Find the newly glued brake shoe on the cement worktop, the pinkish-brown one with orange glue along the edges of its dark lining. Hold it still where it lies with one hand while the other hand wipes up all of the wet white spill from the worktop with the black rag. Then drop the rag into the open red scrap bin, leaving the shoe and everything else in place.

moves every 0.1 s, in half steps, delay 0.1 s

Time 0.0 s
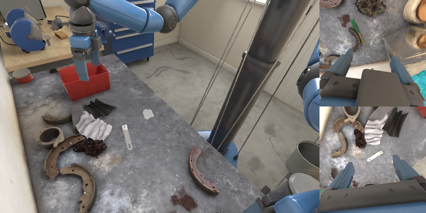C544 R445588380495600497510504599094e509555426 L541579254495600498521499402094e586547318

hold
R499502502 L501502504498504499500
R501504504 L502508511496512499500
R499510508499500502500 L504518520494522498500
R496514511501498504495 L505524529493530495496
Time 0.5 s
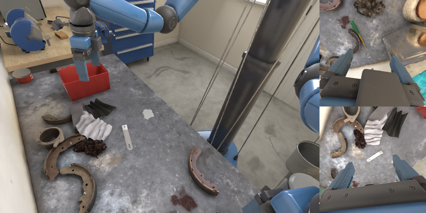C544 R445588380495600497510504599094e509555427 L541580255496600496515497401094e586549319

R495516515501498504500 L505528534491534495500
R496520518501498504497 L503528533491536495500
R495526521501498504500 L503528533491536495500
R492528523501498504497 L503528533491536497497
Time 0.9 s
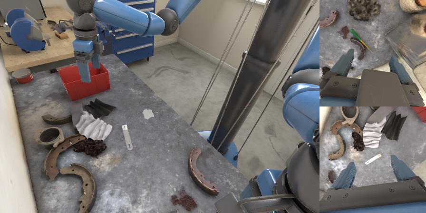C544 R444593384492600497508504600086e510558429 L542586262498600491488491401090e588557326

R494530523502500507500 L503528533491536497500
R494530523502498507497 L503528533491536495500
R494530523500498506500 L503528533491536495500
R491530525500498506497 L503528533491536495496
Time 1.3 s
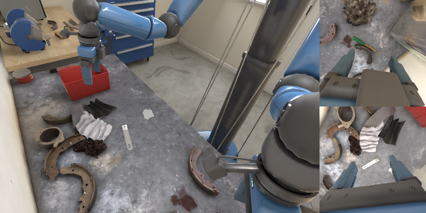C544 R442599389488599498507503600080e513563432 L543593270497599484461484409087e591566334

R493532525502498507500 L503528533491536495500
R492530523502498507496 L503528533491536495500
R492530523500498506500 L503528535491536495500
R494528523501498504497 L503528535491536495497
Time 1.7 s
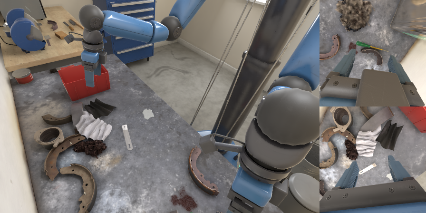C544 R440606394483599498505503600073e516567436 L543599277496597478437480425083e595572343

R494530523502498505500 L504526537492536497500
R493530525502498507497 L504526537492534497500
R493530525500498506500 L504526537491534495500
R492528523500498506497 L503524539491536495497
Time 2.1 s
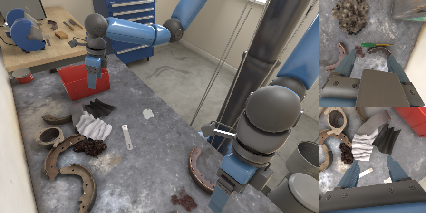C544 R439613399479598499504502600067e518570440 L544605285492596473419478446080e600578352

R494532523502498507500 L503524541491536495500
R494530523502498507497 L501526545491536495497
R494530523500498506500 L504530556493536495500
R492530523500498506497 L507538572494536494496
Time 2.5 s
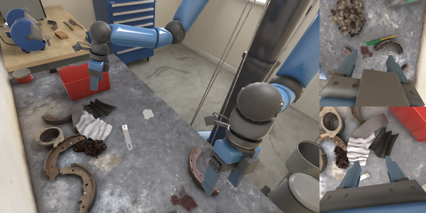C544 R437620404474597499502502600061e521573443 L544611294488594470406479472074e606583361

R494530523500498506500 L507540583494536492500
R493530525502498507497 L508540587497536490497
R491528525502500507500 L509538590497536490500
R492530523501498504497 L510538594497536490497
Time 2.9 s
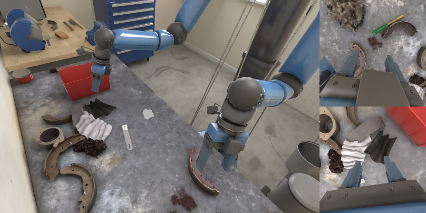C544 R435627409470595499501501600055e524575446 L546619313486594470401485500067e616587372

R493528521501498504500 L510538594497536490500
R495524520500498506500 L507536596496536492497
R496520518 L509536596496534492500
R497518514501500504500 L510536594497534490500
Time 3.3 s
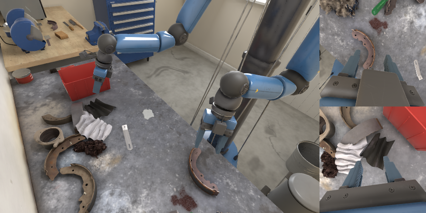C544 R434633414466594499499501600052e526577449 L548627334484594471404492527061e628588380

R497512509 L508530581497532490500
R497510508501498503497 L506522561498524495500
R497506503501498503497 L502514537501514498500
R500502500500500500500 L501506515
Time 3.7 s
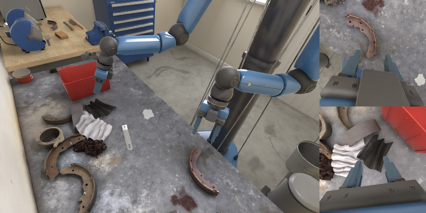C544 R433636416464593499498500600052e527578450 L550633350483594471411498546061e637588382

hold
hold
hold
hold
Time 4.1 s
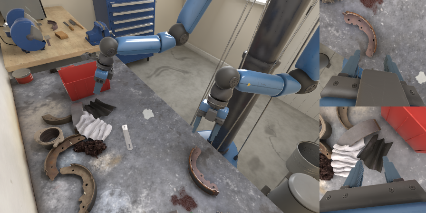C544 R433636416464593499499500600049e527578450 L549634351483595472412498547061e638588382

R500500500 L500502500
R500510500e500512500 L500510500e498512499
R500528500e500528500 L500526500e498528499
R502542501e500540500 L500542500e500540500
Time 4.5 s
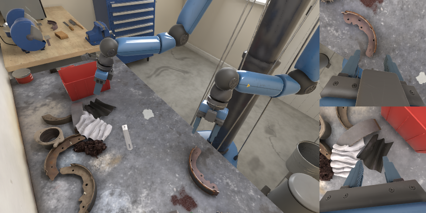C544 R433638416464593499499500600049e527578450 L550636351483595472412498547061e637588382

R500550500e500542500 L500550500e500542500
R500550500e500542500 L500550500e500542500
R500544500e500542500 L500544500e500542500
R500538500e500542500 L500538500e498542499
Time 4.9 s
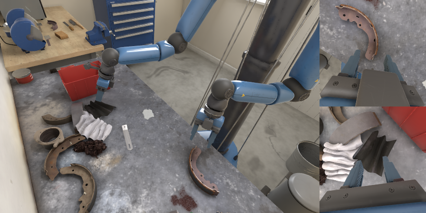C544 R433649416464593499499500600049e527587450 L549647351483595472412498547061e638597382

R500526500e500542500 L502526501e498542499
R500510500 L500510500
L500502500
hold
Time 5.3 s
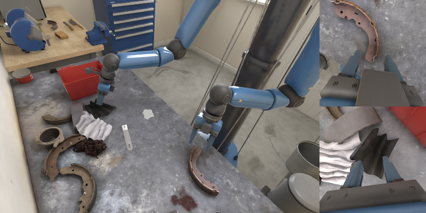C544 R433653416464593499499500600049e527595450 L549651351483595472412498547061e637605382

hold
hold
R495518502 L498516495
R487538506 L494532492
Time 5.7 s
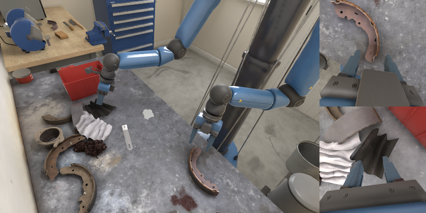C544 R433653416464593499499500600049e527595450 L549652351483595472412498547061e637605382

R481552506500502500500 L493546489498498499500
R477554505 L492552487
R482544504 L492546487500498500500
R488530504 L495536490
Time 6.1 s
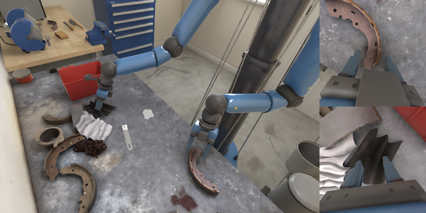C544 R429665417464593500500500600049e522592449 L548662348484594471411499546061e636605382

R493522502 L496528494
R496520501 L496522494500500500500
L499514497
L500504500
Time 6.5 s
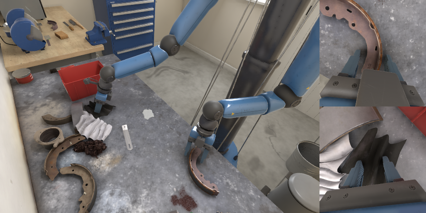C544 R427669417464593500499500600049e518590448 L547668346484594472411499546061e634605382

R500504500 L500500500
R500504500500500500490 L500500500500500500460
R502504501500500500490 L500500500500500500460
R502504501500500500490 L500500500500500500460
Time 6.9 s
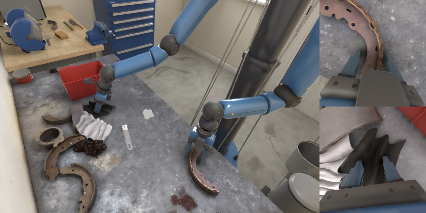C544 R427669417464593500499500600049e518589448 L547668346484594472411498546060e634605382

L500500500500500500460
L500500500500500500461
R502504501501500498490
R502504501501500498490
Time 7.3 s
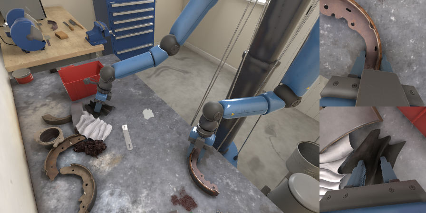C544 R427669418464593500499500600033e518590448 L547668346484594471411498546037e634605382

R502504501500500500490
R502504501500500500490
R502504501500500500490
R502504501500500500490
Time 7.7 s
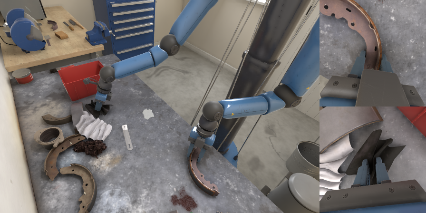C544 R427669417464593500499500600020e518589448 L547668346484594471411498546037e634605382

R502504501501500498495
R502504501501500498495
hold
hold
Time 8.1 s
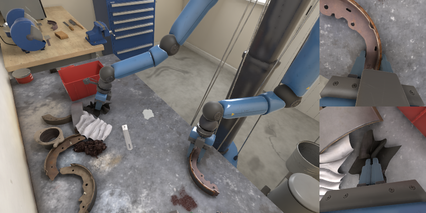C544 R427669417464593500499500600004e518589447 L547668346484594471411498546037e634605382

hold
R502504501500500500490
hold
hold
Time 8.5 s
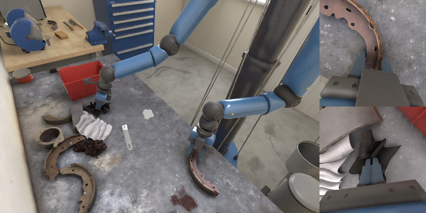C544 R427669417464593500499500600004e518589448 L547668346484594471411498546037e634605382

hold
R506486500 L500502500
R512466502
R516440503 L500504500
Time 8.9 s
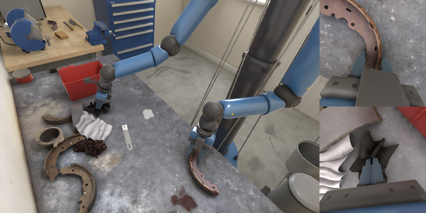C544 R428667418464593500499500600004e519590448 L547668346484594471411499546037e634605382

R524426504
R538424507
R552434509501496498500 L500506500
R570454512501490498500
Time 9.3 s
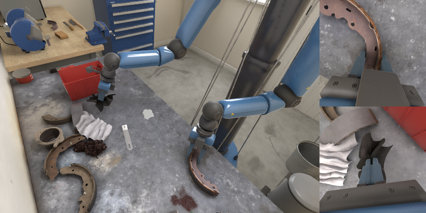C544 R435652419464593499499500600004e527595451 L547668346484594471411499546037e633605382

R586474515501484496500
R594490516501480496500
R594500516501480496500
R594508516501482496500
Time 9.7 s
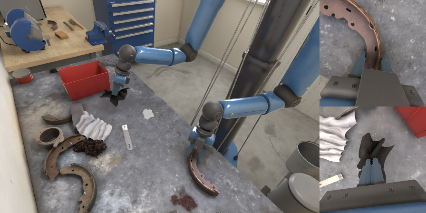C544 R453646422466594495487500599004e543602457 L547668346484594471411499546037e633605382

R594514516501482496500
R587526513501488498500
R576538514
R557538511
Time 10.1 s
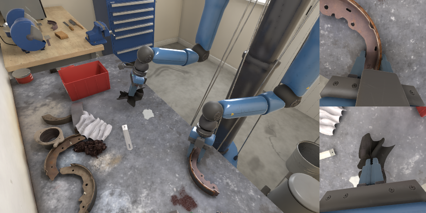C544 R473650426468594493477500597004e560605465 L547668346484594471411499546037e633605382

R538530507
R516516501
R504506499
hold
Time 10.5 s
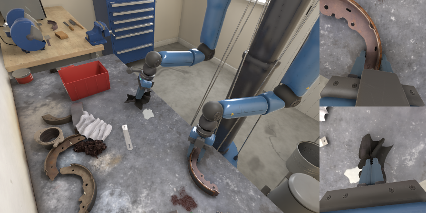C544 R480656427468594493477500597004e569605470 L547668346484594471411499546037e633605382

hold
hold
hold
hold
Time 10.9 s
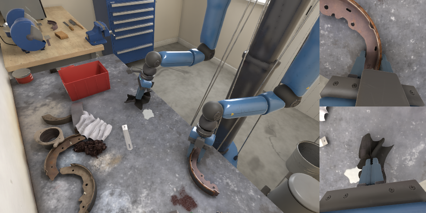C544 R480656427468594493477500597004e569605470 L547668346484594471411499546037e633605382

hold
R510516501
R522534503
R533548503
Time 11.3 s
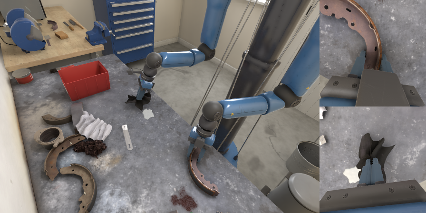C544 R482658427468594493477500597004e569605470 L547668346484594471411499546037e633605382

R537554504
R528548503
R519536494
R515520457
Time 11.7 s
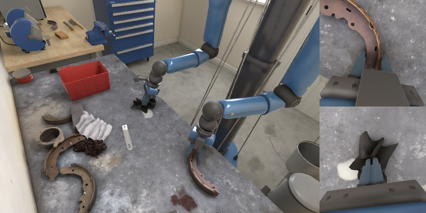C544 R488669428468594493477500597004e574605473 L547668346484594471411499546037e633605382

R519508415
R520508395
R519508390499498497500
R520508388
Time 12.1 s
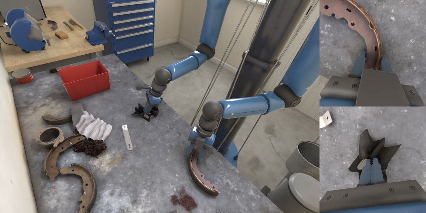C544 R492669410467594493477499597004e569605471 L547668346484594471411499546037e633605382

R516508404
R499508478
R478508558
R469508601
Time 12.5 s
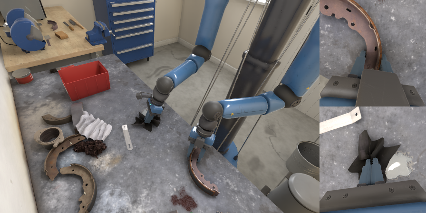C544 R493669399468594492476500597004e562605464 L547668346484594471411499546037e633605382

R468508612
R466508611
R470508593
R489508519
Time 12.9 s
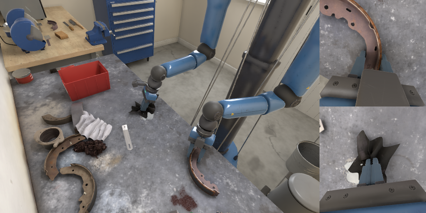C544 R486669421468594491476501597004e569605471 L547668346484594471411499546037e633605382

R508508441
R516508400
R518508392
R518508392
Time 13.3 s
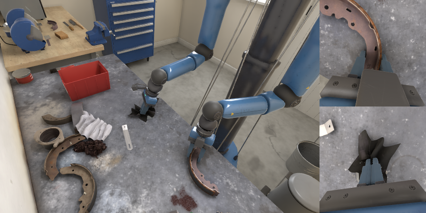C544 R487669409467594493476499597004e566605468 L547668346484594471411499546037e633605382

R517508408
R504508482
R488508559
R480508601
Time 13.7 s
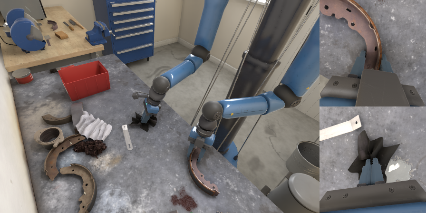C544 R489669399468594492476500597004e560605462 L547668346484594471411499546037e633605382

R479508609
R481508610
R484508596
R501508522
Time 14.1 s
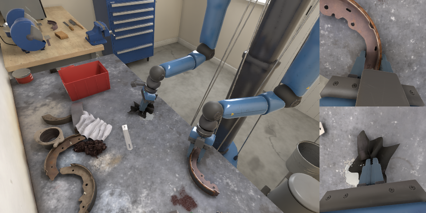C544 R485669421468594491476501597004e568605470 L547668346484594471411499546037e633605382

R520508443
R531508403
R533508393
R533508391
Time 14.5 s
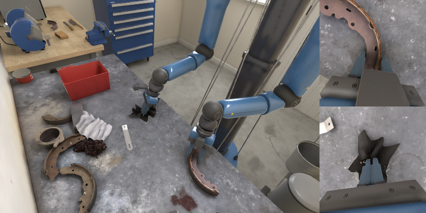C544 R489669410467594493476499597004e567605469 L547668346484594471411499546037e633605382

R530508407
R513508481
R494508561
R484508607
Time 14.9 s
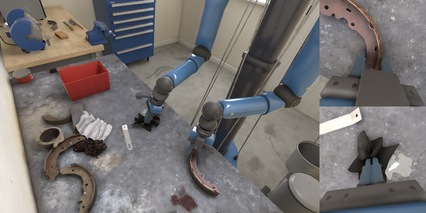C544 R493669399468594492476500597004e562605464 L547668346484594471411499546037e633605382

R482508614
R480508614
R486508597
R503508522
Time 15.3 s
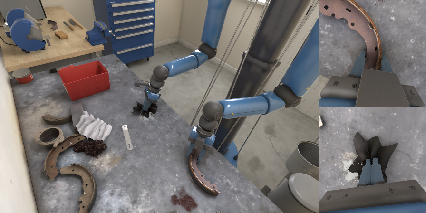C544 R489669422468594491476501597004e571605472 L547668346484594471411499546037e633605382

R522508444
R531508403
R533508393
R533508393
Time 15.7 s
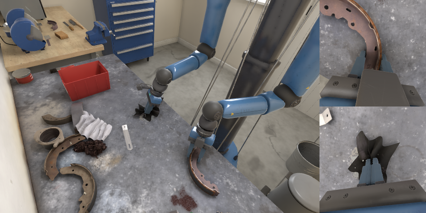C544 R493669411467594493476499597004e570605472 L547668346484594471411499546037e633605382

R530508407
R513508481
R492508561
R482508606
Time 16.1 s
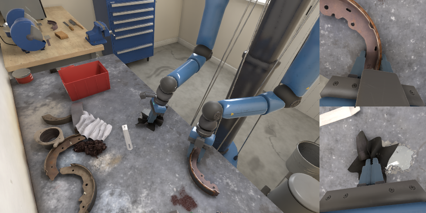C544 R497669400468594492476500597004e564605466 L547668346484594471411499546037e633605382

R481508616
R482508614
R486508597
R501508522
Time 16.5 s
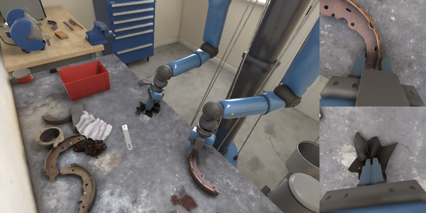C544 R494669423468594491476501597004e574605475 L547668346484594471411499546037e633605382

R516508442
R523508402
R527508393
R527508391
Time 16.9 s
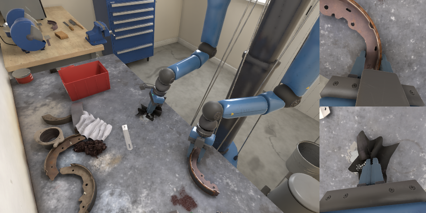C544 R497669412467594493476499597004e572605474 L547668346484594471411499546037e633605382

R524508405
R503508478
R480508559
R469508601
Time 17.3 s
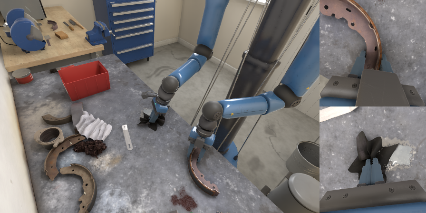C544 R499669400468594492476500597004e565605468 L547668346484594471411499546037e633605382

R468508612
R468508612
R472508594
R489508519
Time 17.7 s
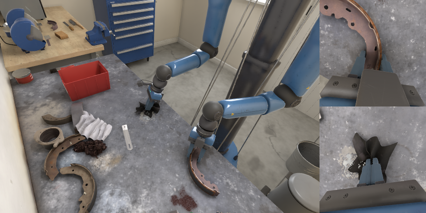C544 R492669423468594491476501597004e574605474 L547668346484594471411499546037e633605382

R506508441
R514508399
R517508390
R520508388
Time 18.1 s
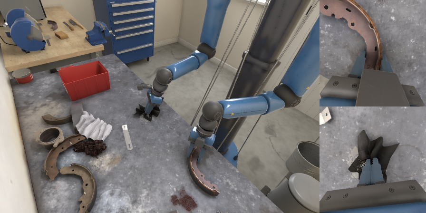C544 R493669411467594493476499597004e570605472 L547668346484594471411499546037e633605382

R516508404
R499508478
R480508559
R469508601
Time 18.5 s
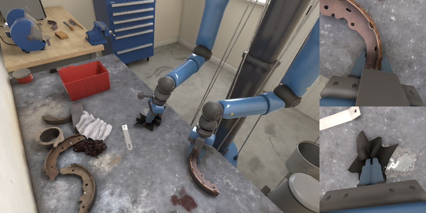C544 R495669398468594492476500597004e563605465 L547668346484594471411499546036e633605382

R468508610
R466508611
R469508601
R482508564
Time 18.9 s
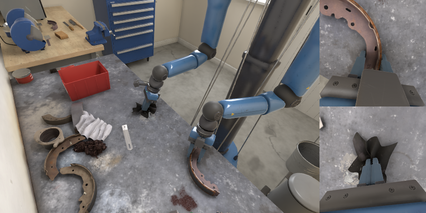C544 R488669422468594491476501597004e571605472 L547668346484594471411499546036e633605382

R493508527
hold
hold
hold
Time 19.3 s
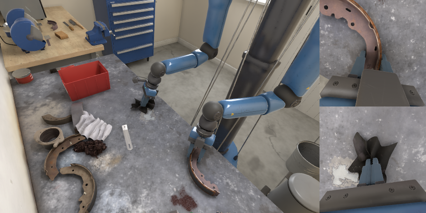C544 R486669427468594492476501597004e573605473 L547668346484594471411499546036e633605382

hold
R508508458
R516508412
R518508392
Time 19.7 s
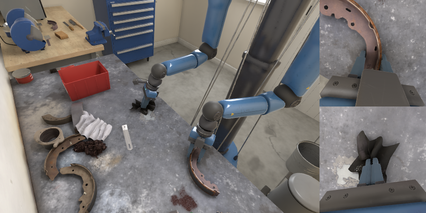C544 R487669421468594493476499597004e572605472 L547668346484594471411499546036e633605382

R519508390
R520508388
R517508402
R497508478 L498504499
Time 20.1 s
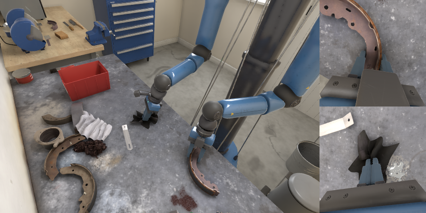C544 R491669398467594493476499597004e562605465 L547668346484594471411499546036e633605382

R477508560
R468508605
R466508615
R466508615 L500504500
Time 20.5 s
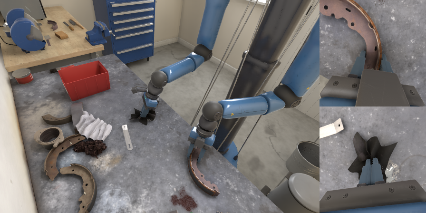C544 R487669410468594491476501597004e564605467 L547668346484594471411499546036e633605382

R470508600
R487508525
R506508445
R516508404
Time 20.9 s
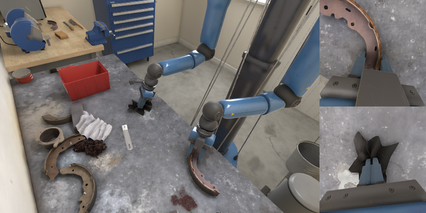C544 R483669422468594492476500597004e569605470 L547668346484594471411499546036e633605382

R518508394
R518508394 L498506499
R516508410
R502508482
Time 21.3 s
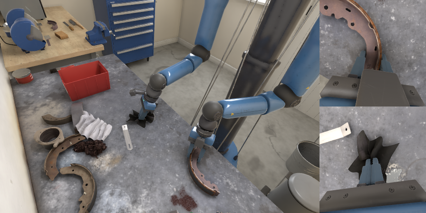C544 R486669403467594493476499597004e560605463 L547668346484594471411499546036e633605382

R486508559
R480508601
R478508611
R477508610
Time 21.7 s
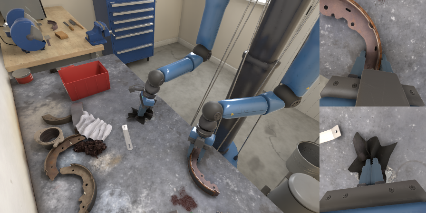C544 R484669411468594491476501597004e563605466 L547668346484594471411499546036e633605382

R480508595
R500508519
R522508438
R532508397
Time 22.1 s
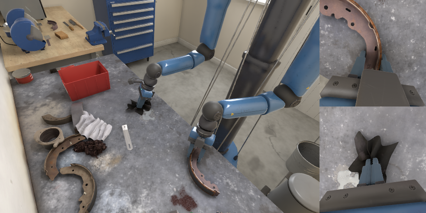C544 R481669424468594492476500597004e568605469 L547668346484594471411499546036e633605382

R535508387
R535508387
R531508403
R512508477
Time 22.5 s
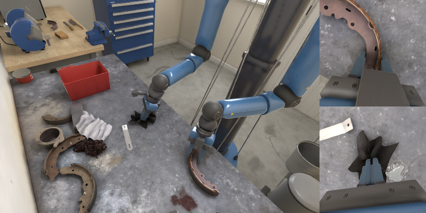C544 R489669399467594493476499597004e561605464 L547668346484594471411499546036e633605382

R493508557
R484508600
R482508612
R482508614
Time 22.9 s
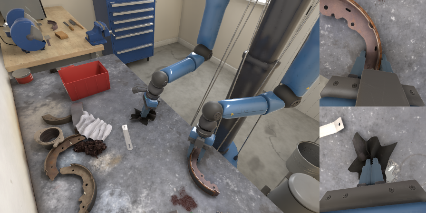C544 R488669407468594491476501597004e564605467 L547668346484594471411499546036e633605382

R485508598
R503508522 L500504500
R520508441
R530508402
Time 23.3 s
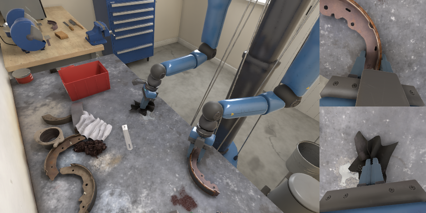C544 R487669421468594492476500597004e571605472 L547668346484594471411499546036e633605382

R532508395
R535508393
R532508407 L498504499
R513508481
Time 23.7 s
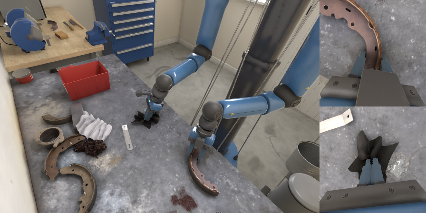C544 R493669399467594493476499597004e563605466 L547668346484594471411499546036e633605382

R494508561
R483508604
R482508614
R482508614
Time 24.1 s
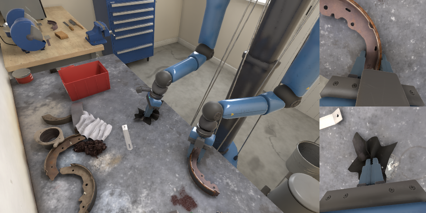C544 R492669411468594491476501597004e567605470 L547668346484594471411499546036e633605382

R485508598 L500504500
R503508522
R522508444
R531508403
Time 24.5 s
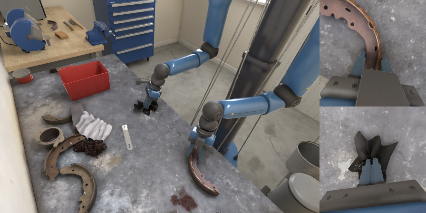C544 R491669422468594492476500597004e574605474 L547668346484594471411499546036e633605382

R533508393
R533508393
R530508407 L497504501
R513508481
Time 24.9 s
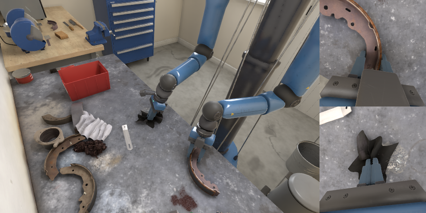C544 R497669403467594493476499597004e566605469 L547668346484594471411499546036e633605382

R493508563
R482508606 L500504500
R482508614
R482508614
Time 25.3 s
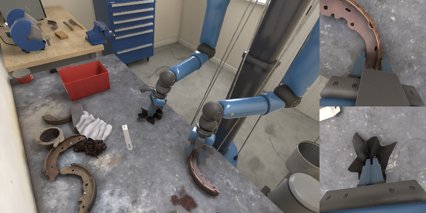C544 R496669412468594491476501597004e569605472 L547668346484594471411499546036e633605382

R485508598
R503508522
R522508444
R531508403
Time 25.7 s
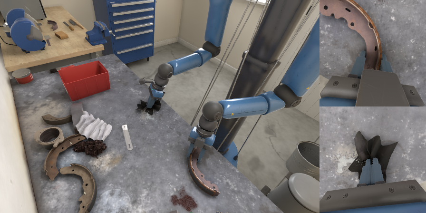C544 R496669423468594492476500597004e577604477 L547668346484594471411499546036e633605382

R533508393
R533508391
R530508407
R511508481 L498504499
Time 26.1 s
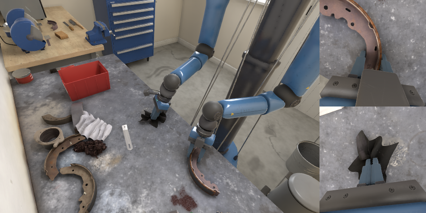C544 R502669401467594493476499597004e568605471 L547668346484594471411499546036e633605382

R492508561
R480508605
R479508616
R480508614
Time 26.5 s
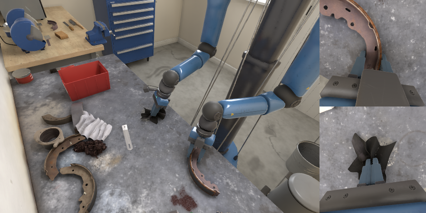C544 R501669410468594491476501597004e571605475 L547668346484594471411499546036e633605382

R481508597 L500504500
R495508521
R510508440
R518508398
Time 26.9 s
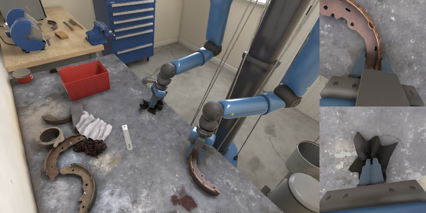C544 R498669424468594492476500597004e579604479 L547668346484594471411499546036e633605382

R519508390
R519508390 L498504499
R519508396
R513508432
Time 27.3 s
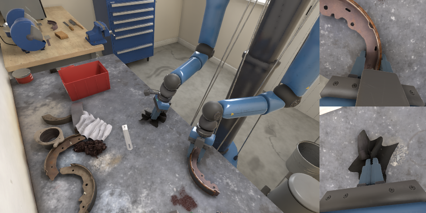C544 R502669401467594493476499597004e568605472 L547668346484594471411499546036e633605382

hold
R501508496
hold
hold
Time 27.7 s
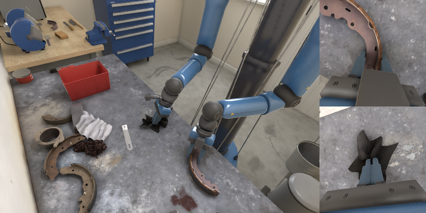C544 R503669395468594492476500597004e565605467 L547668346484594471411499546036e633605382

R501508498
hold
R498508506
R486508542
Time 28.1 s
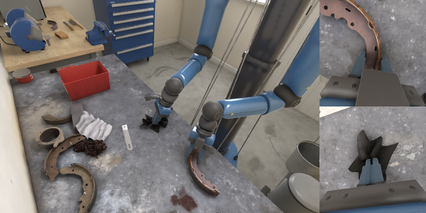C544 R503669395468594492476500597004e565605467 L547668346484594471411499546036e633605382

R473508584
R467508607
R468508612
R468508610
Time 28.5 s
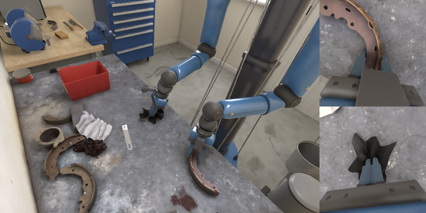C544 R498669412468594491476501597004e570605473 L547668346484594471411499546036e633605382

R471508596
R488508521
R506508439
R514508397
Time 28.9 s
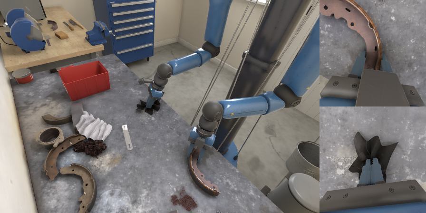C544 R494669423468594492476500597004e577604476 L547668346484594471411499546036e633605382

R519508390
R519508390
R516508404
R500508477 L498504499
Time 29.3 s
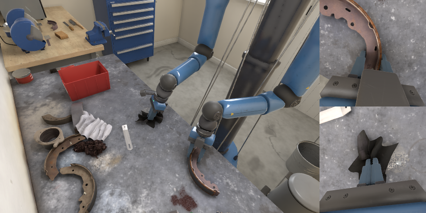C544 R498669400467594493476499597004e566605469 L547668346484594471411499546036e633605382

R480508559
R469508601
R466508611
R466508611
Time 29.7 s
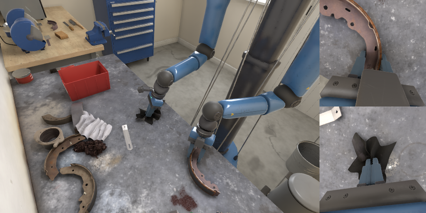C544 R494669411468594491476501597004e568605471 L547668346484594471411499546036e633605382

R472508594
R489508519 L500504500
R508508441
R516508398
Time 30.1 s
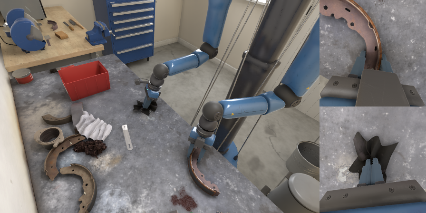C544 R490669422468594492476500597004e573605473 L547668346484594471411499546036e633605382

R520508388
R520508388 L498504499
R516508404
R499508478
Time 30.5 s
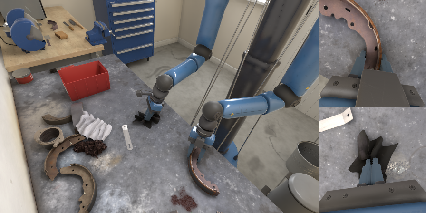C544 R494669399467594493476499597004e564605466 L547668346484594471411499546036e633605382

R478508558
R469508601
R468508612
R466508611
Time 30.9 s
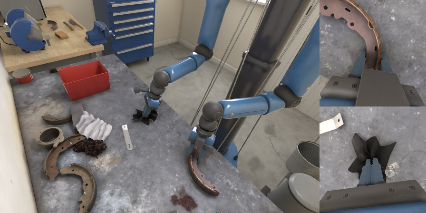C544 R489669410468594491476501597004e565605468 L547668346484594471411499546036e633605382

R470508593
R489508519
R508508441
R515508402
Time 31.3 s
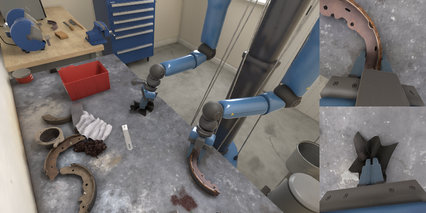C544 R485669421468594492476500597004e570605471 L547668346484594471411499546036e633605382

R518508394
R520508395
R515508408
R498508482 L498504499
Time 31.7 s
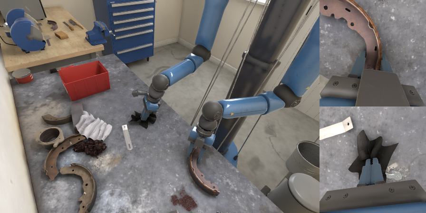C544 R489669399467594493476499597004e561605464 L547668346484594471411499546036e633605382

R478508564
R467508607
R466508615
R466508615
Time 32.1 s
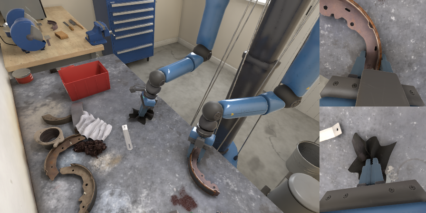C544 R485669411468594491476501597004e563605466 L547668346484594471411499546036e633605382

R470508600 L500504500
R487508525
R506508447
R516508404
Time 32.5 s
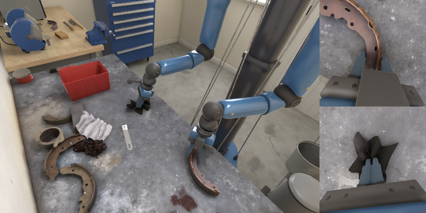C544 R480669423468594492476500597004e567605469 L547668346484594471411499546036e633605382

R518508394 L498504499
R518508394
R516508410
R504508482
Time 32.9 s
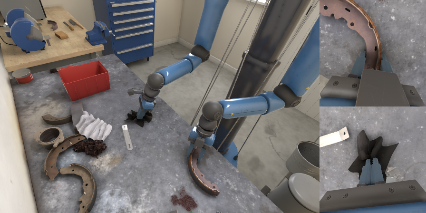C544 R484669401467594493476499597004e560605463 L547668346484594471411499546036e633605382

R490508560
R482508600
R482508608
R481508610
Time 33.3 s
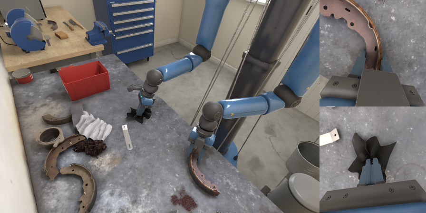C544 R482669412468594491476501597004e562605465 L547668346484594471411499546036e633605382

R482506602
R490492566 L500504500
R498472531
R502444518
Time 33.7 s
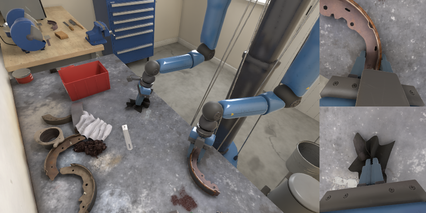C544 R479669429468595492476501597004e569605470 L547668346484594471411499546036e633605382

R507432523500504500500
R510444531500516500500
R513462536501526498500 L498504499
R513474543501530498500
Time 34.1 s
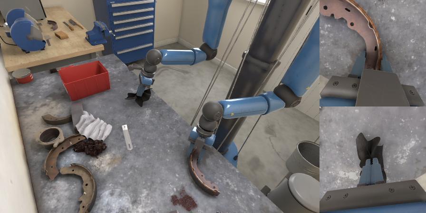C544 R481656434468594493481500598004e572605471 L547668346484594471411499546036e633605382

R513480543502528501500
R510486533502522501500
R509490524500516500500
R504494512500508500500
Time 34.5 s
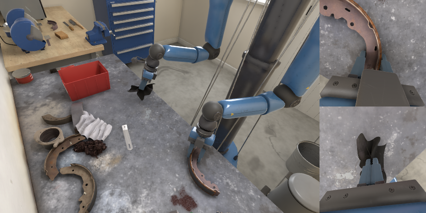C544 R484651443467594501503500600004e576605472 L547668346484595471411499546036e633605382

hold
hold
hold
hold
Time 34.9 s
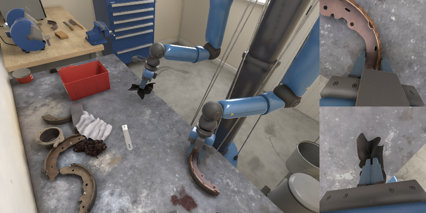C544 R484651444467594502505500600004e577605472 L547668346485595471411499546036e633605382

hold
hold
hold
hold
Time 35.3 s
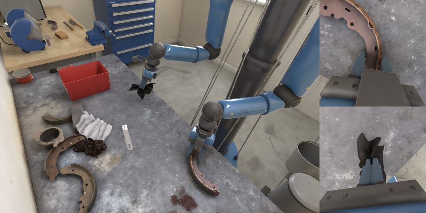C544 R484651444467594502505500600004e577605472 L547668346485595471411499546036e633605382

R499502497
R504514489500494500500
R509528474500486500500
R517546457500476500500
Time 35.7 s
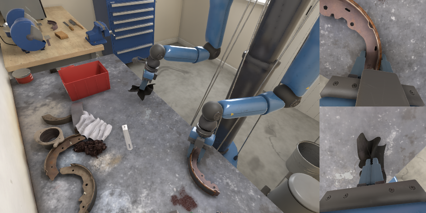C544 R485653442467595501502500600004e577604473 L547668346485595471411499546036e633605382

R521558446500470500500
R522558448500470500500
R518550455498474499500
R513540469498484499500
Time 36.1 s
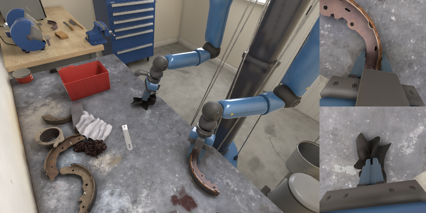C544 R489665432468595494481499598004e577604474 L547668346485595471411499546036e633605382

R511530474
R520518448
R530508413
R535508398
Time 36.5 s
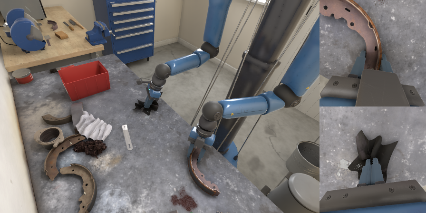C544 R492669422467594493476500597004e575605475 L547668346484594471411499546036e633605382

R537508394
R537508394
R533508410
R516508484
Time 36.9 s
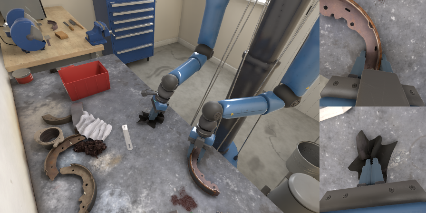C544 R500669400467594493476499597004e566605469 L547668346484594471411499546036e633605382

R495508564
R484508607
R481508616
R482508614
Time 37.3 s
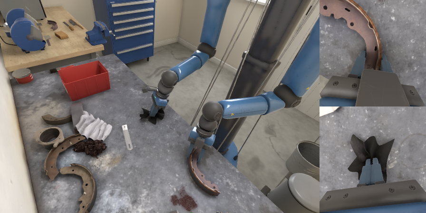C544 R499669412468594491476501597004e570605474 L547668346484594471411499546036e633605382

R485508598
R502508524 L500504500
R522508444
R531508405
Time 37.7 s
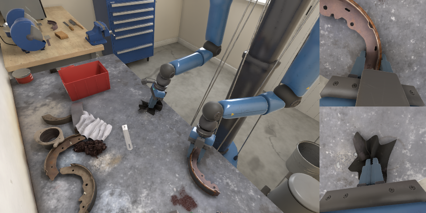C544 R498669423468594492476500597004e579604478 L547668346484594471411499546036e633605382

R532508395
R533508393 L498504499
R530508407
R511508481
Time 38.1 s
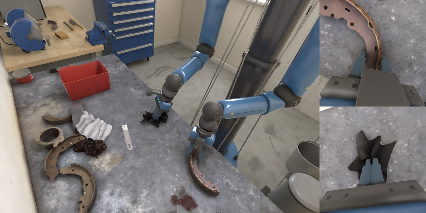C544 R505669401467594493476499597004e569605473 L547668346484594471411499546036e633605382

R489508562
R478508607
R477508615
R477508615
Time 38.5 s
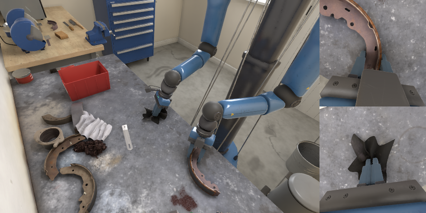C544 R503669413468594491476501597004e572605476 L547668346484594471411499546036e633605382

R480508599
R495508521
R510508442
R518508400
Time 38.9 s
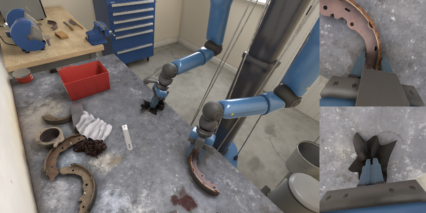C544 R500669426468594491476501597004e580603480 L547668346484594471411499546036e633605382

R519508390
R521508389
R518508405
R499508478 L498504499
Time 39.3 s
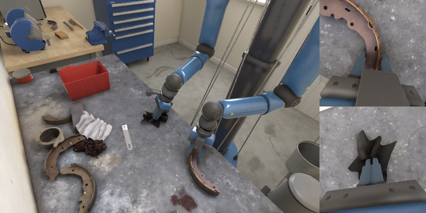C544 R504669401467594493476499597004e569605473 L547668346484594471411499546036e633605382

R479508560
R468508603
R467508613
R468508612
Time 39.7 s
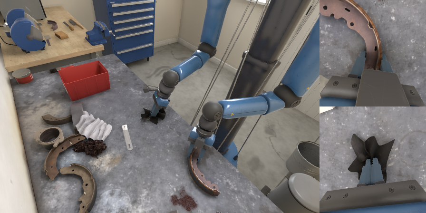C544 R500669412468594491476501597004e571605475 L547668346484594471411499546036e633605382

R471508596 L500504500
R488508521
R508508441
R516508400
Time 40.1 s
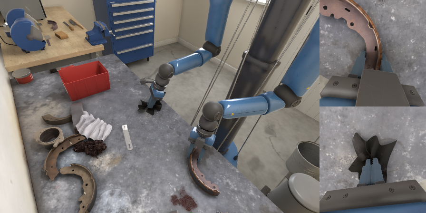C544 R496669423468594492476500597004e578604477 L547668346484594471411499546036e633605382

R517508390 L498504499
R520508388
R516508404
R497508478 L498504499
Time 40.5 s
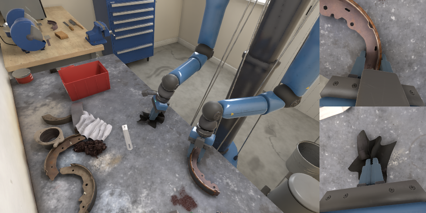C544 R500669400467594493476499597004e567605470 L547668346484594471411499546036e633605382

R475508559
R465508602
R461508612
R461508611
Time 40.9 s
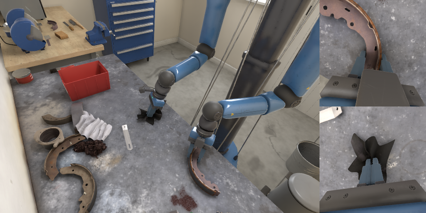C544 R495669411468594491476501597004e569605471 L547668346484594471411499546036e633605382

R467508594
R485508518 L498504499
R504508440
R512508398
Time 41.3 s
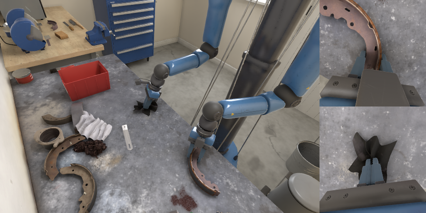C544 R490669421468594492476500597004e574605474 L547668346484594471411499546036e633605382

R515508391
R515508389
R514508403 L498504499
R496508480
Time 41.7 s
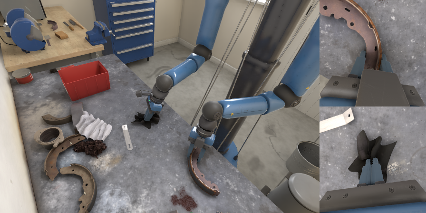C544 R493669398468594493476499597004e563605466 L547668346484594471411499546036e633605382

R477508560
R467508603
R466508611
R466508611
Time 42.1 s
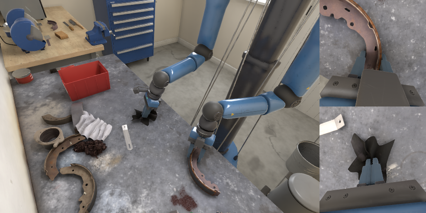C544 R490669406468594491476501597004e565605467 L547668346484594471411499546036e633605382

R469508595
R488508521
R507508443
R517508402
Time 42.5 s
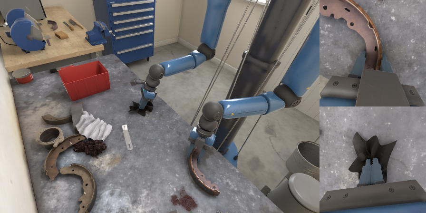C544 R485669420468594492476500597004e569605470 L547668346484594471411499546036e633605382

R520508395
R520508393
R517508408 L498504499
R500508483
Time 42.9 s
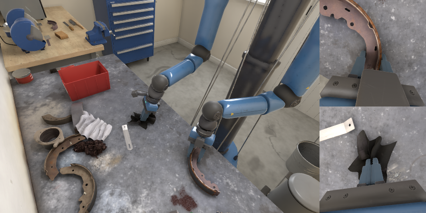C544 R489669398468594493476499597004e561605463 L547668346484594471411499546036e633605382

R478508564
R469508608
R468508616
R466508615
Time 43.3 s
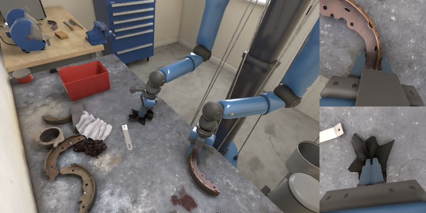C544 R484669410468594491476501597004e563605465 L547668346484594471411499546036e633605382

R469508608 L498504499
R481508567
R495508528
R499508508
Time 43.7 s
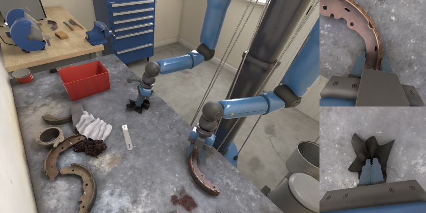C544 R479669427468594491476501597004e568605469 L547668346484594471411499546036e633605382

hold
hold
R507508460
R516508417
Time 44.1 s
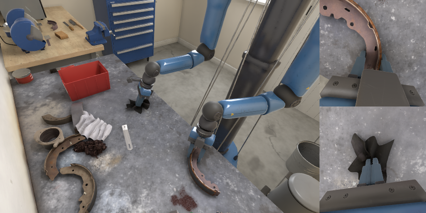C544 R479669426468594492476500597004e568605469 L547668346484594471411499546036e633605382

R521508397
R521508395
R522508393
R519508409 L498504499
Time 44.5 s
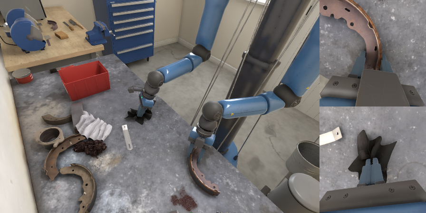C544 R484669405467594493476499597004e561605465 L547668346484594471411499546036e633605382

R500508483
R480508563
R470508606
R468508616
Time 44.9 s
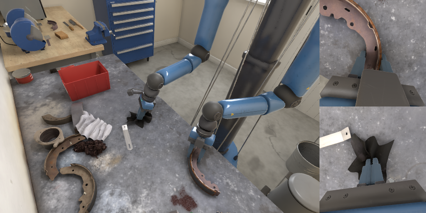C544 R482669405468594491476501597004e559605462 L547668346484594471411499546036e633605382

R468508616
R472508598
R492508523 L500504500
R511508444
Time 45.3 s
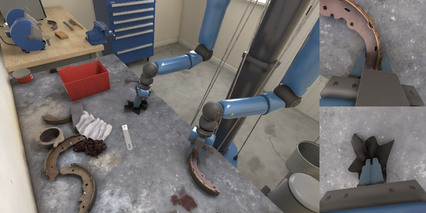C544 R477669426468594491476501597004e565605468 L547668346484594471411499546036e633605382

R521508403
R524508394 L498504499
R525508392
R522508406
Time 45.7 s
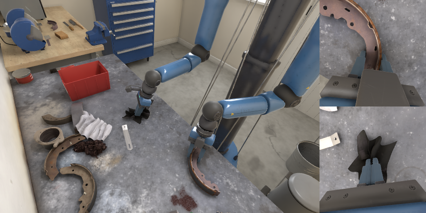C544 R481669406467594493476499597004e560605464 L547668346484594471411499546036e633605382

R507508481
R490508560 L498504499
R481508604
R478508613
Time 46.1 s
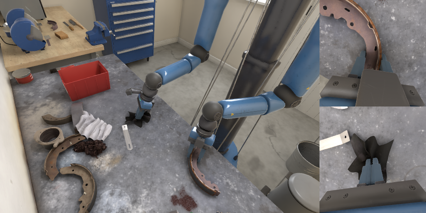C544 R481669406468594491476501597004e559605462 L547668346484594471411499546036e633605382

R478508611
R482508595
R502508520
R520508441
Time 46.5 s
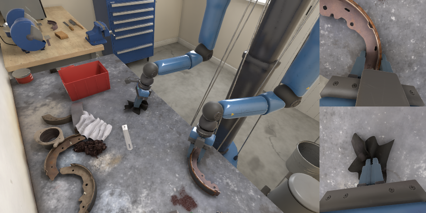C544 R477669425468594491476501597004e566605468 L547668346484594471411499546036e633605382

R530508400
R532508390
R532508388
R529508404
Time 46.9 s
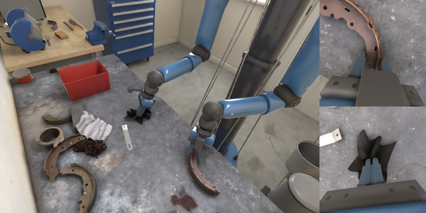C544 R483669405467594493476499597004e561605464 L547668346484594471411499546036e633605382

R511508481
R490508560
R481508604
R480508612
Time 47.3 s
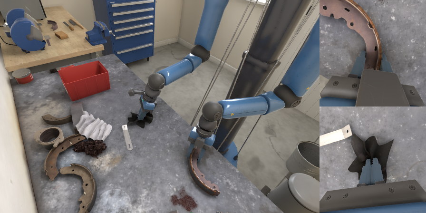C544 R484669405468594491476501597004e560605463 L547668346484594471411499546036e633605382

R479508609
R482508593
R501508522
R520508441
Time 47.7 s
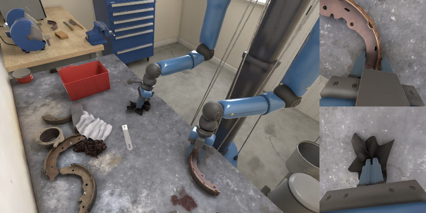C544 R481669424468594491476501597004e567605469 L547668346484594471411499546036e633605382

R531508399
R532508390
R532508390
R529508404
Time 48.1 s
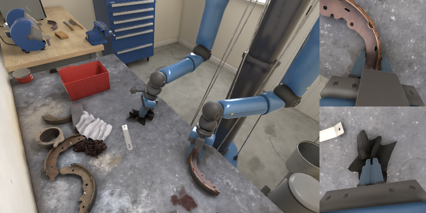C544 R486669404467594493476499597004e562605465 L547668346484594471411499546036e633605382

R512508479
R492508561
R481508604
R480508612
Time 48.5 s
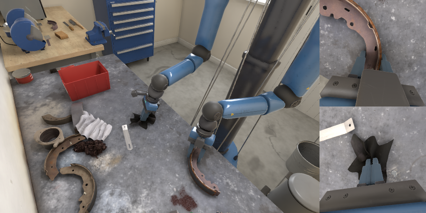C544 R488669403468594491476501597004e561605464 L547668346484594471411499546036e633605382

R480508612
R482508595
R498508523
R520508443
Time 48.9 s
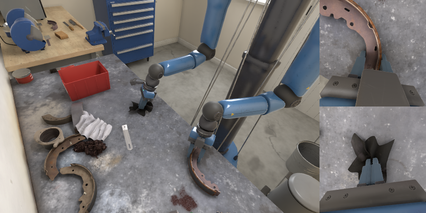C544 R484669423468594491476501597004e569605470 L547668346484594471411499546036e633605382

R530508402
R530508394
R530508394
R528508408
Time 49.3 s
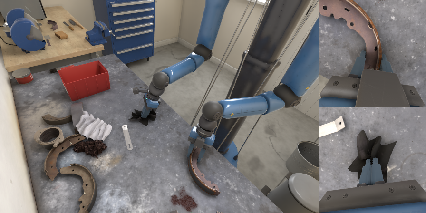C544 R490669403467594493476499597004e564605466 L547668346484594471411499546036e633605382

R508508482
R489508562
R479508605
R477508615
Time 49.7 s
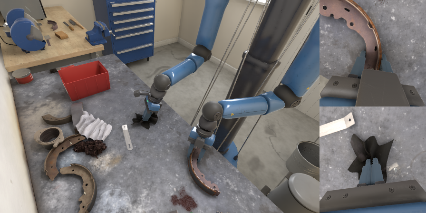C544 R490669403468594491476501597004e563605465 L547668346484594471411499546036e633605382

R477508615
R478506607
R487492569
R495472534
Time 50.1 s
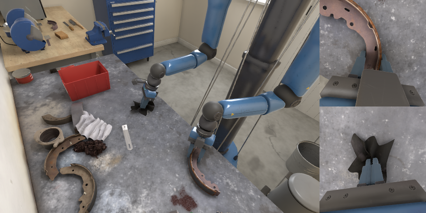C544 R486669426468594491476501597004e571605472 L547668346484594471411499546036e633605382

R497446522
R497432528502504501500
R496442537500514500500
R496462543500526500500
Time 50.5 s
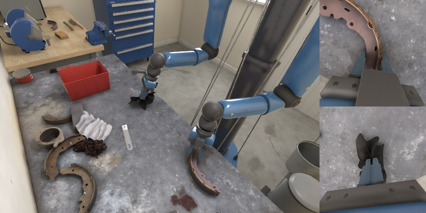C544 R485657432468594493479500598004e574605473 L547668346484595471411499546036e633605382

R494474547501530498500
R494480549503530499500
R494486540502524501500
R497490527500516500500
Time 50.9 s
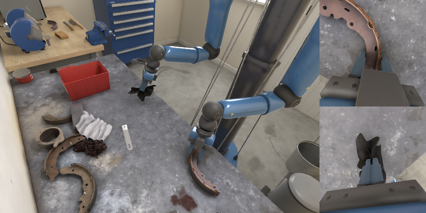C544 R484652442468595500500500600004e576605473 L547668346484595471411499546036e633605382

R500494513500508500500
hold
hold
hold
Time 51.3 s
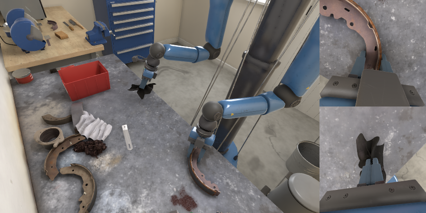C544 R484651444467595502505500600004e577605472 L547668346484594471411499546036e633605382

hold
hold
hold
hold
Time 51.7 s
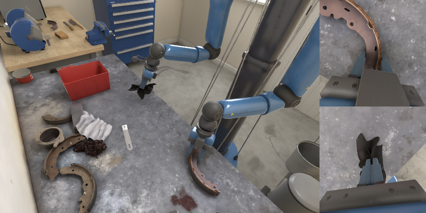C544 R484651444467595502505500600004e577605472 L547668346484594471411499546036e633605382

hold
hold
hold
hold
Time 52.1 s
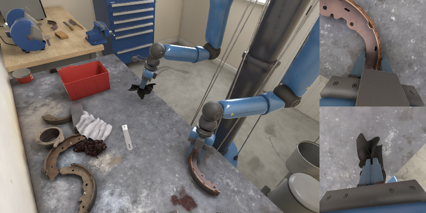C544 R484651444467595502505500600004e577605472 L547668346484594471411499546036e633605382

hold
hold
R499514491500494500500
R498530480500484500500
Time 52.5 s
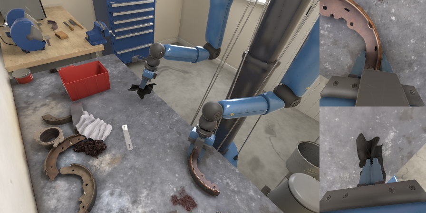C544 R484651444467595501505500600004e577605472 L547668346484594471411499546036e633605382

R497546465500476500500
R498556457500470500500
R499556460500470500500
R499550466500474500500
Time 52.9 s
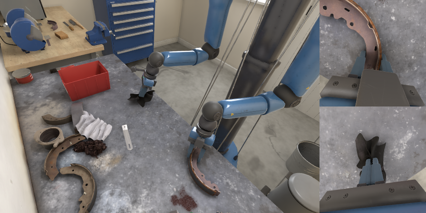C544 R483662436468595496486499599004e575605472 L547668346484595471411499546036e633605382

R500540475
R502530477498496499500
R508518446
R519508409
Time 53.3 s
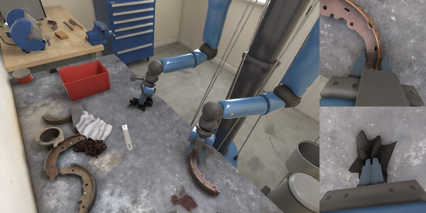C544 R483669430468595493477500597004e573605472 L547668346484594471411499546036e633605382

R523508391
R522508387
R524508388
R521508403
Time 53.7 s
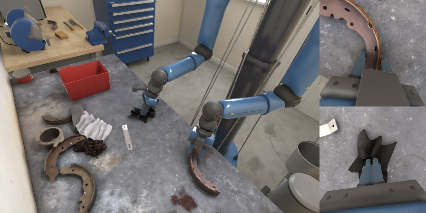C544 R488669407468594493477499597004e565605468 L547668346484594471411499546036e633605382

R503508480
R481508561
R472508607500500500500
R470508617
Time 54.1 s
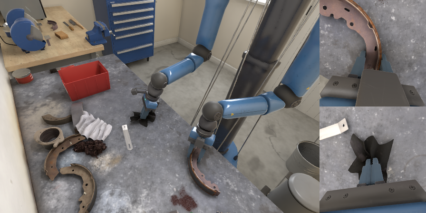C544 R487669407469595491476501597004e562605465 L547668346484594471411499546036e633605382

R471508615
R472508598
R490508522
R512508441
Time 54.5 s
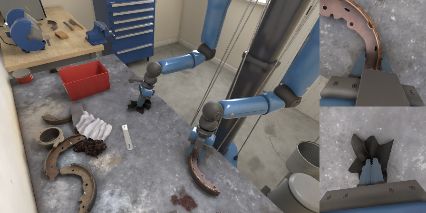C544 R481669427468594491476501597004e569605470 L547668346484594471411499546036e633605382

R521508397
R524508388
R524508388
R521508403
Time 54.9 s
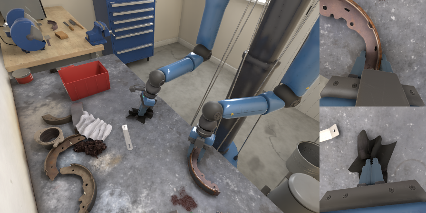C544 R485669406467594493477499597004e563605466 L547668346484594471411499546036e633605382

R501508479
R481508561
R472508607
R471508615
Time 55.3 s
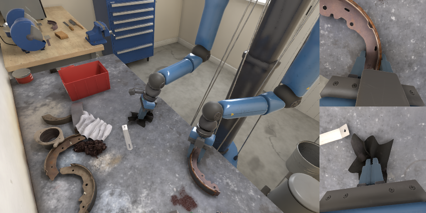C544 R484669406468594491476501597004e561605464 L547668346484594471411499546036e633605382

R471508615
R474508599
R492508523
R514508441
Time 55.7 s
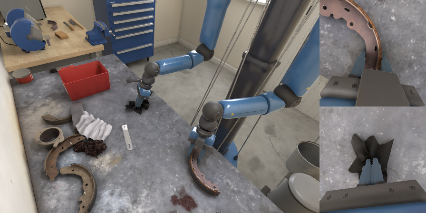C544 R479669426468594491476501597004e567605469 L547668346484594471411499546036e633605382

R525508398
R528508389
R530508390
R527508404
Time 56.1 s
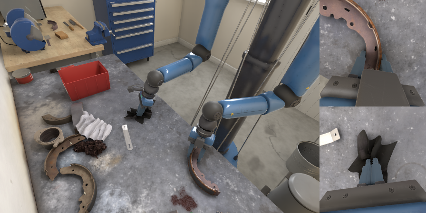C544 R483669409467594493477499597004e562605465 L547668346484594471411499546036e633605382

R508508482
R489508564
R479508609
R478508617
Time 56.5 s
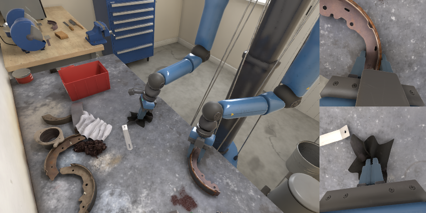C544 R484669406468594491476501597004e560605463 L547668346484594471411499546036e633605382

R478508617
R482508600
R500508523
R520508443
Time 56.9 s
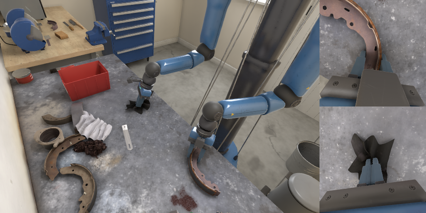C544 R480669427468594491476501597004e568605469 L547668346484594471411499546036e633605382

R530508400
R533508391
R534508389
R530508407
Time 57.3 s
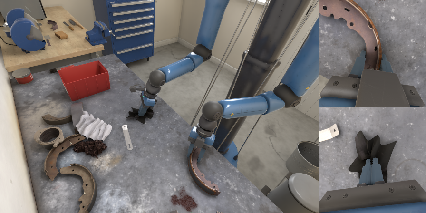C544 R486669406467594493477499597004e563605466 L547668346484594471411499546036e633605382

R510508482
R490508564
R480508607
R478508617
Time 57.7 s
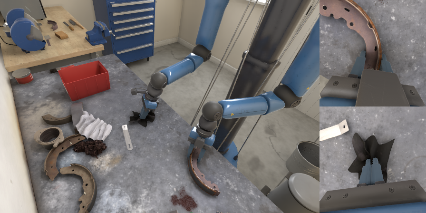C544 R487669407468594491476501597004e562605465 L547668346484594471411499546036e633605382

R478508617
R479506609
R488492572
R497472533
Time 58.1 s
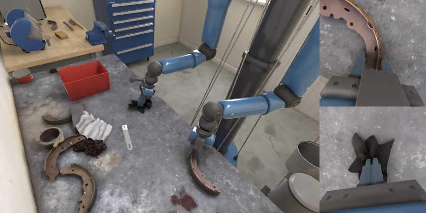C544 R482669429468594491476501597004e571605471 L547668346484594471411499546036e633605382

R500446519
R503432522500504500500
R505442527500516500500
R506462532501526498500
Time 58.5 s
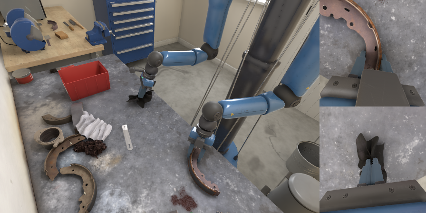C544 R482657435468594493479501598004e574605472 L547668346484595471411499546036e633605382

R504474537501530498500
R504480537502528501500
R504486531502522501500
R503490522500516500500
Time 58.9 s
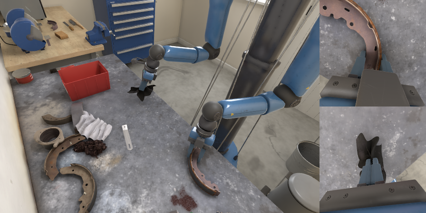C544 R484652442467594500500500600004e576605472 L547668346485595471411499546036e633605382

hold
hold
hold
hold
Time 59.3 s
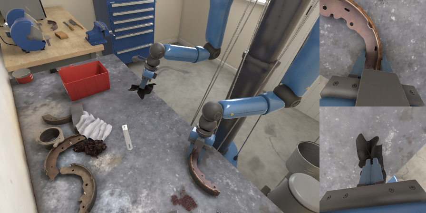C544 R484651444467594501505500600004e577604472 L547668346484594471411499546036e633605382

hold
hold
hold
R482486504500502500500
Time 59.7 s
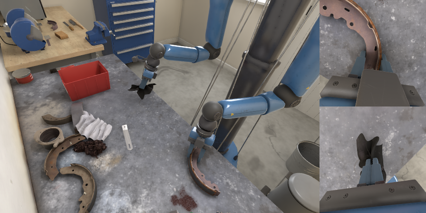C544 R484651444467594501505500600004e577605472 L547668346484594471411499546036e633605382

R463470508500506500500
R443454512502508501500
R425444516502510501500
R418438518500510500500
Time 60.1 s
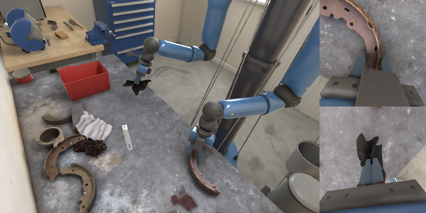C544 R475643446467594503509500600004e570605469 L547668346484594471411499546036e633605382

R418436518500510500500
R418438518502510501500
R415442519502510501500
R411452520499510502500
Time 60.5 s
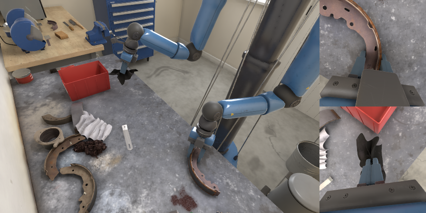C544 R456630450467594506517500599004e550604464 L547668346484595471411499546036e633605382

R404462520501510503500
R400474520501508504500
R397486522501508504500
R397494523502508505500
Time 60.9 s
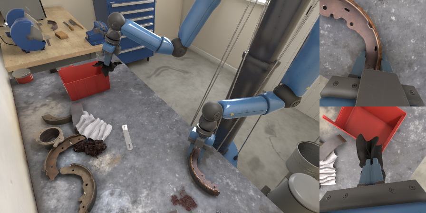C544 R435623455466594508523500597004e530598462 L547668346484595471411499546036e633605382

R397498522502508507500
R400506520502508507500
R406518520500506506500
R430538514501504504500
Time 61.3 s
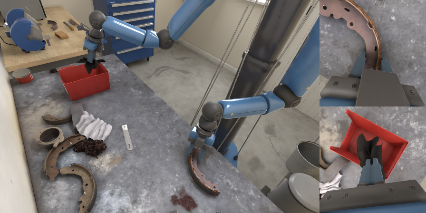C544 R412623460464593512529499596004e513589462 L547668346484595471411499546036e633605382

R457556508
R480568504
R494572500
R501566498
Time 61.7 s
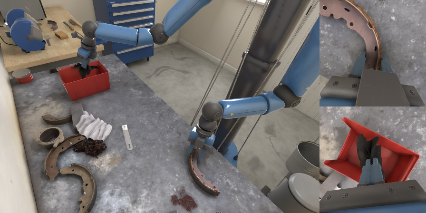C544 R404635462463592512530499595004e505582462 L547668346485595471411499546036e633605382

R503552499
R503530499
hold
hold
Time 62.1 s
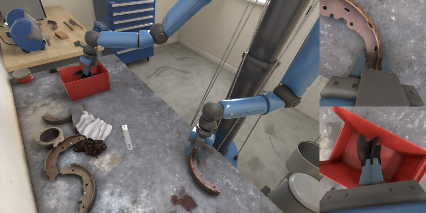C544 R404644462463592512530500595004e505582462 L547668346485595471411499546036e633605382

hold
hold
hold
hold
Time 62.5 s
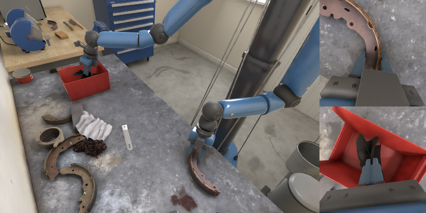C544 R404644462463592512530500595004e505582462 L547668346484594471411499546036e633605382

hold
hold
hold
hold
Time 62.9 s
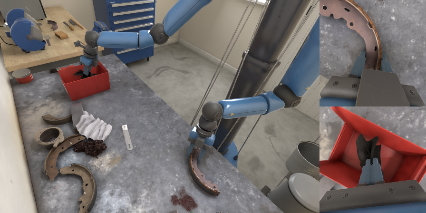C544 R404644462463592512530500595004e505582462 L547668346484594471411499546036e633605382

hold
L500500500500500500500
hold
R500500500
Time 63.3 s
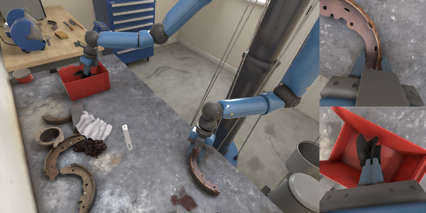C544 R404645462463592512530500595004e505583462 L547668346485595471411500546036e633605382

hold
R500500500500502500540 L500500500499500502526
R500500500500500500540
R500500500500500500540
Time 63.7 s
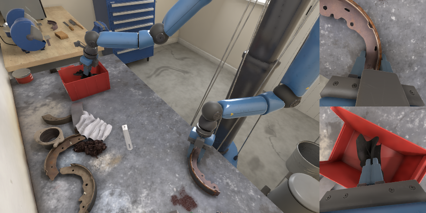C544 R404645462463592512531500595004e505582462 L547668346485594471411500546036e633605382

R502500501500500500540
R500498500500500500540
R500498500500500500531
hold
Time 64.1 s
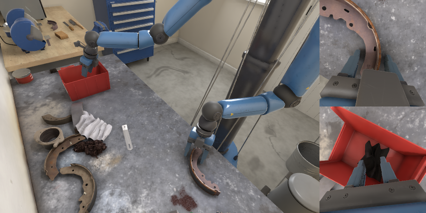C544 R404645462463592512530500595045e505582462 L547668346485594471411500546062e633605382

hold
hold
R504490499 L501488503502500501500
R508474501 L505470510
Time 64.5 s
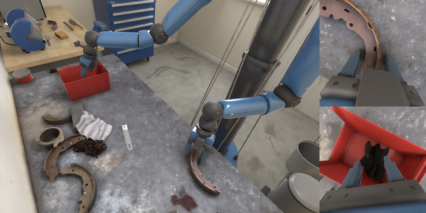C544 R404644462463592512530500595055e505582462 L547668346484594471411499546062e633605382

R513452500 L508454513
R518436502 L507444515
R531432502 L508430513
R546436503 L509416511
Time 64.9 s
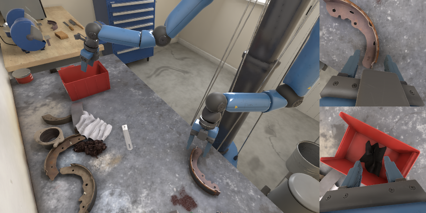C544 R407633462463592512530500595055e508585462 L548657349484595472411499546062e636605382

R563446503 L507420511
R573456502500500500500 L504438508
R567468502 L501462503
R550478502 L502484501
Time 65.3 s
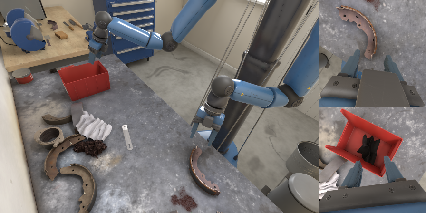C544 R421622462462592512530500595055e518592463 L549642351484595472411499546062e636605382

R527488501
R510496501
hold
L498500499
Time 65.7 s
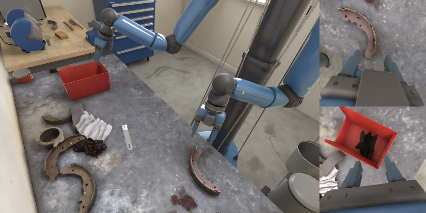C544 R427619463462592512530500595055e523595463 L550641351484595472411499546062e635605382

hold
hold
hold
hold
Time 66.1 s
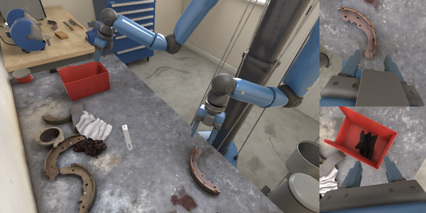C544 R426620463463592512530500595055e522595463 L549641351484595472411499546062e635605382

hold
hold
hold
hold
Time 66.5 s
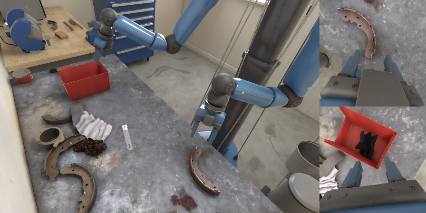C544 R426620463463592512530500595055e522595463 L549641351484595472411499546062e635605382

hold
hold
hold
hold
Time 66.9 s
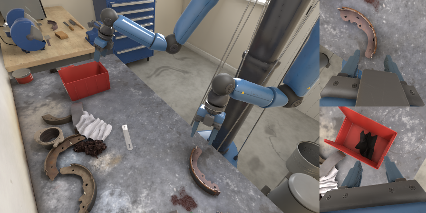C544 R426620463463592512530500595055e522595463 L549641351484595472411499546062e635605382

hold
hold
hold
hold
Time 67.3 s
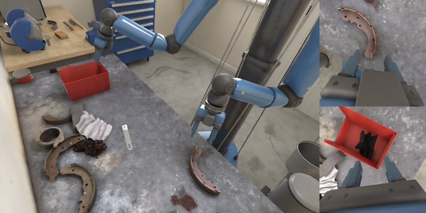C544 R426620463463592512530500595055e522595463 L549641351484595472411499546062e635605382

done
